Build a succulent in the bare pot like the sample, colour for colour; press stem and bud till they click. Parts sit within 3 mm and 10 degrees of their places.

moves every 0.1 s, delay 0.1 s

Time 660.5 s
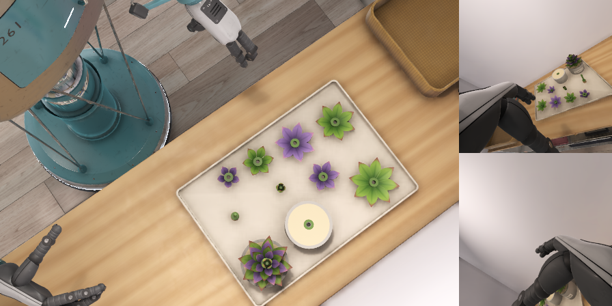C580 R441739248580484557559507419096t515488623i521606624m504606625e324726263 L498752346500600500416500554096t515512623i521394624m504394625e483745419

hold
Lm500502500
Li498500500m500519499
Li496500500m500544485
Li495500500m501556462
Lm502542456
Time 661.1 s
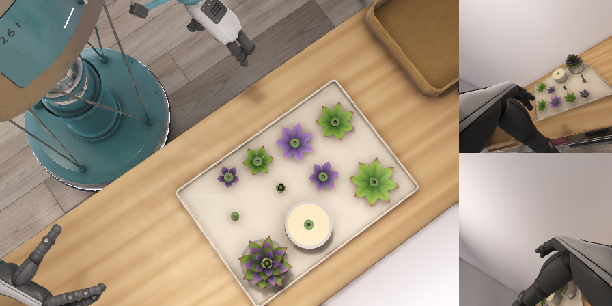C580 R441739248580484557559507419096t515488623i521606624m504606625e324726263 L498752346500600500416500554086t515512623i518395624m504426618e483745419

Li498500500m502519468
hold
Lm500502493
Li500501500m500500495
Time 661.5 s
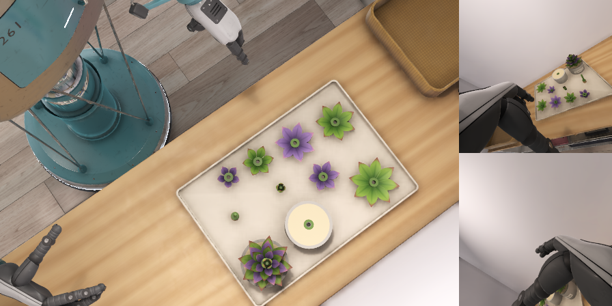C580 R441739248580484557559507419096t515488623i521606624m504606625e324726263 L498752346500600500416500554072t515512623i516395624m506456579e483745419

L504496497t500494501i500506501
L511489493t500489501i499511501
L520481487t500488501i499514501
L527475482t500487500i500514500
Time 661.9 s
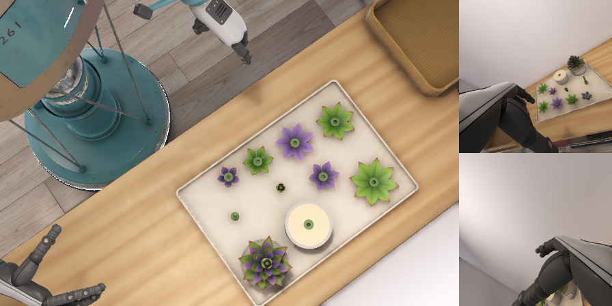C580 R441739248580484557559507419096t515488623i521606624m504606625e324726263 L501749344500600500416500554059t515504624i515404625m506456574e485744417

L531470479t500487500i500513500e527476476
L533469479t500487500i500512500e533464484
L529473482t500487500i500513500e530463491
L522479487t500488500i500512500e522470495
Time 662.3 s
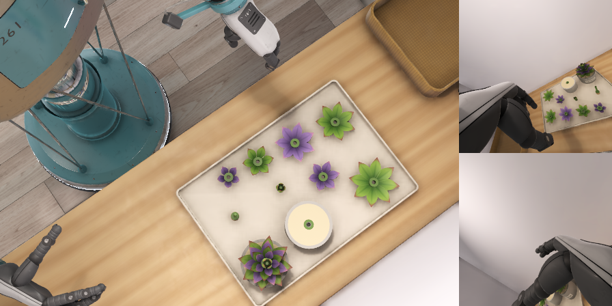C580 R441739248580484557559507419096t515488623i521606624m504606625e324726263 L514736335500600500416500554036t515489624i515420625m506456574e496734407

L512487492t500490500i500512500e512482498
L505495497t500491500i500505500
Lt500491500i500505500
Lt500495499i501508498m500500499
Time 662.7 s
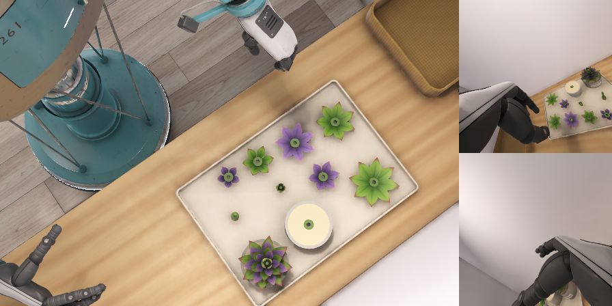C580 R441739248580484557559507419096t515488623i521606624m504606625e324726263 L519732332500600500416500554018t515477624i515432625m506456574e502725406

L500500500t500501500i500501500m500501500
Lt500498500i500501500m500500501
R500502500 L500502500t501483496i502514496m500500499
R500506500e500502496 L500506500t500498500i499500500m500499500e499509498
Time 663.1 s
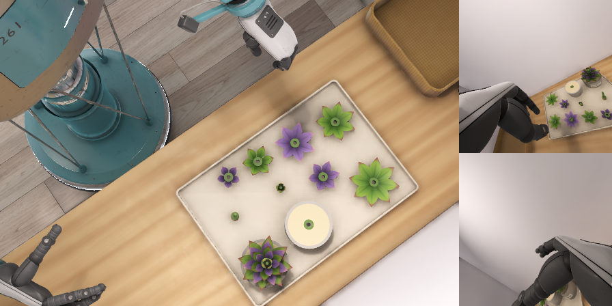C580 R441739248580484557559507419096t515488623i521606624m504606625e324726263 L519732332500600500416500554013t515473624i516435625m506457574e502725406

R500512500e500506494 L500513500t501492498i501508498m500500499e499517496
R501518500e501512494 L500519499t499507502i498492502m500500501e500524495
R501523500e501516495 L500523499e500527496
R500528500e502518496 L500527500e499530497
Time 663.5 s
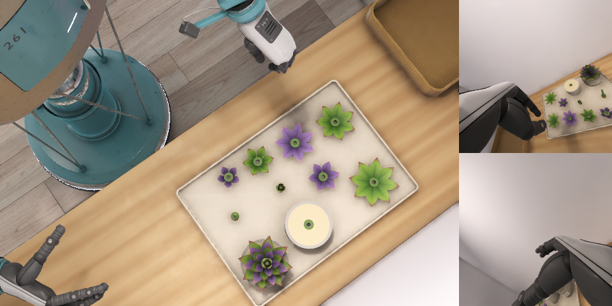C580 R441746248580484557559507419096t515488623i521606624m504606625e325729261 L519739332500600500416500554005t515468623i516440624m506456574e501732405

R500527499e502518496 L500526500e499528498
R500523499e502517497 L500523500e500525497
R500520500e501516497 L500521500e501524497
R500520501e501517498 L500521500e502524497
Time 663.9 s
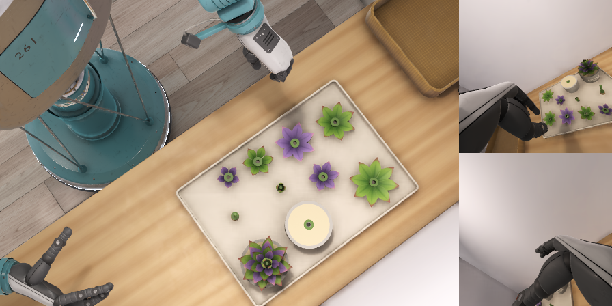C580 R441757248580484557559507419096t515488623i521606624m504606625e326737259 L519749332500600500416500554010t515471624i515436625m506456575e501744404

R500520500e501517498 L501520500e503523496
R500520500e501516497 L501520500e503524495
R500522500e501517497 L500522500e502526496
R500523500e501518498 L500522500500500501500e502525496
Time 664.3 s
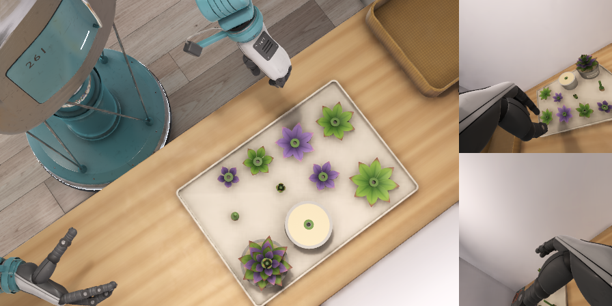C580 R441766248580484557559507419096t515488623i521606624m504606625e326744258 L519758332500600500416500554010t515471624i515436625m506456575e502754403

R500521500e501517498 L500521500e504522498
R500520500e501516497 L500520500e507519500
R500520500e501516497 L500521500e509517501
R500521500e502517497 L500521500e509517502
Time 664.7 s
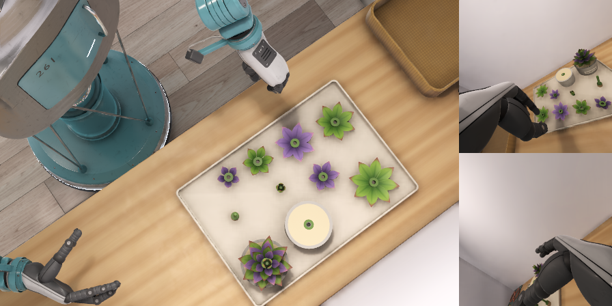C580 R441775248580484557559507419096t515488623i521606624m504606625e327752257 L519768332499600500416499554010t515471624i515436625m506456575e504764402

R500521500e502516497 L500521500e509516503
R500518500e501514497 L499518500e510515501
R500513500e500511497 L499512500500500499500e511513498
R500506500e500506497 L499506501e507508498
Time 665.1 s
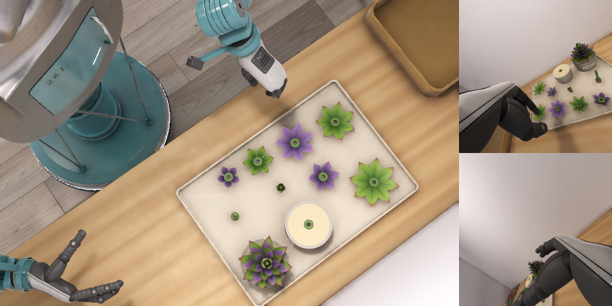C580 R441783248580484557559507419096t515488623i521606624m504606625e327758256 L519776332499600500416500554010t515471624i515436625m506456575e508771403

Re500501499 Le502502500
hold
L500501500
hold
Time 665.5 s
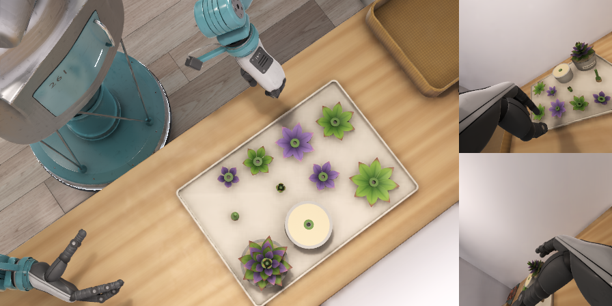C580 R441784248580484557559507419096t515488623i521606624m504606625e327760255 L519776333500600500416500554010t515471624i515436625m506456575e510773402

hold
L495506493496497501500e499502501
L490511487492494502500e499503503
L487515483489491502500e498503504
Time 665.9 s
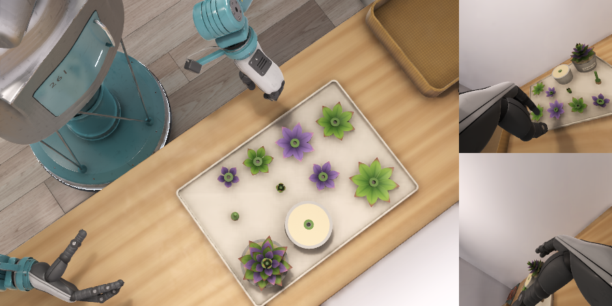C580 R441784248580484557559507419096t515488623i521606624m504606625e327760255 L517778330499600496414501551010t515471624i515436625m506456575e509773402

L486517481487490502500e494508502
L485517480486490502500
L484517480486490503500
L484518480487490503500
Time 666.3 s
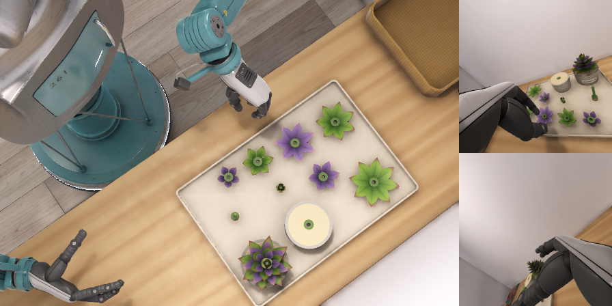C580 R441784248580484557559507419096t515488623i521606624m504606625e327760255 L511785322498597477408507538010t515471624i515436625m506456575e507777403

L484518480487490502500
L485518480486489502500
L484518480486489502500
L484518480487490502500
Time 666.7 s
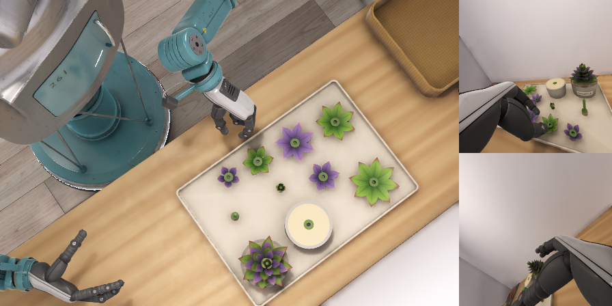C580 R441784248580484557559507419096t515488623i521606624m504606625e327760255 L505792312500591458403509521010t515471624i515436625m506456575e498787400

L484518479487490502500e478517494
L484518479486490503500e477516494
L484518480486490503500e474516493
L484519480487490502500e473516492
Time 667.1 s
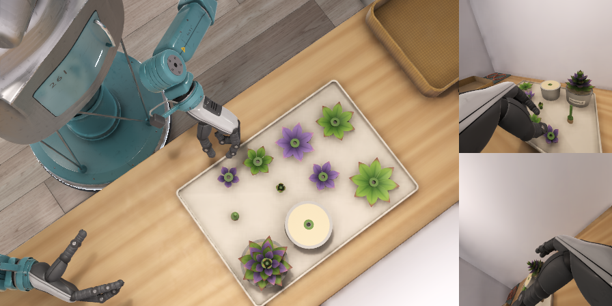C580 R441784248580484557559507419096t515488623i521606624m504606625e327760255 L498799303504581441400508504010t515471624i515436625m506456575e488794396

L484519480487489502500e472514491
L483519480486489502500e472512491
L483518480486490502500
L485516482488491502500
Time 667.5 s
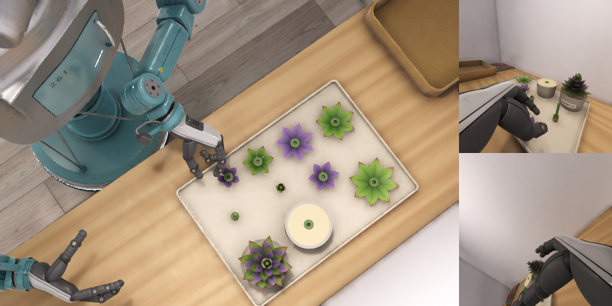C580 R441784248580484557559507419096t515488623i521606624m504606625e327760255 L491807293512568427401504487010t515471624i515436625m506456575e476800392

L488514485491493502500
L493508491495496501500
L498503497
hold
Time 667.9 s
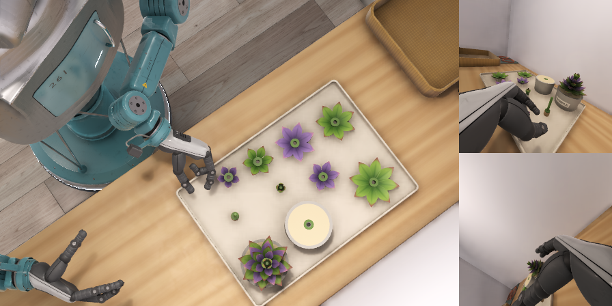C580 R441784248580484557559507419096t515488623i521606624m504606625e327760255 L487811288518560422402500478010t515471624i515436625m506456575e467803389

hold
B501501500
B508505500
B521511500
B532517500
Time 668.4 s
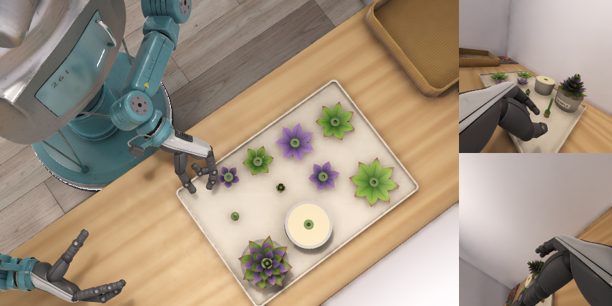C580 R443784248580484557559507419096t515488623i521606624m504606625e329760255 L490811288518560422402500478010t515471624i515436625m506456575e469803388

B534518500
B526515500
L498499500499500500500 B512507500
hold
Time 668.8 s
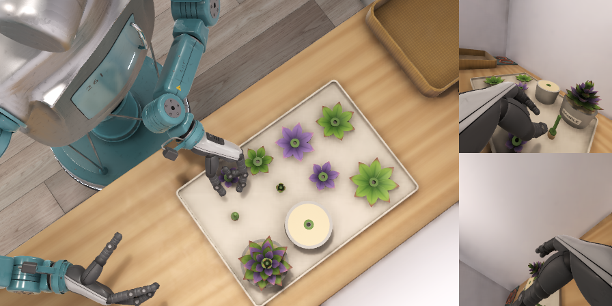C580 R459784247580484557559507419096t515488623i521606624m504606625e344760254 L505811287517560422402500478010t515471624i515436625m506456575e484803387

hold
hold
hold
hold
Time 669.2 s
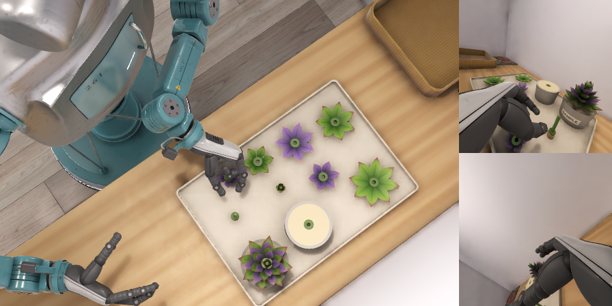C580 R458784247580484557559507419096t515488623i521606624m504606625e344760254 L504811287517559421402500478010t515471624i515436625m506456575e484803388

hold
L502508492
L504517484
L505521479
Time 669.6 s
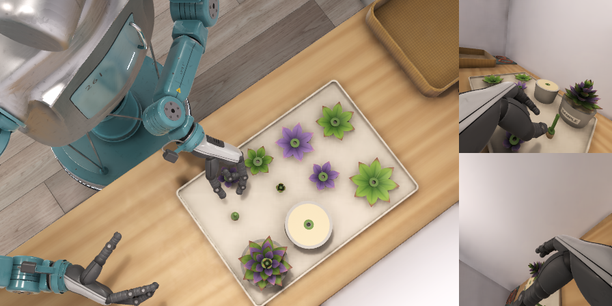C580 R458784247580484557559507419096t515488623i521606624m504606625e344760254 L505814284517559421402500478010t515471624i515436625m506456575e484803387

L504521480
L503517484
L502511489
L502507494
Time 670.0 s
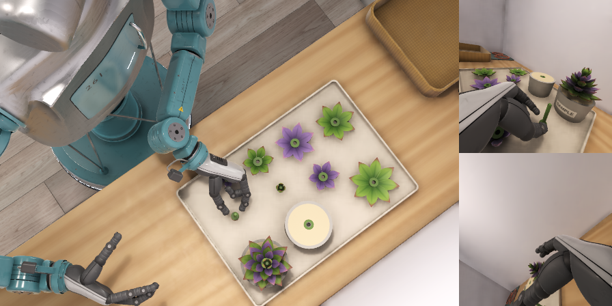C580 R458784247580484557559507419096t515488623i521606624m504606625e344760254 L507821276517559421402500478010t515471624i515436625m506456575e482802381

L501504496
L501502498
L500502499
hold
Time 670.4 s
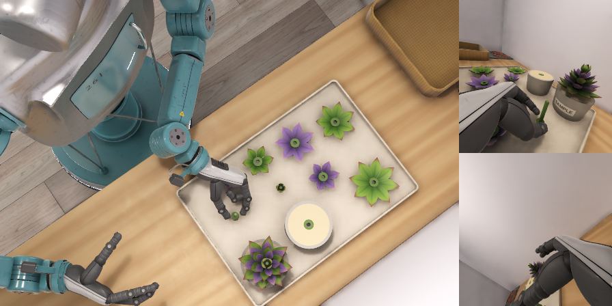C580 R458784247580484557559507419096t515488623i521606624m504606625e344760254 L507823275517559421402500478010t515471624i515436625m506456575e482802379

hold
L500500500
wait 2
L500499499t500494500i500504501
hold
L500499500t500494500i500505500
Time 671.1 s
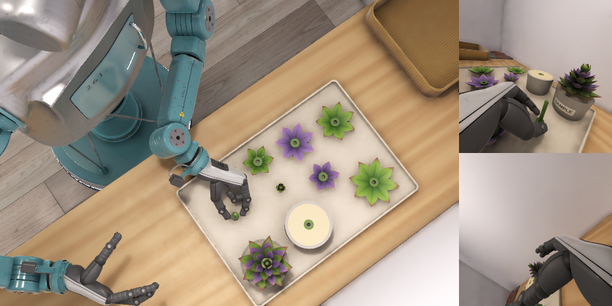C580 R458784247580484557559507419096t515488623i521606624m504606625e344760254 L507823275517559421402500478007t515469625i515437626m506456575e482802379

Lt500495500i501507500e505499500
Lt500495500i501507500
Lt500495500i501507500
Lt500498499
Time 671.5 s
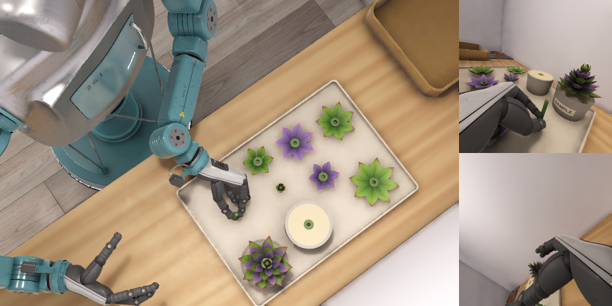C580 R458784247580484557559507419096t515488623i521606624m504606625e344760254 L507823275517559421402500478000t515463625i516443626m506456575e483801379

Lt500495498i501507497m500500499
Lt501490496i502512495m500500497
Lt502485495i503514494
Li502512495m500500497
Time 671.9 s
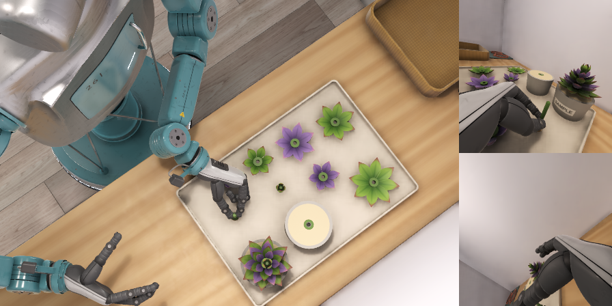C580 R458784247580484557559507419096t515488623i521606624m504606625e344760254 L507823275517559421402500478000t515463624i516446626m506456573e483801379

Lm500500497
Lm500500497
L500498500i503513495m500500497
L500491500
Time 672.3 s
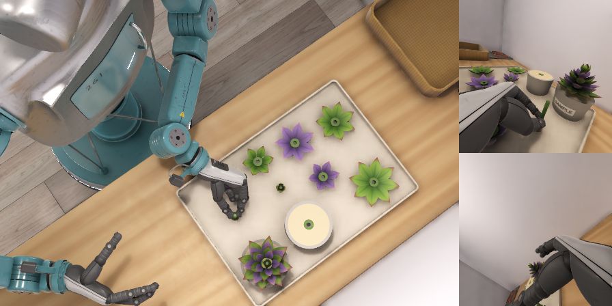C580 R458784247580484557559507419096t515488623i521606624m504606625e344760254 L507823275517559421402500478000t515462624i516446626m506456569e483801379

L502483499i502513495m500500497
L508479499
L516477498m500500497
L528476496
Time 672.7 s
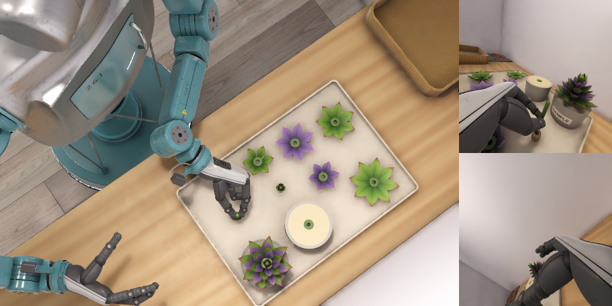C580 R458784247580484557559507419096t515488623i521606624m504606625e344760254 L509816274517559421402500478000t515462624i516446626m506456566e484801378

L539475494m500499497e525488493
L545475493
L548478494
L549483494
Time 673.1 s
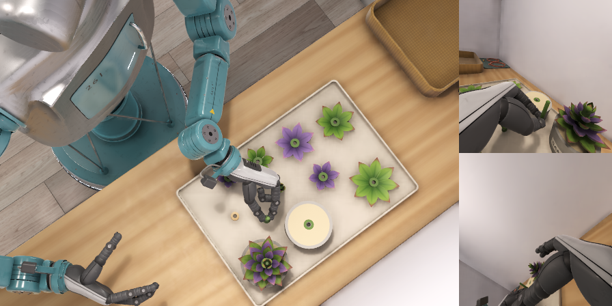C580 R458784247580484557559507419096t515488623i521606624m504606625e344760254 L526805272517559421402500478000t515462624i516446626m506455563e493796375

L547488494e524484494
L538495495
L528501497500500500500
L515505498
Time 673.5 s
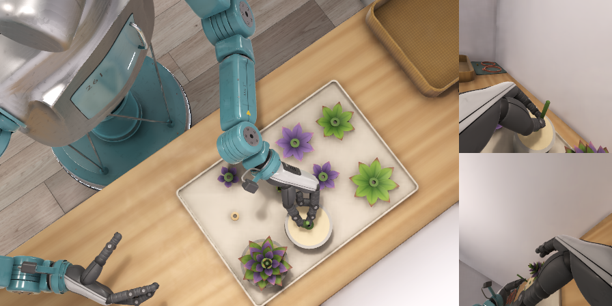C580 R458784247580484557559507419096t515488623i521606624m504606625e344760254 L544801269517559421402500478000t515462624i516446626m506455563e502790373

L507506499
L502505500
L501504500
L500502500
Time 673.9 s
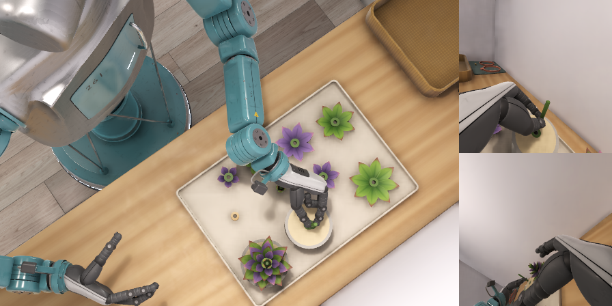C580 R458784247580484557559507419096t515488623i521606624m504606625e344760254 L547803269517559421402500479000t515462624i516446626m506455563e503789372

hold
hold
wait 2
L499504501498500501500
L497508502497500501500
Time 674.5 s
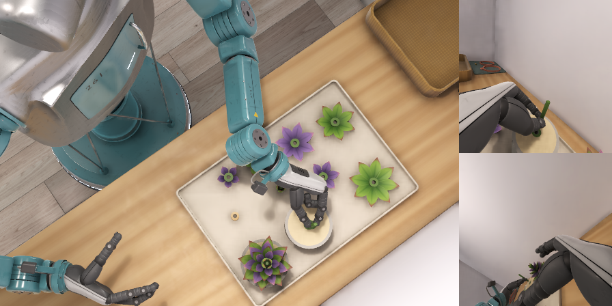C580 R458784247580484557559507419096t515488623i521606624m504606625e344760254 L547804269517559421402500479000t515462624i516446626m506455563e503789372

L498509502
L499508501499500500500
L500508500
L500508500
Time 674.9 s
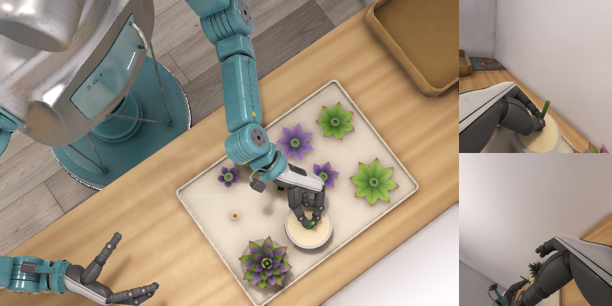C580 R458784247580484557559507419096t515488623i521606624m504606625e344760254 L546807270517557419402498479000t515462624i516446626m506455563e502791374

L500506500
L500505500
hold
hold
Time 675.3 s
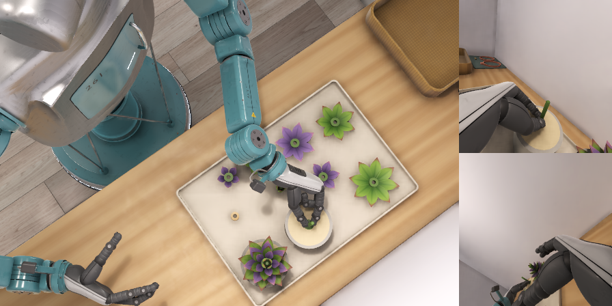C580 R458784247580484557559507419096t515488623i521606624m504606625e344760254 L546810270517557419402498479000t515462624i516446626m506455563e501792374

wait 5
L500504500
L500508500
L499511500
L500514500
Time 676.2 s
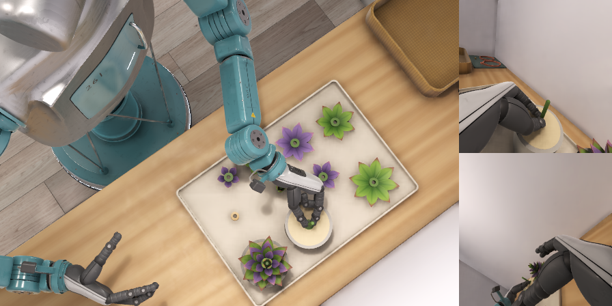C580 R458784247580484557559507419096t515488623i521606624m504606625e344760254 L546810270517556419402498479000t516462624i516446626m506455563e501792374

L500515500
L500517500e500500500
L500518500
L500518499
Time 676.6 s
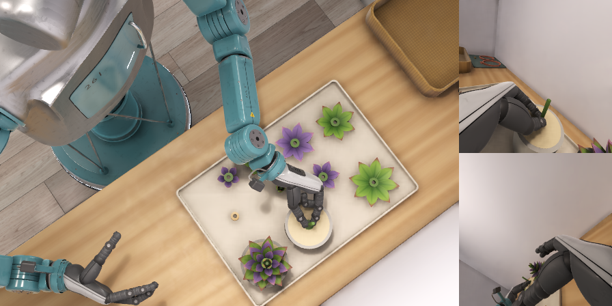C580 R458784247580484557559507419096t515488623i521606624m504606625e344760254 L546811270517555418402499479000t517462624i517446625m506455563e500792375

L499518499
hold
hold
L500512499
L500506499
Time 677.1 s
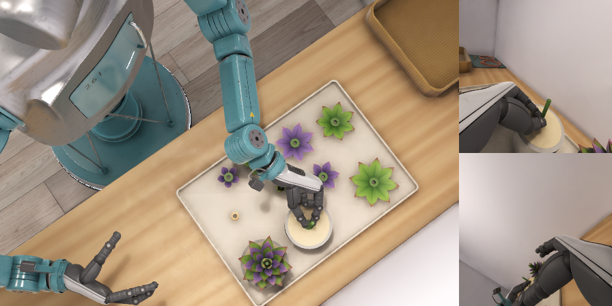C580 R458784247580484557559507419096t515488623i521606624m504606625e344760254 L546811270518554418402499479000t518462624i517446625m506455563e501792375

L500501499
L500498499
L500497499
L500497499
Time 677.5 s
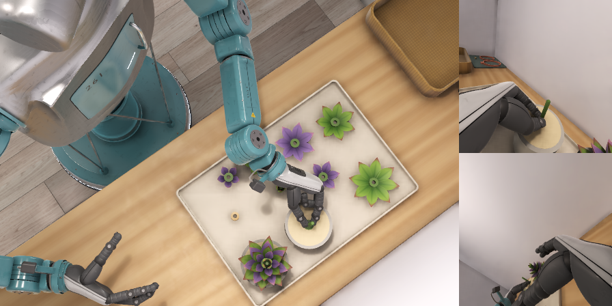C580 R458784247580484557559507419096t515488623i521606624m504606625e344760254 L546811270517557419402498479000t516462624i516446626m506455563e501792374

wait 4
Lt503488496i502514495
hold
hold
L500500500t502494498i501507497
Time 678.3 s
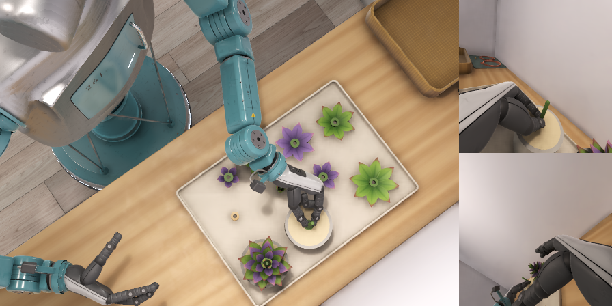C580 R458784247580484557559507419096t515488623i521606624m504606625e344760254 L546810270517557420402498478000t515462624i516446626m506455563e501792374

L500501500t500499500i500500499
Lt500501500i500499500
L499500501t500501500i500498500
L500496508502500501500t500502500i500498500
L503492516503500501500t500503500i499498500
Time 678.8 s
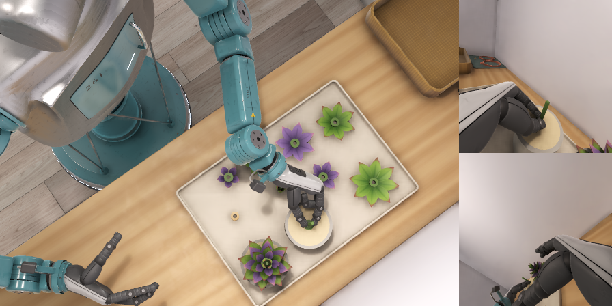C580 R458784247580484557559507419096t515488623i521606624m504606625e344760254 L546810270517557419402498479000t514464625i516443626m506455563e501792374

L513491523506500501500t500508500i499491500m500501504e515497517
L525494527508500501500t501513500i499487500e521492518
L535499527509500501500t501517500i500483500m500501508e521489516
L540505524509500502500t501518500i500482500e520488512
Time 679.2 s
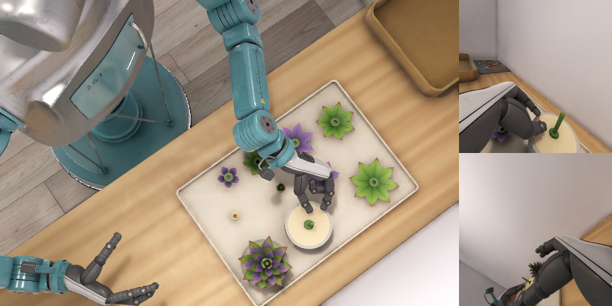C580 R458784247580484557559507419096t515488623i521606624m504606625e344760254 L552807279516563424402498478010t515471625i515436626m506456566e506790380

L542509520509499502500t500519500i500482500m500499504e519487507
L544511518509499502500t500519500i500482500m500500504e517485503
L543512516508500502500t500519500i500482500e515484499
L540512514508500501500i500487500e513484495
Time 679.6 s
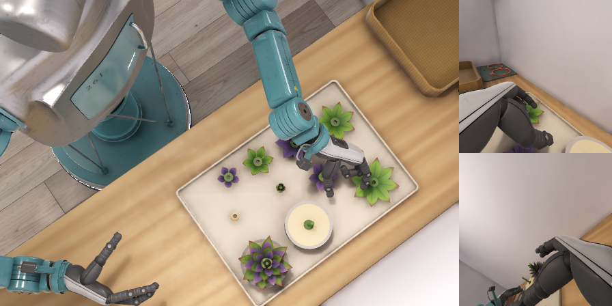C580 R458784247580484557559507419096t515488623i521606624m504606625e344760254 L569811288514573433403499478043t515493625i515414626m506456572e514785384

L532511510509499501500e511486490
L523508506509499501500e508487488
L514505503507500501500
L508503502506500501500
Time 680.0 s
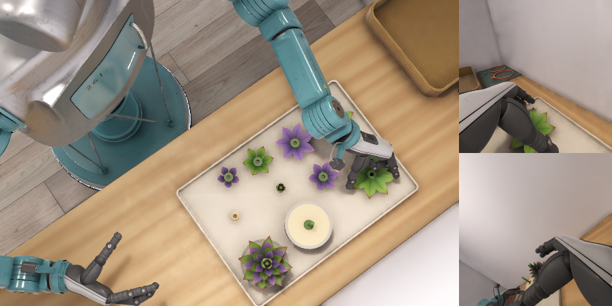C580 R458784247580484557559507419096t515488623i521606624m504606625e344760254 L583816293513581443403499477063t515506625i515401626m506457574e519778380

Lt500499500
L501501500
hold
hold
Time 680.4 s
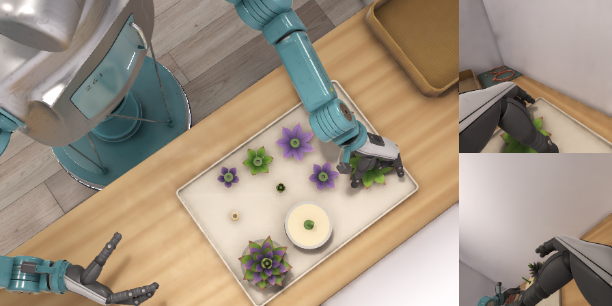C580 R458784247580484557559507419096t515488623i521606624m504606625e344760254 L586817294512584447403500477062t515505625i515401626m506457574e520776378

hold
L498505511500499500500
L496510522
L496513524
L497513519
L498514510
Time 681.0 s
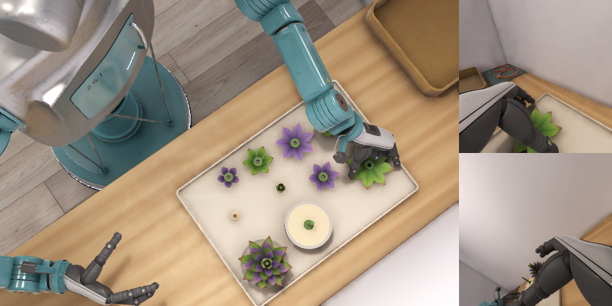C580 R458784247580484557559507419096t515488623i521606624m504606625e344760254 L584820301513584447403500476062t515505625i515401626m506457574e519780385

L499514504
L500511500
L500508500
L499504500
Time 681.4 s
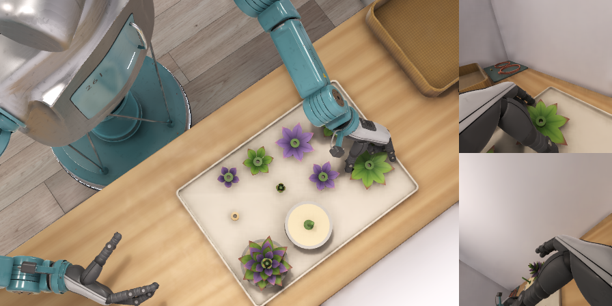C580 R458784247580484557559507419096t515488623i521606624m504606625e344760254 L584826304513584447403500476062t515505625i515401626m506457574e518782387

L499502500
L500501500
hold
hold
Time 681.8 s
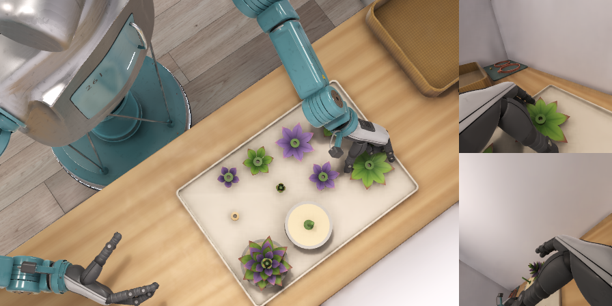C580 R458784247580484557559507419096t515488623i521606624m504606625e344760254 L584827304513584447403500476062t515505625i515401626m506457574e518782387

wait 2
Lt500496500i500502500
hold
Li500502500
Lt500497499i500503499
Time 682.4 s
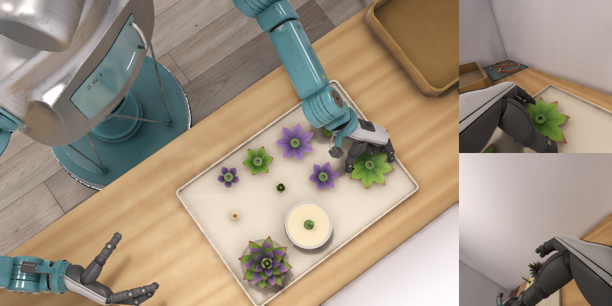C580 R458784247580484557559507419096t515488623i521606624m504606625e344760254 L584827304513584447403500476057t515502625i515403626m506457574e518782387

Lt500497500
Lt500496500i500503500
Lt500495500i500505500
Li500506500
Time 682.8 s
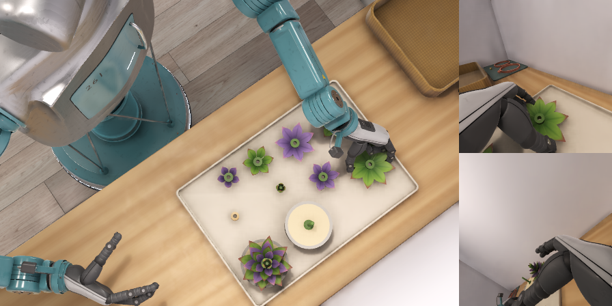C580 R458784247580484557559507419096t515488623i521606624m504606625e344760254 L584827304513584447403500476052t515498625i515406625m506457574e518782387

Lt500499500i500501500
Lt500496501i500503501m500500498
L500495500m500500497
L499486499t500494500i500506500m500500497
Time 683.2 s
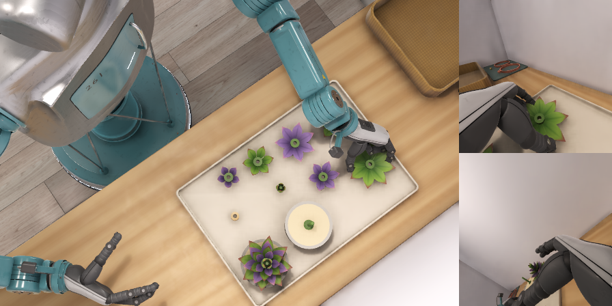C580 R458784247580484557559507419096t515488623i521606624m504606625e344760254 L584827304513584447403500476050t515497625i515408626m506457573e518782387

L495475495m500500497
L488466488i500505500m500500497e505493496
L480462481m500500497e504492490
L474463476e502493484
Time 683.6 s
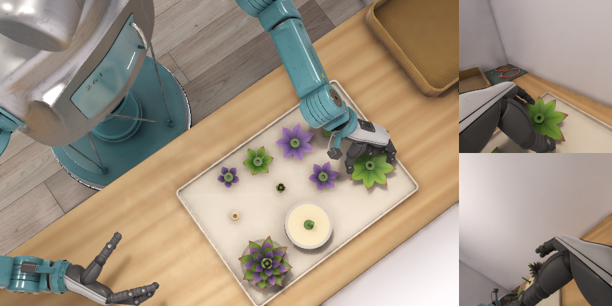C580 R458784247580484557559507419096t515488623i521606624m504606625e344760254 L580815300513584447403500476049t515497624i515408625m506457569e519781387

L470467472e499494479
L469469470e497493475
L468471469e495493472
L467474468e493492470
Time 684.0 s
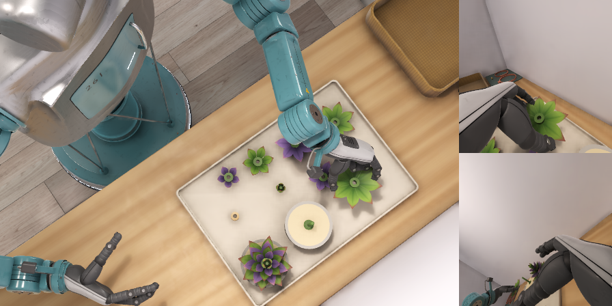C580 R458784247580484557559507419096t515488623i521606624m504606625e344760254 L567801288513584447403500476049t515497624i515408625m506457568e519778378

L466478468500500500500e490491469
L465481468e487491468
L469487471e487492472
L476495477e491493480
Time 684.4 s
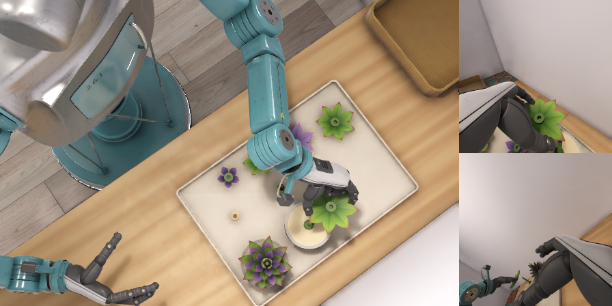C580 R458784247580484557559507419096t515488623i521606624m504606625e344760254 L553792275513584447403500476049t515497624i515408625m506457568e515774365

L484501485e496493489
L492504492e500495496
L497505497e501498500
L499504499e501500501
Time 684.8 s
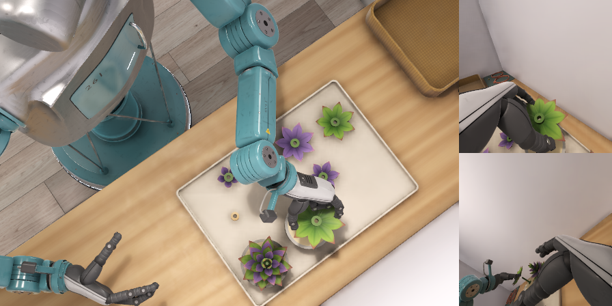C580 R458784247580484557559507419096t515488623i521606624m504606625e344760254 L547792269513584447403500476049t515497624i515408625m506457568e512771359

L500503500
L500501500
hold
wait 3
L499502499502501500500
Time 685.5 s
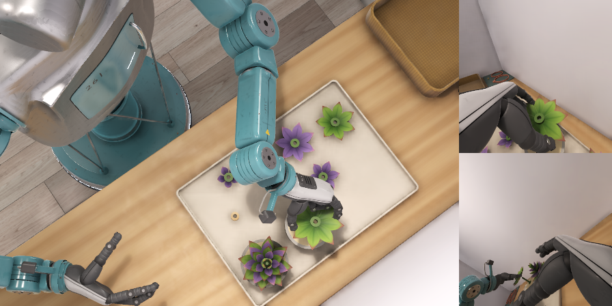C580 R458784247580484557559507419096t515488623i521606624m504606625e344760254 L547793269513584447403500476049t515497624i515408625m506457568e513771359

L499503499504501501500e502493497
L499504499504501502500
L499505499504500502500e503491496
L499506499503500501500e504493497
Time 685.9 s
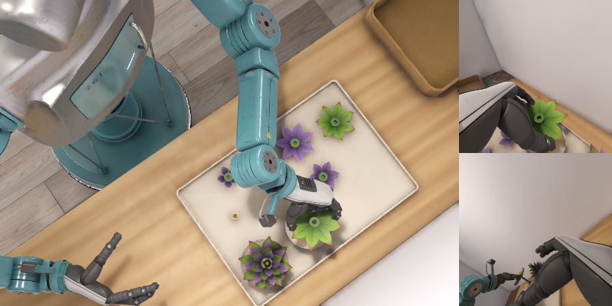C580 R458784247580484557559507419096t515488623i521606624m504606625e344760254 L546795268511587451403499477049t515497624i515408625m506457568e513770358

L500507499e503496500
L500509500e502499502
L500512500e502500502
L500514500
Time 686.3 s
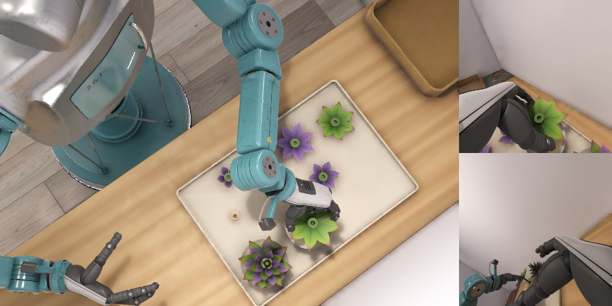C580 R458784247580484557559507419096t515488623i521606624m504606625e344760254 L546798268510588453403499477049t515497624i515408625m506457568e514767357

L500514500
L500513500
L500513500
L500514500
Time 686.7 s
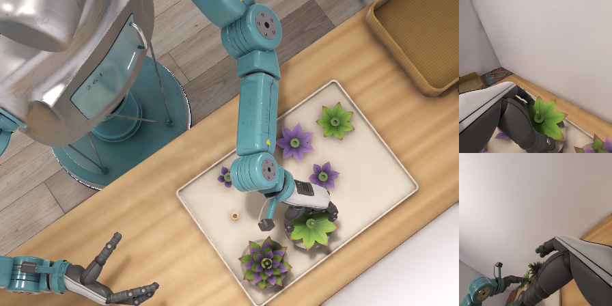C580 R458784247580484557559507419096t515488623i521606624m504606625e344760254 L546804268510588453403499477049t515497624i515408625m506457568e514769358

L500513500
L500509500
L500505500
hold
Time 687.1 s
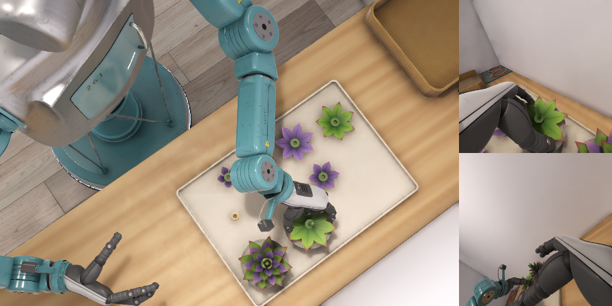C580 R458784247580484557559507419096t515488623i521606624m504606625e344760254 L546809268510588453403499477049t515497624i515408625m506457568e512771358

Lt499495501i501505501m500499499
L500500500
hold
hold
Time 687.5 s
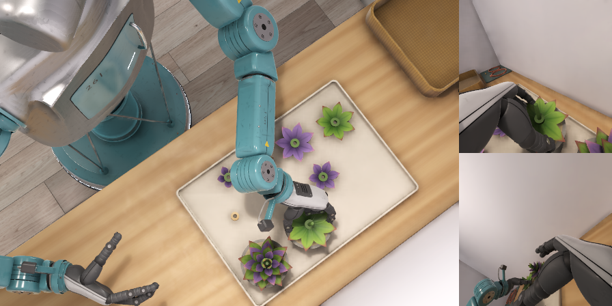C580 R458784247580484557559507419096t515488623i521606624m504606625e344760254 L546809268510588453403499477050t515497625i516408626m506456567e512771358

hold
L500501500t500498500i500503500
Lt501500500i499500500
Lt500501500i500499500
Lt500502500i500498500
L500501500t499502500i500498500
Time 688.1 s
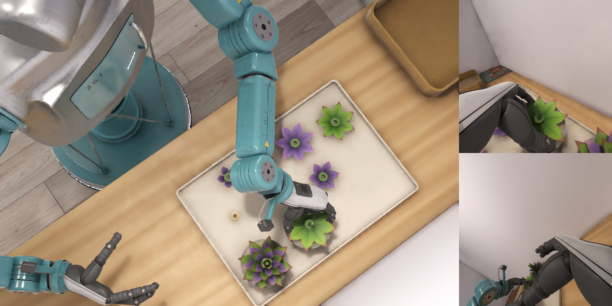C580 R458784247580484557559507419096t515488623i521606624m504606625e344760254 L546809268510588453403499477052t515498625i515407625m506456567e512771358

L500499500t500503500i500497500
L500491501t500504500i500496500
L500483504499501500500m500501503
L499484517497504500500t501503500i500498500m500501505e516503524
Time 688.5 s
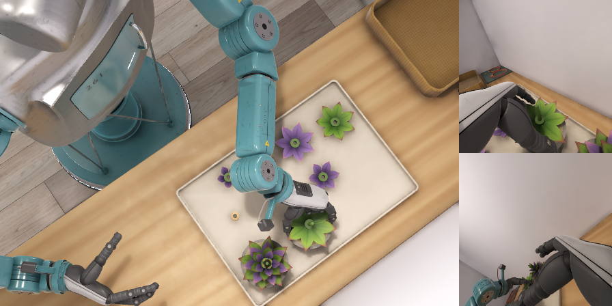C580 R458784247580484557559507419096t515488623i521606624m504606625e344760254 L546807268510588453403499477058t515502625i516403625m506456567e512771358

L499490532495508500500m500500505e521511544
L498499545494510500500m500500504e520517560
L498506552493510500500t500501500e515517570
L497512555493510500500m500500502e510514574
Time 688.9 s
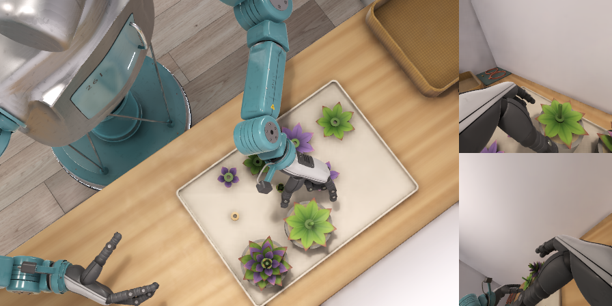C580 R458784247580484557559507419096t515488623i521606624m504606625e344760254 L545804283505584445401498489060t515504625i515402625m506456573e520775375

L497515555493510500500e504508575
L497517554493510500500e499502574
L497517551493510500500e495496570
L497516542493510500500e493492559
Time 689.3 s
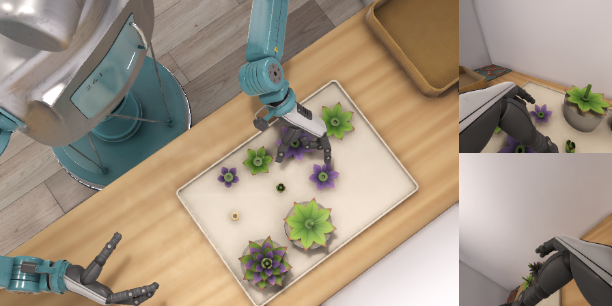C580 R458784247580484557559507419096t515488623i521606624m504606625e344760254 L543810306497577437400498503061t515505625i515402625m506456574e522779407

L499514531493510500500
L500511520494509500500
L500508511495507500500
L500504504497504500500
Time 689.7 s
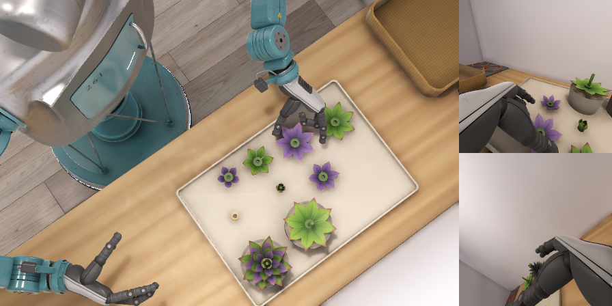C580 R458784247580484557559507419096t515488623i521606624m504606625e344760254 L542815318488571431401500517061t515505625i515402625m506456574e519775427

hold
hold
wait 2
L500512500t500495500i500505500
L500522501t500491500
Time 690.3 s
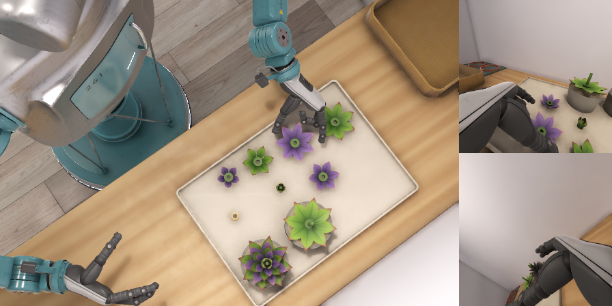C580 R458784247580484557559507419096t515488623i521606624m504606625e344760254 L542816318486570430402500519061t515505625i515402625m506456574e518775429

L500522501t500494500i500505500
L500517500i500504500
L500511500t500501500i500501500
L500507500t500497500i500504500m500500498
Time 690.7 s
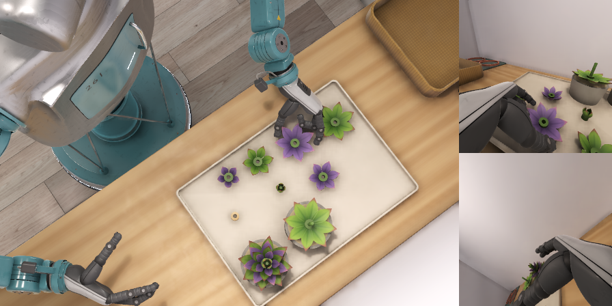C580 R458784247580484557559507419096t515488623i521606624m504606625e344760254 L542825318486570430402500519050t515498625i516408626m506456574e515779428

L500504500t500500499i500502500m499500500
L500503500t499500500
Lt500496500i500505500m500500499
Lt500499500i499500500m500500501
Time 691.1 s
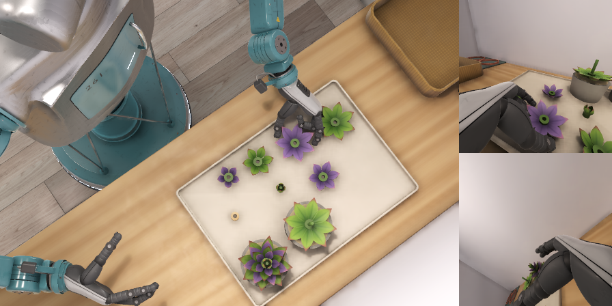C580 R458784247580484557559507419096t515488623i521606624m504606625e344760254 L542826318486570430402500519049t515498624i516411626m506456574e515780428

Lt500499500
Lm500500501
Li500499500
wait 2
Lt500496500i500504500
hold
L499499500i500504500
Lt500496500i500504500
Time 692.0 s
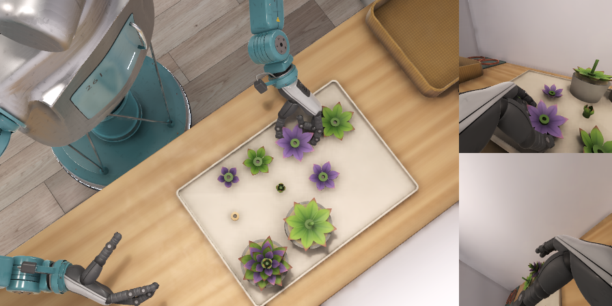C580 R458784247580484557559507419096t515488623i521606624m504606625e344760254 L542826318486570430402500519043t515493625i515414626m506456574e515780428

L500500500i500504500
Lt500497500i500504500
Lt500497500i500505500
Lt500501500i500501500
Lt500497500i500504500m500500498
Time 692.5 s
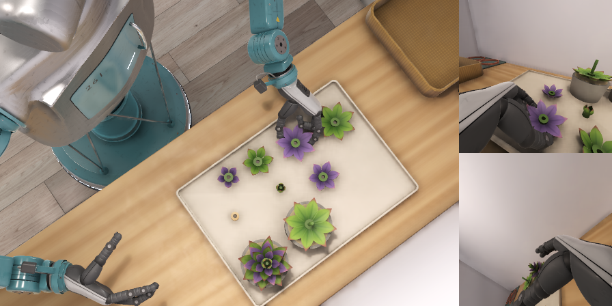C580 R458784247580484557559507419096t515488623i521606624m504606625e344760254 L542826318486570430402500519038t515490625i515418626m506456574e515780428

Lt500496500m500500497
L500497499t500495500m500500497
L500490498m500500497
L501483492t501495500m500500497e509493494
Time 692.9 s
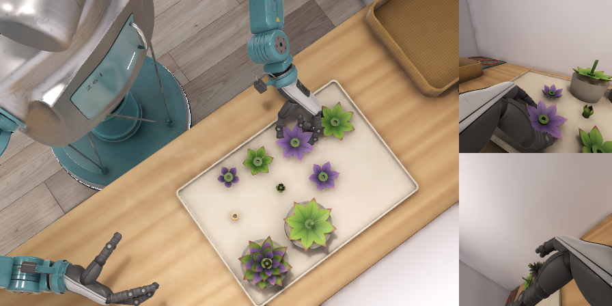C580 R458784247580484557559507419096t515488623i521606624m504606625e344760254 L542826318486570430402500519038t515491625i515419626m506456572e515780428

L502478482500499500500i501504500m500500497
L502473472
L503469465500498500500
L504467461
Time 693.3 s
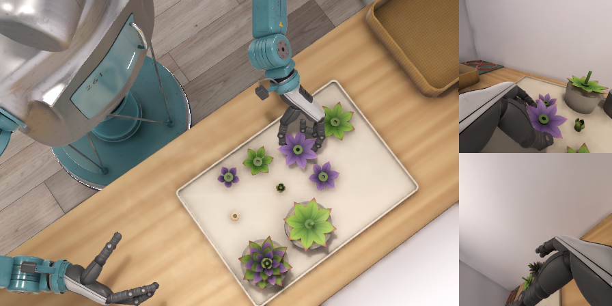C580 R458784247580484557559507419096t515488623i521606624m504606625e344760254 L543817311487570430402500518038t515490625i515418626m506456568e519778422

L504467459500498500500e513495459
L503468459500498500500
L503470459500498500500
L504472459500498500500
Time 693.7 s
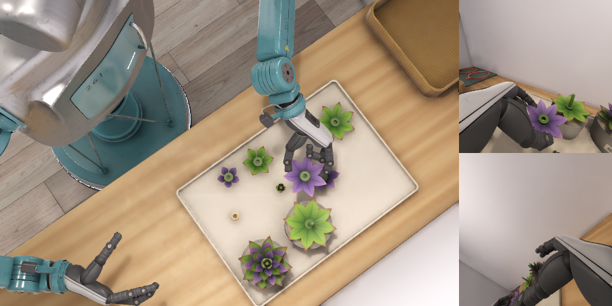C580 R458784247580484557559507419096t515488623i521606624m504606625e344760254 L545803294489570429401500516038t515490625i515418626m506456568e524776405

L504474458500498500500
L503480463500498500500e501488460
L502488471
L502496481500498499500
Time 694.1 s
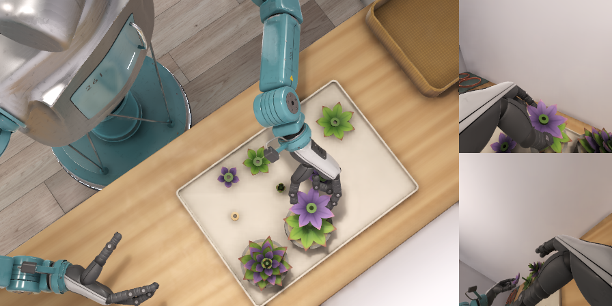C580 R458784247580484557559507419096t515488623i521606624m504606625e344760254 L546792277490570429401499513038t515490625i515418626m506456568e525772386

L501502490500498500500
L500503495500498500500
L500503499
L500503500500499500500
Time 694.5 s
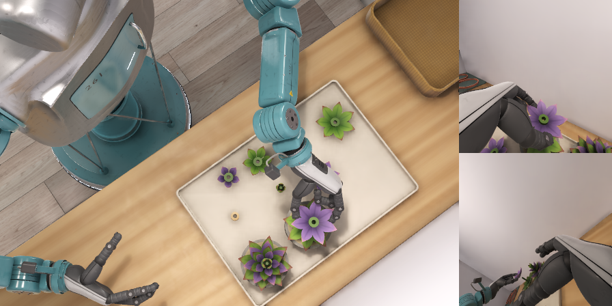C580 R458784247580484557559507419096t515488623i521606624m504606625e344760254 L547792271492570429401500510038t515490625i515418626m506456568e524771380

hold
hold
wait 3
L500503500
L500507500499499500500
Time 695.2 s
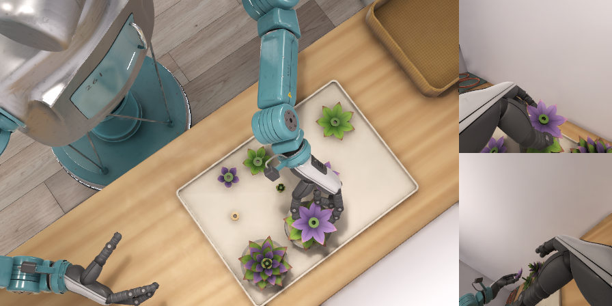C580 R458784247580484557559507419096t515488623i521606624m504606625e344760254 L547792271493570429400500510038t515490625i515418626m506456568e524772380

L500509500
L500509500
L500510500
L500512500
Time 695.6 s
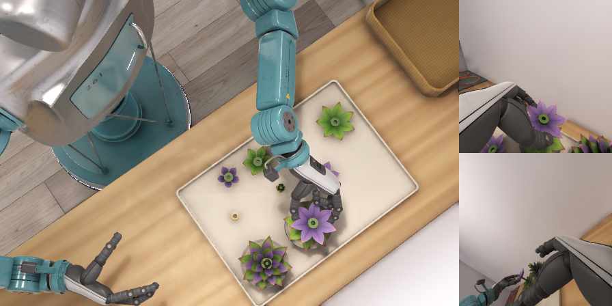C580 R458784247580484557559507419096t515488623i521606624m504606625e344760254 L547796271493570429400500509038t515490625i515418626m506456568e522774380

L500513500
L500514500
L500514500e499503500
L500513500
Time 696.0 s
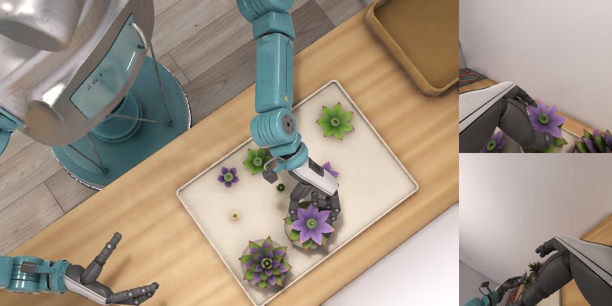C580 R458784247580484557559507419096t515488623i521606624m504606625e344760254 L547801271493570429400500509038t515490625i515418626m506456568e521776380

L500509500
L500505500
hold
L500501500
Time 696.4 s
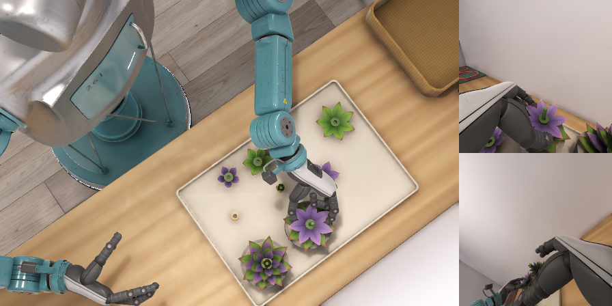C580 R458784247580484557559507419096t515488623i521606624m504606625e344760254 L547805271494570429400500509038t515490625i515418626m506456568e520777380

L500501500
hold
hold
hold
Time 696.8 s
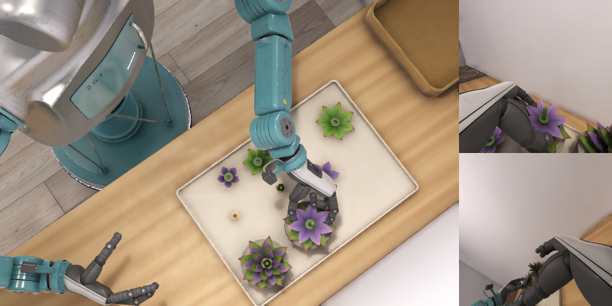C580 R458784247580484557559507419096t515488623i521606624m504606625e344760254 L547806271494570429400500509038t515490625i515418626m506456568e520777380

Lt500498500i500502500
L500501500t500501500i500501500
Li500499500
Lt500502500i500498500
Lt500502500i500497500
L500498500t500503500i500497500
L500489501i500496500m500500502
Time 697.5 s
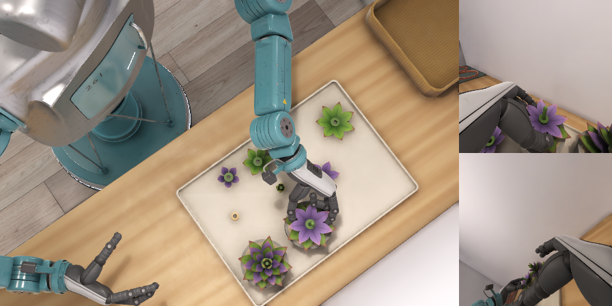C580 R458784247580484557559507419096t515488623i521606624m504606625e344760254 L547806271494570429400500509041t515492625i515416626m506456568e520777380

L498479503m500500504
L491477511501503500500m500500505
L484481521502505500500e510495522
L477492532502506499500m500500502e508500533
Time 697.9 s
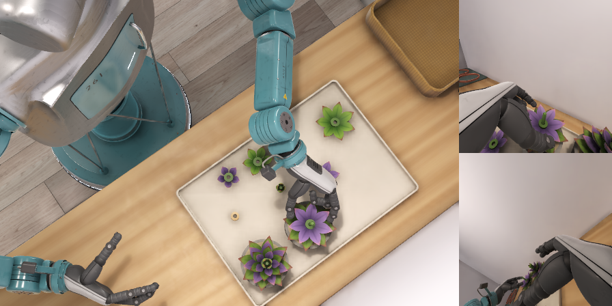C580 R458784247580484557559507419096t515488623i521606624m504606625e344760254 L545799273492570429401500510045t516495625i515413626m506456572e522776382

L471504539501506499500m500500501e503505540
L469514541501506500500
L470519540502507500500m500500501
L472525537502507500500
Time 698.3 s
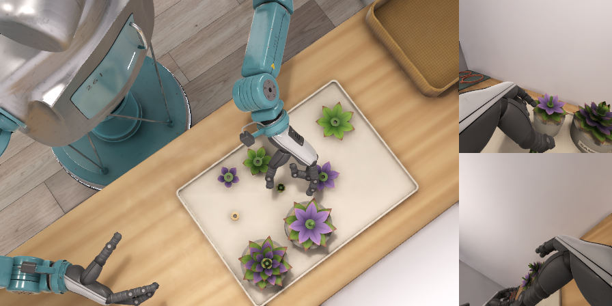C580 R458784247580484557559507419096t515488623i521606624m504606625e344760254 L534799288488572431402501518045t515495625i515413626m506456574e523777398

L474527534501507500500e491505537
L480527526502506500500
L487523518502506500500
L493517509501506500500
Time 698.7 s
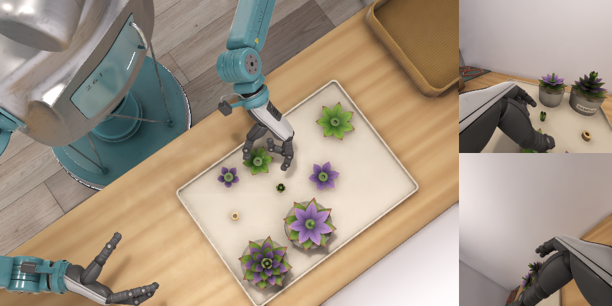C580 R458784247580484557559507419096t515488623i521606624m504606625e344760254 L523810303482573435404501528045t515495625i515413626m506456574e520780413

L497511504501505500500
L499506501
hold
hold
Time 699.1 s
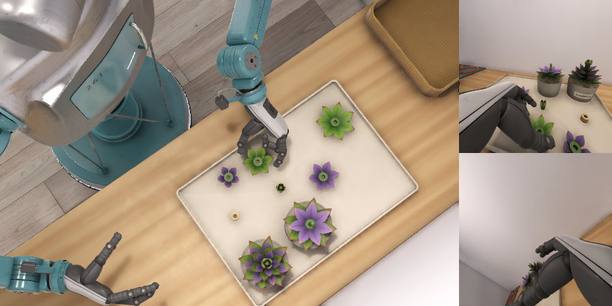C580 R458784247580484557559507419096t515488623i521606624m504606625e344760254 L520815305477574437406500534045t515495625i515413626m506456574e519780417

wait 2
L501511500t500496500i500503500
L501522500501500500500
L500522500i500503500
L500516500t500496500i500503500e497504499
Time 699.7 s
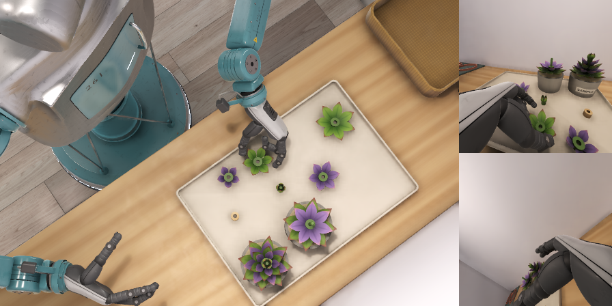C580 R458784247580484557559507419096t515488623i521606624m504606625e344760254 L521821305477575438406500534041t515492625i515415626m506456574e517782417

L500511500t500498500m500500499e498502499
L501507500t499500500i500501500m501500500e498501499
L500504500t500499500i500501500e499501500
L500502500t500496500i500504500m500500498
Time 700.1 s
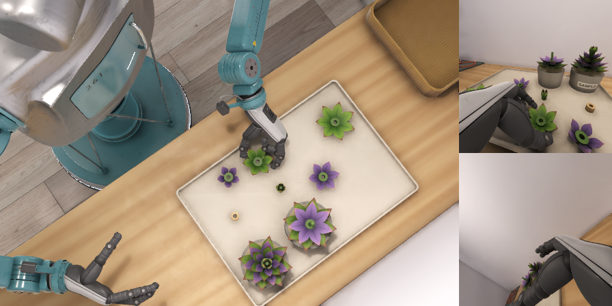C580 R458784247580484557559507419096t515488623i521606624m504606625e344760254 L521826305477575438406500534038t515490625i515417626m506456574e516783416

Lt501500500i500501500m499500500
Lt500496500i500504500m500500499
L500500500t500501500i500498500m500500501
hold
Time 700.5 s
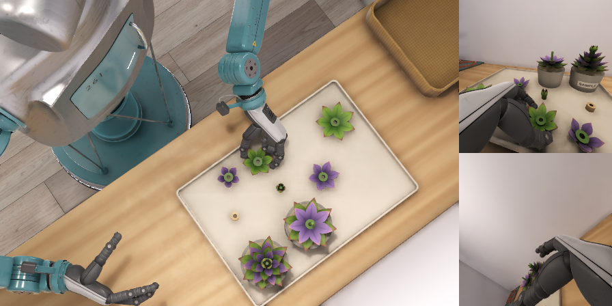C580 R458784247580484557559507419096t515488623i521606624m504606625e344760254 L521826305477575438406500534034t515487625i515420626m506456573e516783416

hold
Lt500495500i500505500
Lt500495500i500504500
Li500505500
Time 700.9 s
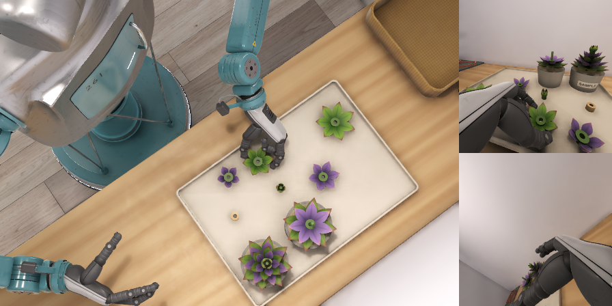C580 R458784247580484557559507419096t515488623i521606624m504606625e344760254 L521826305477575438406500534033t515486625i515420626m506456574e516783416

Lt500496500i500506500
Lt500496500
Lt500498499i500503499
Lt500496499i500504499m500500498
Lm500500497
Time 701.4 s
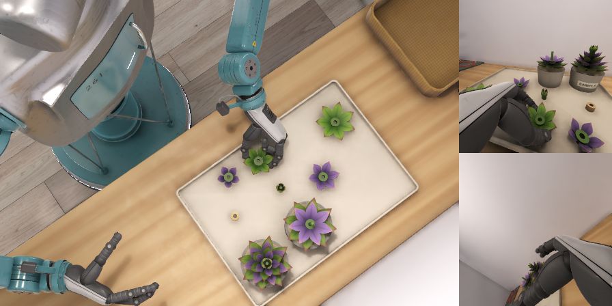C580 R458784247580484557559507419096t515488623i521606624m504606625e344760254 L521826305477575438406500534029t515484625i515424626m506456574e516783416

L500494500t500494500i500505500m500500497
L500485499500499500500m500500497
L505474493500498500500
L511464484500497500500i501505499m500500497
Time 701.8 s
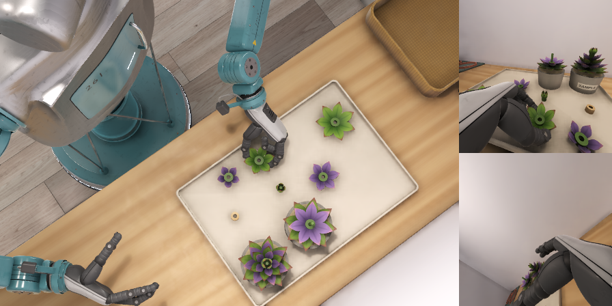C580 R458784247580484557559507419096t515488623i521606624m504606625e344760254 L521823305478575438406500534028t515483624i515424626m506456571e517782416

L517459476500497500500e516487474
L521461470500496500500e517485467
L525465466500496500500e514485463
L526468463500496500500e511486461
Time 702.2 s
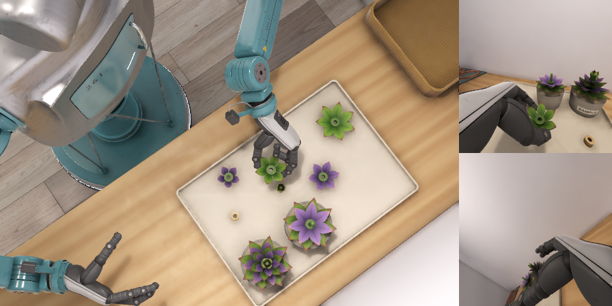C580 R458784247580484557559507419096t515488623i521606624m504606625e344760254 L528807296481575437404500529028t515483625i515425625m506456568e523777406

L527471461500496500500e508485459
L528475460499496500500e505484459
L526480464499495499500e502485463
L521487471500495499500
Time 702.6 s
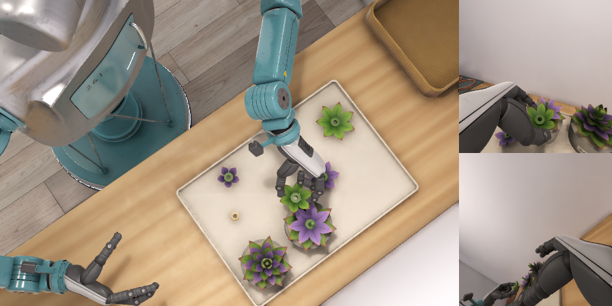C580 R458784247580484557559507419096t515488623i521606624m504606625e344760254 L540795279484575435403500523027t515483625i515425625m506456568e527771389

L515494480500496500500
L509499488500496500500
L504501494499496500500
L502502497499496499500
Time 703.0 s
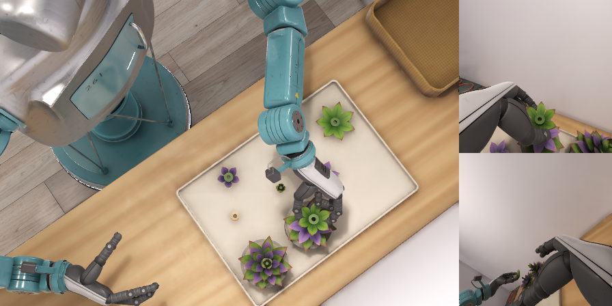C580 R458784247580484557559507419096t515488623i521606624m504606625e344760254 L547791270488575435402500517027t515483625i515425625m506456568e526767378

L500503499
L500502500500499500500
hold
hold
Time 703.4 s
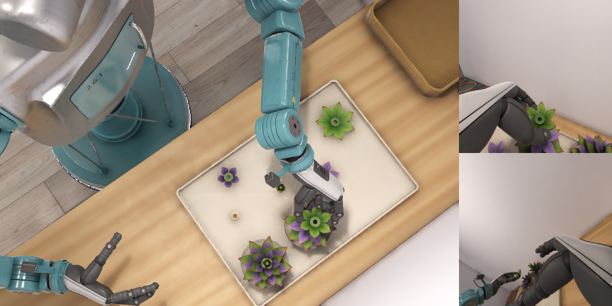C580 R458784247580484557559507419096t515488623i521606624m504606625e344760254 L547792269491574434401500514027t515483625i515425625m506456568e525768377

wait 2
L499502500502500501500
L499503499504501501500
L499504498505501502500
L499505498505501502500
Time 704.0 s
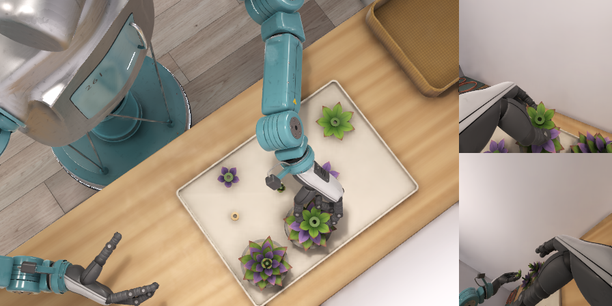C580 R458784247580484557559507419096t515488623i521606624m504606625e344760254 L547793269490577437401498514027t515483625i515425625m506456568e525768376

L499506499
L500507500
L501510501
L500513500
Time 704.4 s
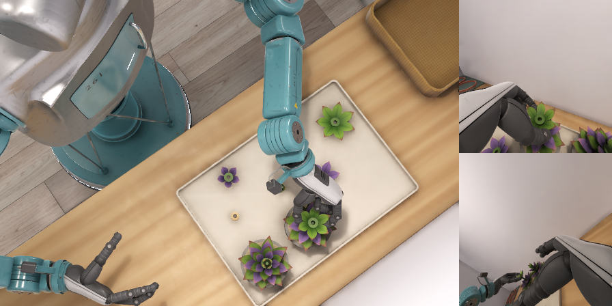C580 R458784247580484557559507419096t515488623i521606624m504606625e344760254 L547796269488579440401497515027t515483625i515425625m506456568e525767374

L500514500
L500513500
L500510500
L500506500
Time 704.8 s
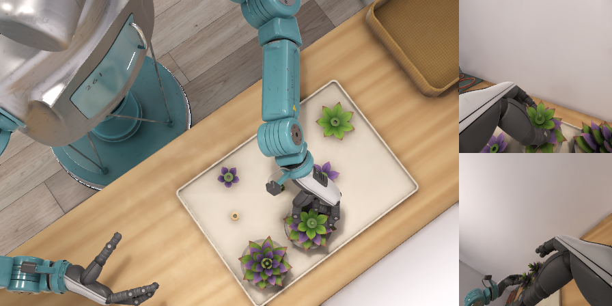C580 R458784247580484557559507419096t515488623i521606624m504606625e344760254 L547802269488579440401496515027t515483625i515425625m506456568e523770375

L500502500
hold
L500500500
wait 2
L500501500t500497500i500502500
Lt501500500i500501500
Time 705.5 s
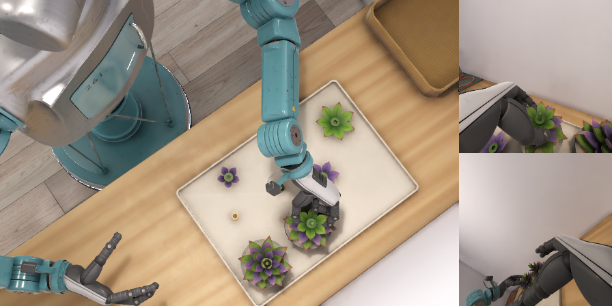C580 R458784247580484557559507419096t515488623i521606624m504606625e344760254 L547803269488579439401496515027t515483625i515425625m506456568e523770375

Lt500501500i500499500
Lt500502500i500498500
Lt500502500i500497500
L500498500t500503500i500497500
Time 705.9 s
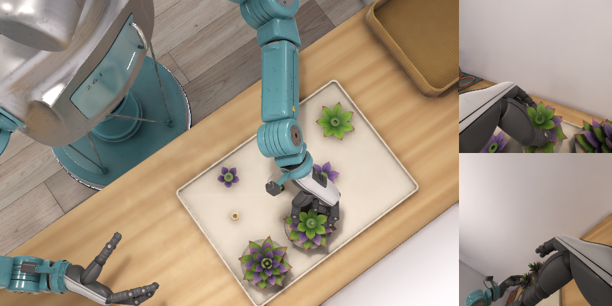C580 R458784247580484557559507419096t515488623i521606624m504606625e344760254 L547803269488579439401496515030t515485625i515423625m506456568e523771375

L499490500e505494500
L498480501e507491501
L491475507498499500500i500499500m500500503e506494506
L483477513497498500500m500500505
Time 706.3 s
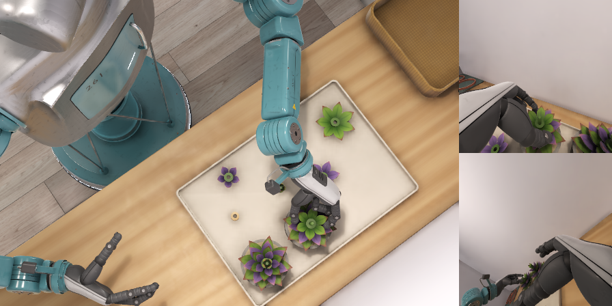C580 R458784247580484557559507419096t515488623i521606624m504606625e344760254 L546797269488578439401497515033t515487625i515421625m506456568e524769375

L471490521496498500500m500500505
L463504526496498500500
L460515528496498500500m500500502e492523525
L460521528496498500500t500499500e489523525
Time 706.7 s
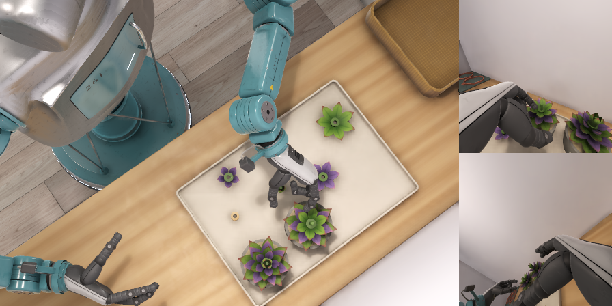C580 R458784247580484557559507419096t515488623i521606624m504606625e344760254 L533794278491575434401498512034t515487625i515420625m506456573e524773382

L460526528496498500500e486525525
L461527527496498500500e483525524
L463529525496499500500e480524524
L465529524496499500500e479521523
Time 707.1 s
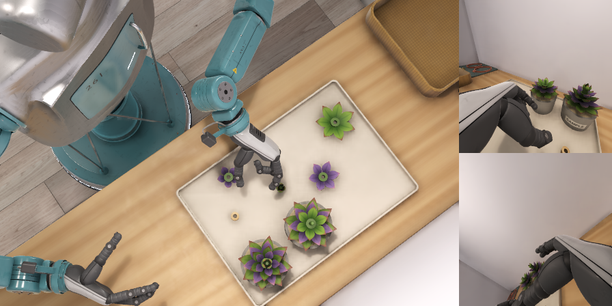C580 R458784247580484557559507419096t515488623i521606624m504606625e344760254 L516805290493570429400499509033t515487625i515420625m506456574e518783393

L471525520496498499500e481517519
L479519515496498499500e484514515
L486513509496498500500e488509511
L492509506497499500500e492506507
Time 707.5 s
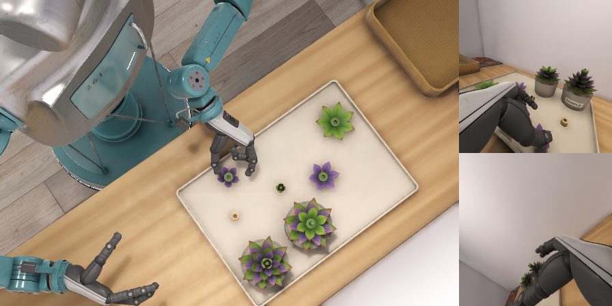C580 R458784247580484557559507419096t515488623i521606624m504606625e344760254 L505814298496566425400500506033t515487625i515420625m506456574e510791401

L497504503498499500500e497502504
L499502501e499501501
hold
hold
hold
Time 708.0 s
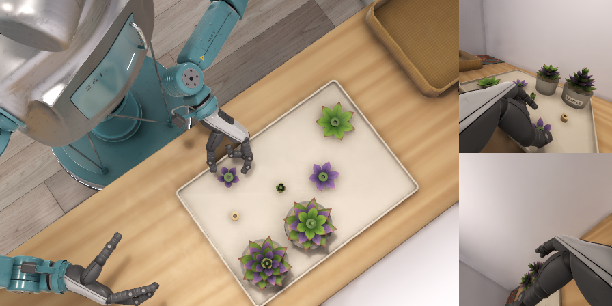C580 R458784247580484557559507419096t515488623i521606624m504606625e344760254 L504816299497564423400500505033t515487625i515420625m506456574e508792403

L501511499t500495500i500505500
L501521498
L501522499500500501500t500495500i500505500
L500517500
L500511500t500495499i500505499m500500498
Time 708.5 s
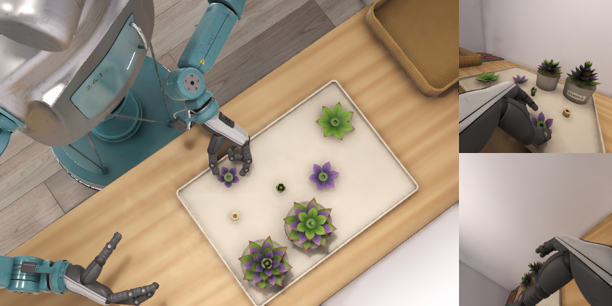C580 R458784247580484557559507419096t515488623i521606624m504606625e344760254 L504822298496564423400500505027t516482625i515425625m506456574e506794404

L500507500t500499500i500501500m500500501
L500504500m500500501
L500502500
L500501500
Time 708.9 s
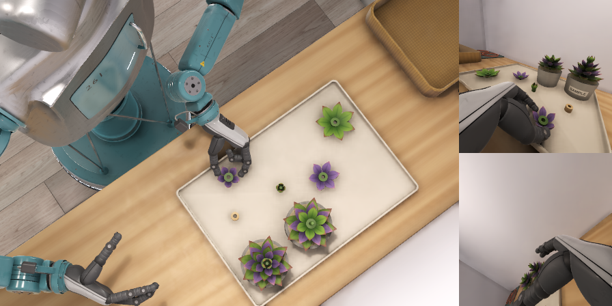C580 R458784247580484557559507419096t515488623i521606624m504606625e344760254 L504826298496564423400499505023t516480625i515427625m506457574e505794404

hold
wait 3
L499500501500501499500t500494500i500505500
hold
Lt500494500
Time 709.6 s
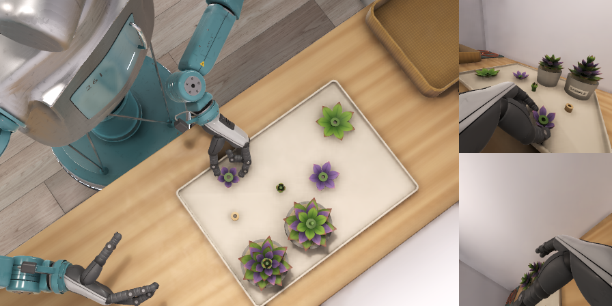C580 R458784247580484557559507419096t515488623i521606624m504606625e344760254 L504826298496564423400500505023t516480625i515427625m506457574e505794405

Lt500494500i500505500
Lt500497499i500503499
Lt500496499i500505499m500500497
hold
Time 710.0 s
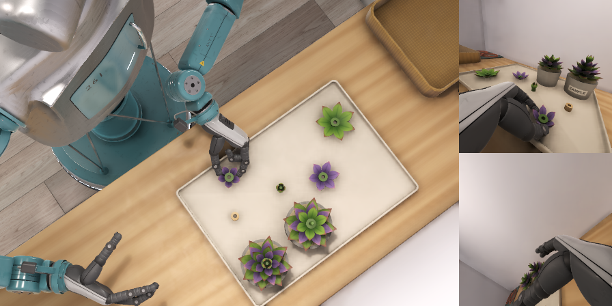C580 R458784247580484557559507419096t515488623i521606624m504606625e344760254 L504826298496564423400500506016t516475625i515430626m506457574e505794405

Lt500494499i501506499m500500497
Lm500500497
L500499500
L502493499m500500497e505497497
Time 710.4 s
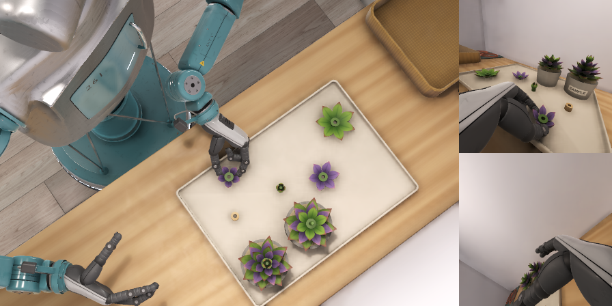C580 R458784247580484557559507419096t515488623i521606624m504606625e344760254 L504826298496564423400500506016t515475625i516431625m506456571e505794405

L505486497500499500500e508495495
L512478492501497500500
L520472486500496500500
L527468481500495500500
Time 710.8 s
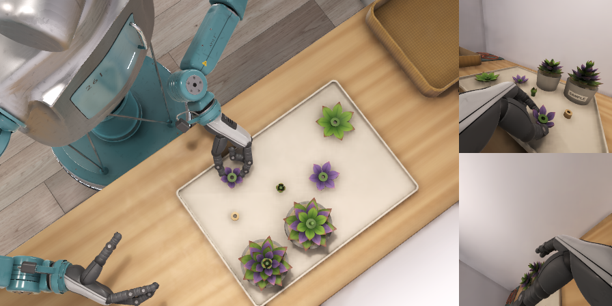C580 R458784247580484557559507419096t515488623i521606624m504606625e344760254 L506821297497564423400500504016t515475625i516431625m506456568e507793402

L532466479500494500500e515487475
L533465477500494500500e516484473
L535465477500495500500e514483473
L535467476500495500500e512483473
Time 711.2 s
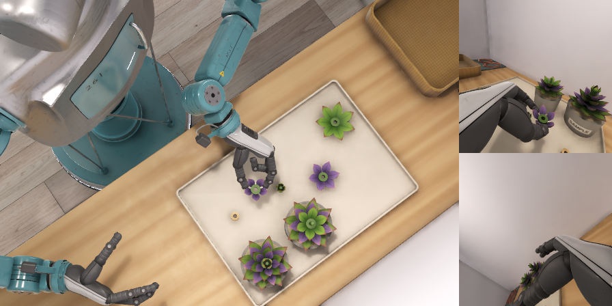C580 R458784247580484557559507419096t515488623i521606624m504606625e344760254 L519807288504564423400500495016t515475625i516431625m506456568e513788393

L536469476500494500500e511482472
L537472475500494500500e509481472
L536476476500495499500e507481474
L530487480500495499500e503486478
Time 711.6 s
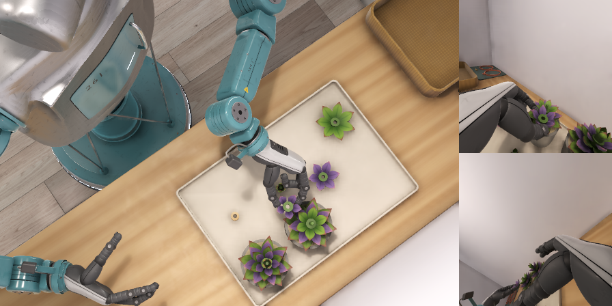C580 R458784247580484557559507419096t515488623i521606624m504606625e344760254 L535793278509564424401500488016t515475625i516431625m506456568e518780381

L523498485500494500500
L513505491500494500500
L505506496499495500500
L501506500499495500500
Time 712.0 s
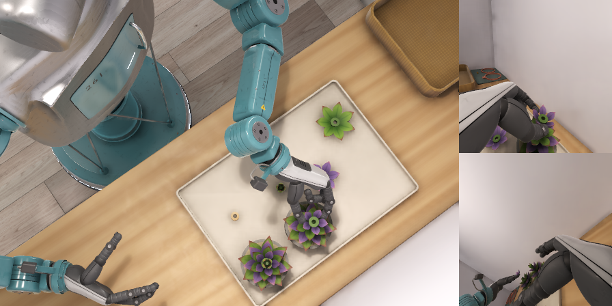C580 R458784247580484557559507419096t515488623i521606624m504606625e344760254 L546791271516565425402500480016t515475625i516431625m506456568e518776373

L499504500500496500500
hold
L500501500500499499500
hold
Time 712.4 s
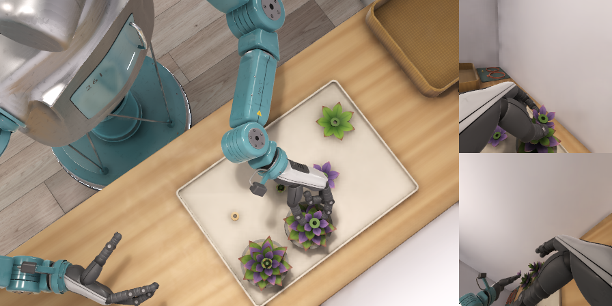C580 R458784247580484557559507419096t515488623i521606624m504606625e344760254 L546792271519564426403500475016t515475625i516431625m506456568e516777371

hold
hold
L500504501499500501500
L499508501498499501500
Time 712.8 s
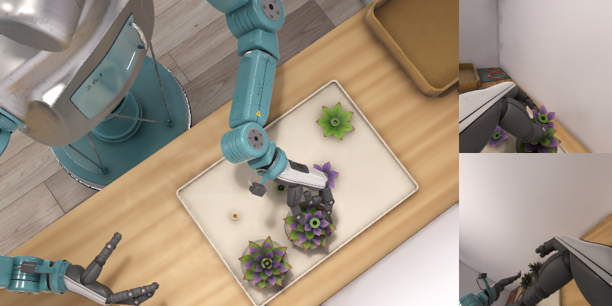C580 R458784247580484557559507419096t515488623i521606624m504606625e344760254 L546793271520564426403500474016t515475625i516431625m506456568e516777371

L500509501
L500508500
L500510500
L499512500
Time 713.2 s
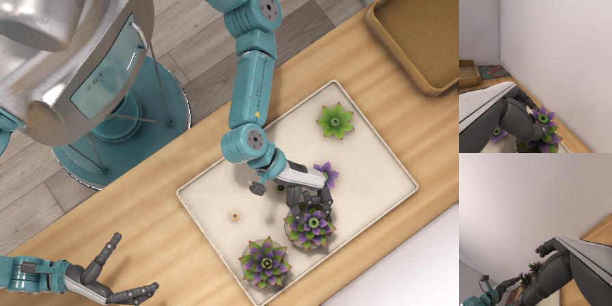C580 R458784247580484557559507419096t515488623i521606624m504606625e344760254 L546796271520563425404499473014t515474625i516432625m506456568e515779372

L499510500m500500499
L500506500
Lt499498501i499501501m500500507
L500501500
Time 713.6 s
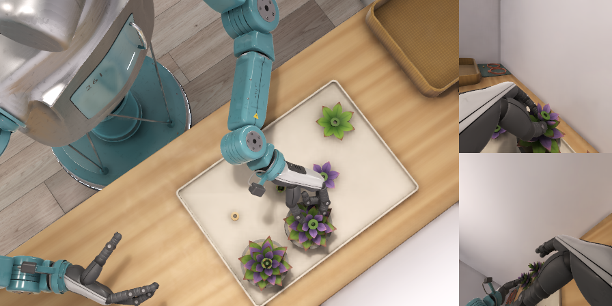C580 R458784247580484557559507419096t515488623i521606624m504606625e344760254 L546800271520563425404499473008t516469624i516437624m506456567e514780372

Lt499497501i499502501
Lt500495500i500504500
Lt500494500i500505500
Lt500498499i500502499
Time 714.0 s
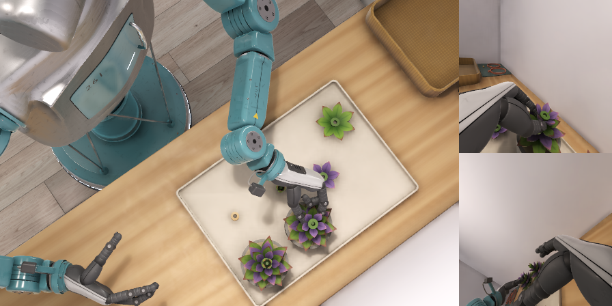C580 R458784247580484557559507419096t515488623i521606624m504606625e344760254 L546800271520563425404499473004t515466625i515438626m506457574e514780372

Lt501494498i501505498m500500498
Lm500500497
Lt501496499i501503499m500500498
Lt500500501i500500501m500500501
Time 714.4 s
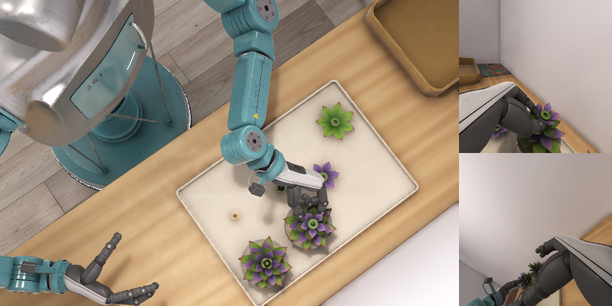C580 R458784247580484557559507419096t515488623i521606624m504606625e344760254 L546800271520563425404499473001t515465624i516440625m507456572e514780372

Lt500502501i500498501
Lt500503500i499497500m500500502
Lt500503500i499497500
Lt500504500i499496500
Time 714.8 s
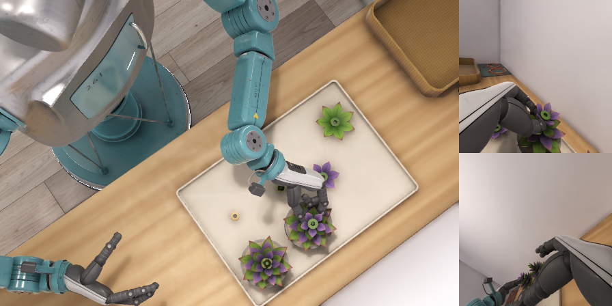C580 R458784247580484557559507419096t515488623i521606624m504606625e344760254 L546800271520563425404499473005t514467625i515438625m507456574e514780372

Lt501507500i500494500
Lt501510500i500492500
Li500494500
Lt500504499i500497500
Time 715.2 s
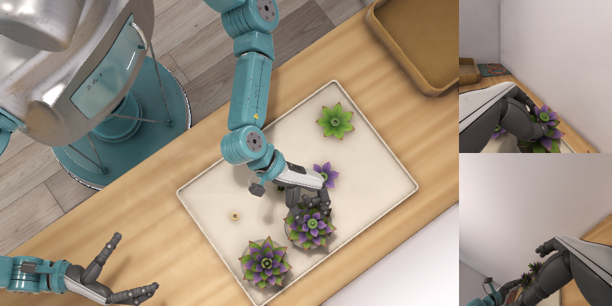C580 R458784247580484557559507419096t515488623i521606624m504606625e344760254 L546800271520563425404499473015t515474625i515432625m507456575e514780372

Lt500503499i500498500
hold
Li499498500
hold
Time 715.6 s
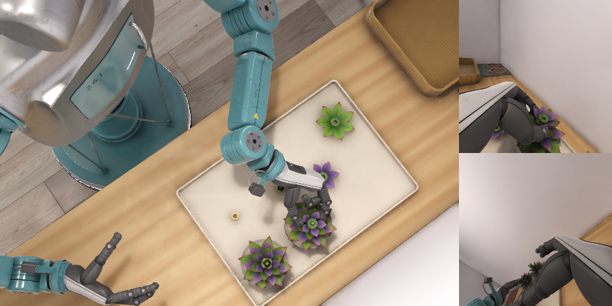C580 R458784247580484557559507419096t515488623i521606624m504606625e344760254 L546800271520563425404499473018t516477624i516430625m507456575e514780372

hold
Lt499502501
Li500498500
hold
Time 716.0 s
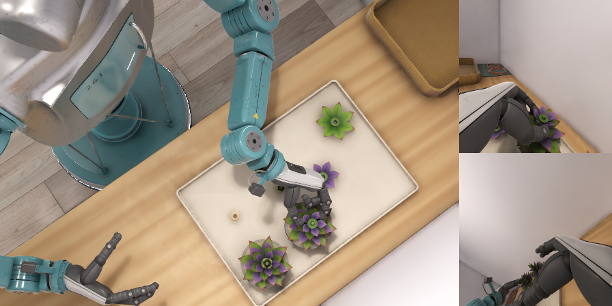C580 R458784247580484557559507419096t515488623i521606624m504606625e344760254 L546800271520563425404499473018t516477624i515430625m507456575e514780372

Lt498503501
Lt498505501i499495501
Li499494501
Lt498506500i499494501
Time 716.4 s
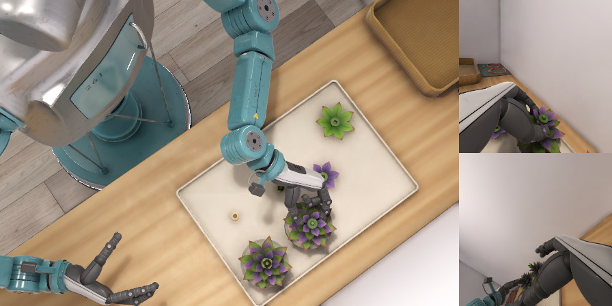C580 R458784247580484557559507419096t515488623i521606624m504606625e344760254 L546800271520563425404499473019t516477625i515429625m507456575e514780372

L500493500t498506500i499494500e505495499
L499485501500499501500
L496481506499497500500t500501500i500500499
L490487513499494500500t501498500i501503500
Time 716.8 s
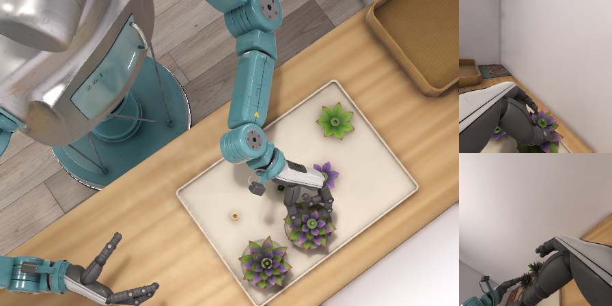C580 R458784247580484557559507419096t515488623i521606624m504606625e344760254 L545796271521563425404499472027t514482625i514424625m507456575e515779372

L484500522499491499500t501497500
L479514528499490499500i500502500e490516512
L477524531499490499500e488519516
L477529530499490499500e484520516
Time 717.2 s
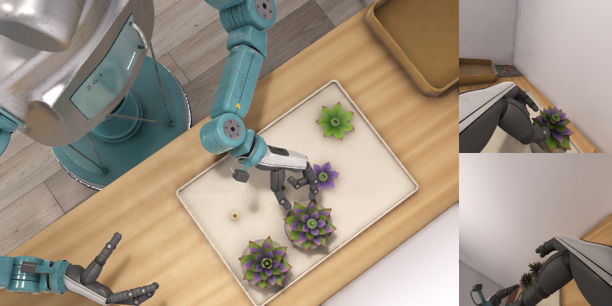C580 R458784247580484557559507419096t515488623i521606624m504606625e344760254 L538797282531561427408499460023t515480625i515427625m507456575e513783375

L478532528499490499500e482520515
L480532526499490499500e482518513
L484528520499490500500e483515507
L489521513499491500500
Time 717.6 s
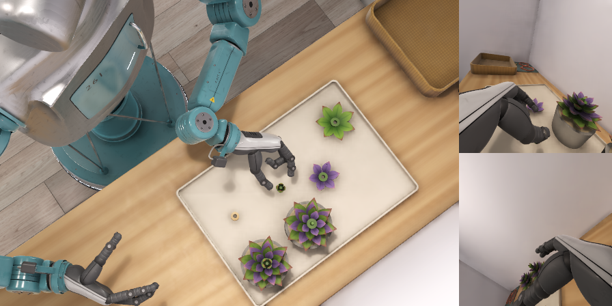C580 R458784247580484557559507419096t515488623i521606624m504606625e344760254 L530811294542560432415500447023t515480625i515427625m507456575e505791381

L493514507500492499500
L497509503500493499500e486506495
L499505500
L500502500
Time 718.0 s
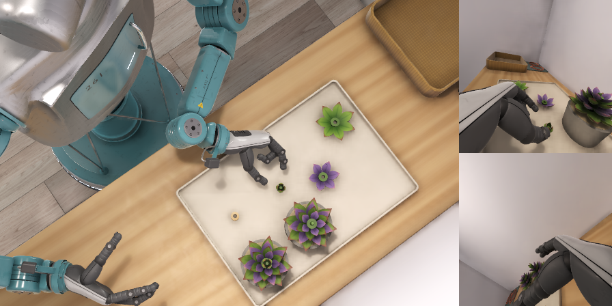C580 R458784247580484557559507419096t515488623i521606624m504606625e344760254 L527816296550559436421500438023t515480625i515427625m507456575e499795381

hold
hold
hold
L504508494500498500500t500498499
L508515487500496500500t501494499i501504500m500500498
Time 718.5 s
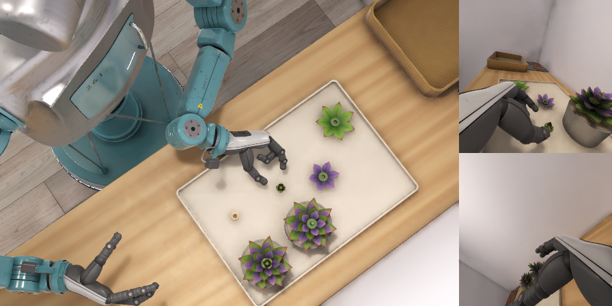C580 R458784247580484557559507419096t515488623i521606624m504606625e344760254 L528817296550559436422500438023t515480625i515427625m507456575e498795381

L509515486t500498500i500502500m499500500
L508512490t500498500i500502500
L505509494t500497499i500504499m500500498
L503506496t500501500i500501500m500500501
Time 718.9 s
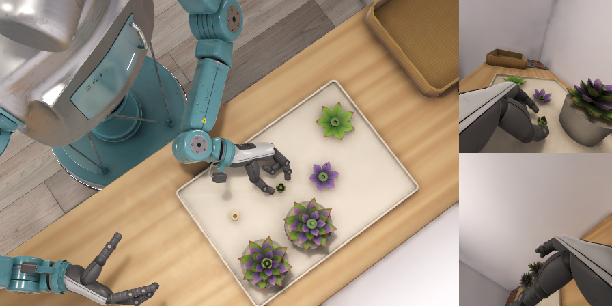C580 R458784247580484557559507419096t515488623i521606624m504606625e344760254 L531823291552559438424500435018t515476624i515429625m506456574e496795375

L502503497t500501500m500500501
L502501498
Li500499500
hold
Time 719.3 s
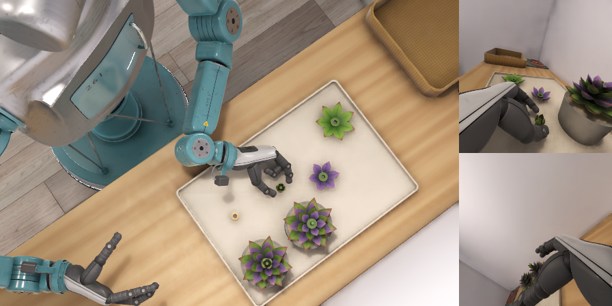C580 R458784247580484557559507419096t515488623i521606624m504606625e344760254 L532824290552559438424500435018t515476624i515430625m506457574e496795374

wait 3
L499501500t500496500i500504500
hold
Lt500496500
Lt500497500i500504500
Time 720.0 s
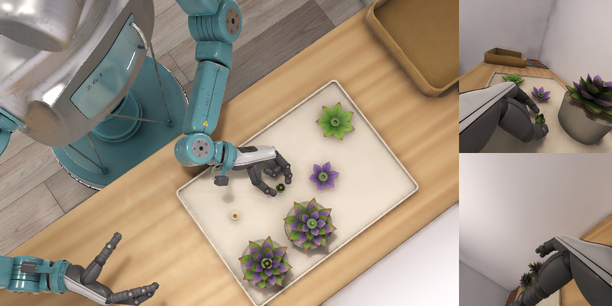C580 R458784247580484557559507419096t515488623i521606624m504606625e344760254 L532824290552559438424500436014t515473624i516432625m506456574e496795374

Lt500497500
Lt500497500i500504500
Lt500497500i500504500
Lt500497500i500504500
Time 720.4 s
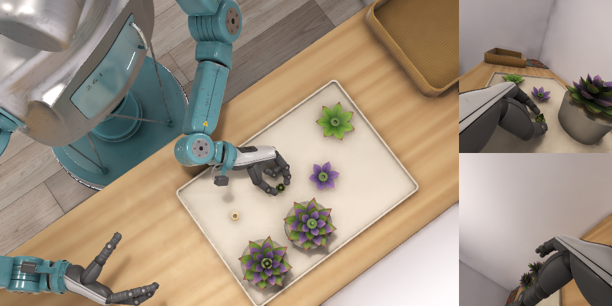C580 R458784247580484557559507419096t515488623i521606624m504606625e344760254 L532824290552559438424500436008t516470624i516436625m506456574e496795374

Lt500497500i500504500
Lt500501500i499500500
Lt500497499i500504499m500500499
Lt500492498i501508498m500500497
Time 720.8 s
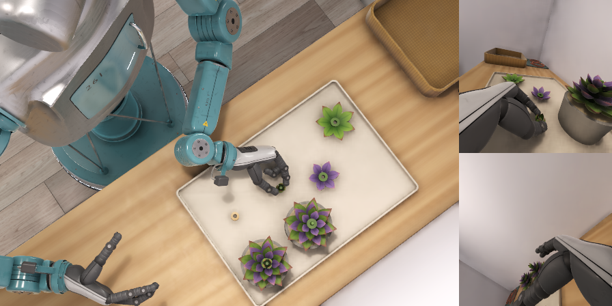C580 R458784247580484557559507419096t515488623i521606624m504606625e344760254 L532824290552559438424500436007t516469624i515438626m506456575e496795374

L500495501t500491497i501509497
L500486501500502500500t500490497i501509497m500500497
L501474499500506500500m500500497e513495506
L503463498500510500500t501490498m500500497e521492511
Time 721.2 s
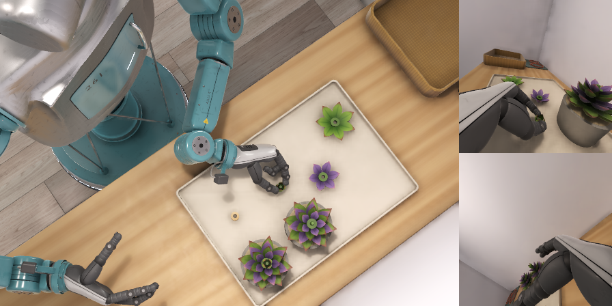C580 R458784247580484557559507419096t515488623i521606624m504606625e344760254 L532820290550559437422500437004t515468624i516440625m506456571e496795375

L504455497500514500500t501492498i501507498m500500497e526489512
L507451494500516500500t501495499i501504499m500500497e527486511
L511452488500517499500m500500497e526482506
L515455481500517499500m500500497e525479500
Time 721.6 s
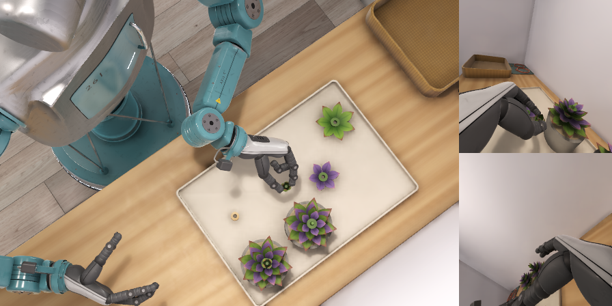C580 R458784247580484557559507419096t515488623i521606624m504606625e344760254 L534801288536559428411500455005t515468624i516440625m506456568e506790379

L519465474500517500500t500494498i500506498e523478496
L524479468500517500500t500495499i500505499e519479493
L524492469500516500500t500493498i500506498e515482496
L519501476500516500500t500492498i501508498m500499498
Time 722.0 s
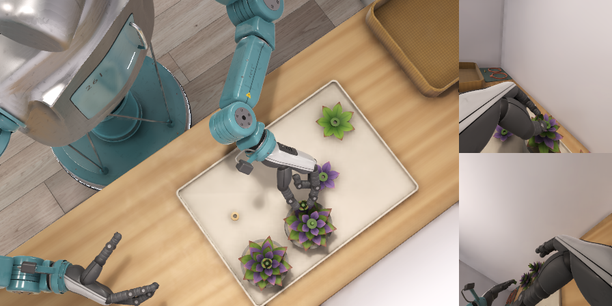C580 R458784247580484557559507419096t515488623i521606624m504606625e344760254 L542788276518559421402501479005t515468624i515439625m506456565e516781378

L514505484499517500500t501491498i502509497
L510506491499517500500t501489497i502510497
L506505495500515500500t501488496i502511496m500500499
L504504498500513500500t501490497i501510497
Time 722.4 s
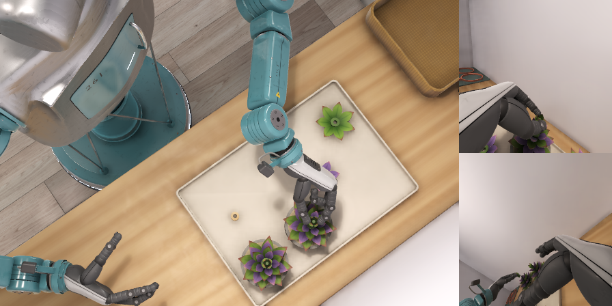C580 R458784247580484557559507419096t515488623i521606624m504606625e344760254 L546790269498559419400501503004t515467624i516440625m506455564e521776380

L502502499500509500500t501494498i501506498
L502502500500504500500t501496499i500505499
L500501500m500500501
hold
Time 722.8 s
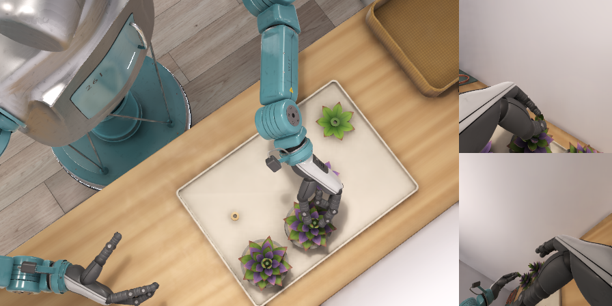C580 R458784247580484557559507419096t515488623i521606624m504606625e344760254 L547790269489559420401501514005t515467624i516440626m506455563e523774383

Lm500500502
hold
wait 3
L499501500
hold
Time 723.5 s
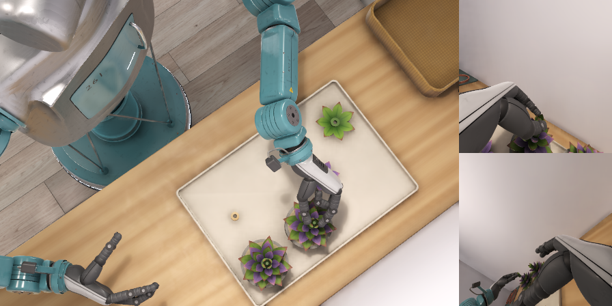C580 R458784247580484557559507419096t515488623i521606624m504606625e344760254 L547790269489559420401501514005t516467624i515440626m506455565e523774383

hold
hold
L501503500
L501506500500500501500
L500507500
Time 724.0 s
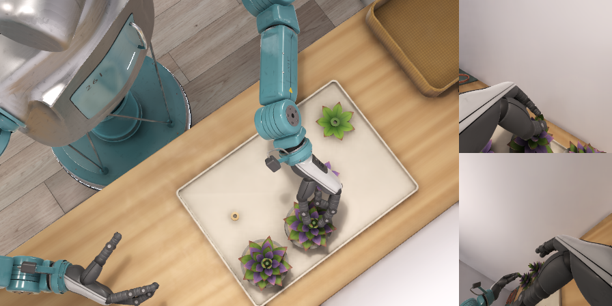C580 R458784247580484557559507419096t515488623i521606624m504606625e344760254 L547791269489559420401501514005t516467624i515440626m506455565e523774383

L500506500
L500504500
hold
L500502500
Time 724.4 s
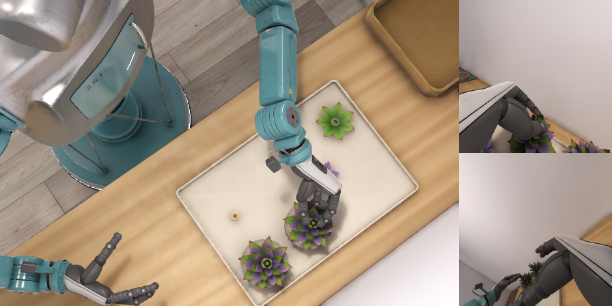C580 R458784247580484557559507419096t515488623i521606624m504606625e344760254 L547793269489559420401500514005t516468624i515440626m506455565e522776383

L500503500
L500503500
hold
hold
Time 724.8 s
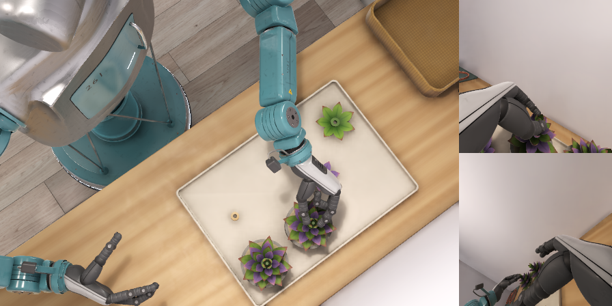C580 R458784247580484557559507419096t515488623i521606624m504606625e344760254 L547794269489559420401500514005t516467624i515440626m506455565e522776383

hold
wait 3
L500501500t500498499i501503499
L500502500t499500500i500501500e502498500
Lt500501500i500499500
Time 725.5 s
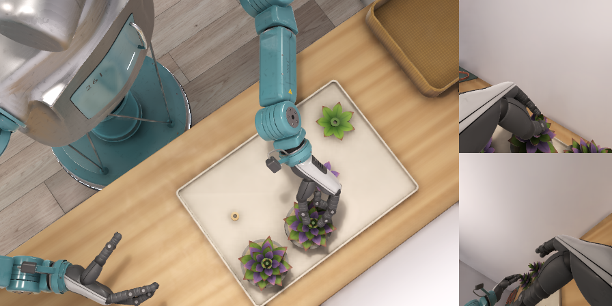C580 R458784247580484557559507419096t515488623i521606624m504606625e344760254 L547794269489559420401500514005t516468624i516440626m506455565e522776383

L499499500t500502500i499498500
L497492500t500502500i499498500
L494485501t500503500i499497500
L490486502t500505500i500494499m500501503
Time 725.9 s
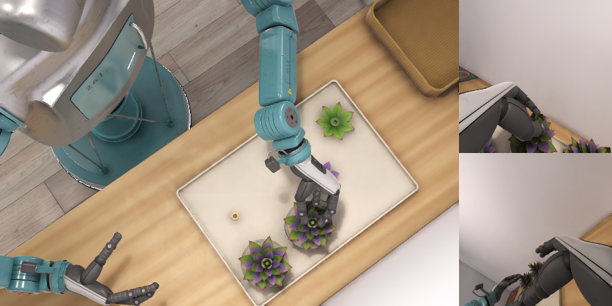C580 R458784247580484557559507419096t515488623i521606624m504606625e344760254 L546794269489559420401500514008t515470624i515437626m506455565e523775383

L487493502m500502504
L491501501m500500503
L496505500i500499500m500500502
L500507500m500500502
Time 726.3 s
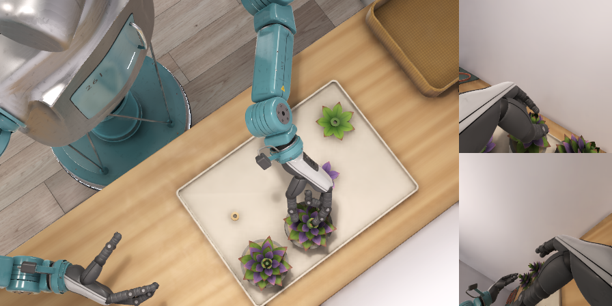C580 R458784247580484557559507419096t515488623i521606624m504606625e344760254 L542790270489559420401500514015t515474624i515432625m506457568e522776384

L500507500m500500502
L500507500m500500502
L500509500m500500502
L500511500m500500502
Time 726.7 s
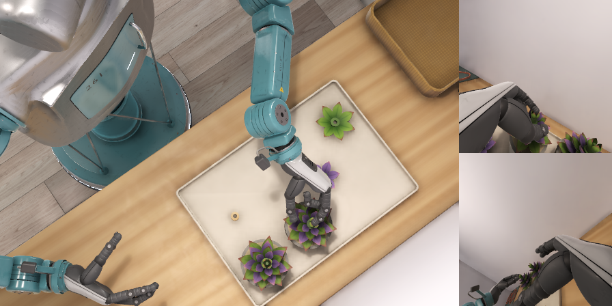C580 R458784247580484557559507419096t515488623i521606624m504606625e344760254 L542793270489558420401500514015t515474624i516432625m506456570e522777384

L500513500m500500502e499502501
L500514500m500500502e499501500
L500515500i498499501m500500502
Li497498501
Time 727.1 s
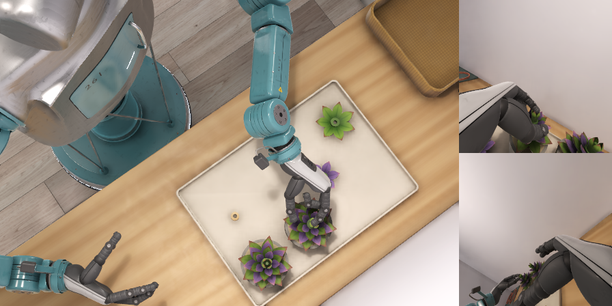C580 R458784247580484557559507419096t515488623i521606624m504606625e344760254 L542793270490557419401502514015t515475624i517433625m506457573e521777384

hold
hold
L500503500t500503500i496494500
L500492501t500509500i495487500
L501486503t500514500i495480499
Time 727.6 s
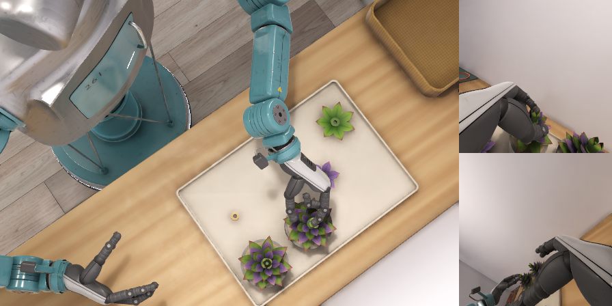C580 R458784247580484557559507419096t515488623i521606624m504606625e344760254 L542793270490558419401502514016t515475624i516432626m506457574e521777384

L503483510t500513500i497478498
L503485524i500489499e510493522
L505486536500500500500i502500500e511492535
L506484545i503505501e510491543
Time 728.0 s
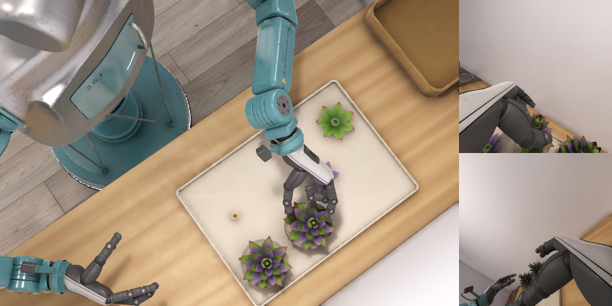C580 R458784247580484557559507419096t515488623i521606624m504606625e344760254 L542787275489559420401500513041t515489624i512410624m506457574e524775389

L506481547e508489546
L505484541e506488539
L505487530i500501500
L503492519
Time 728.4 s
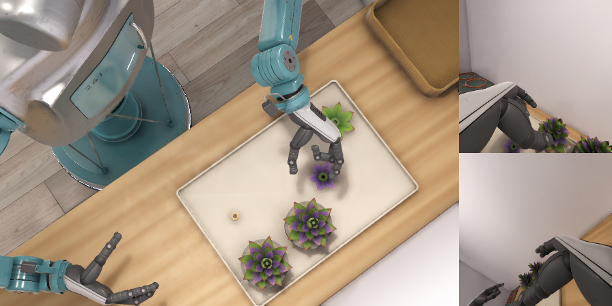C580 R458784247580484557559507419096t515488623i521606624m504606625e344760254 L545780294490559420401500513040t515491624i515415625m506457574e528770407

L502495511
L501498505
hold
hold
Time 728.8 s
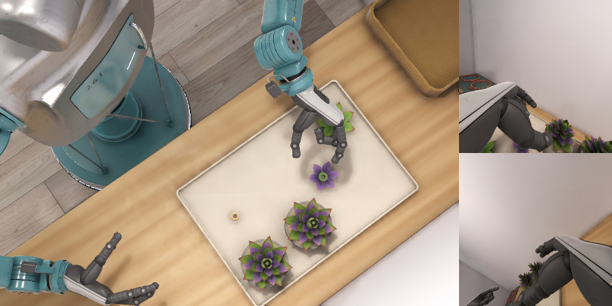C580 R458784247580484557559507419096t515488623i521606624m504606625e344760254 L546777300489559420401500513039t515490624i515415625m506457574e528768412

hold
hold
hold
hold
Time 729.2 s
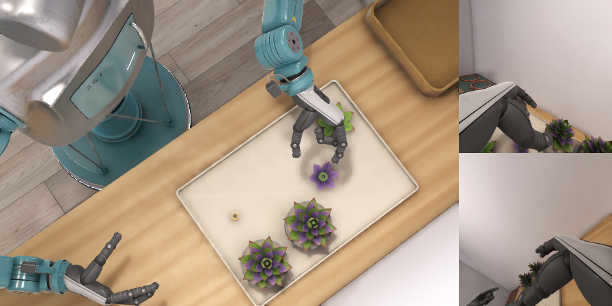C580 R458784247580484557559507419096t515488623i521606624m504606625e344760254 L546777300489559420401500513039t515490624i515415625m506457574e528768412

hold
hold
hold
hold
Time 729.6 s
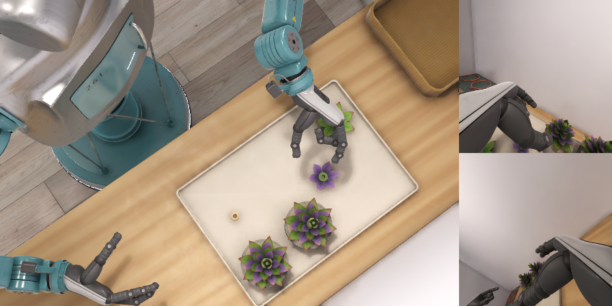C580 R458784247580484557559507419096t515488623i521606624m504606625e344760254 L546777300489559420401500513039t515490624i515415625m506457574e528768412

done
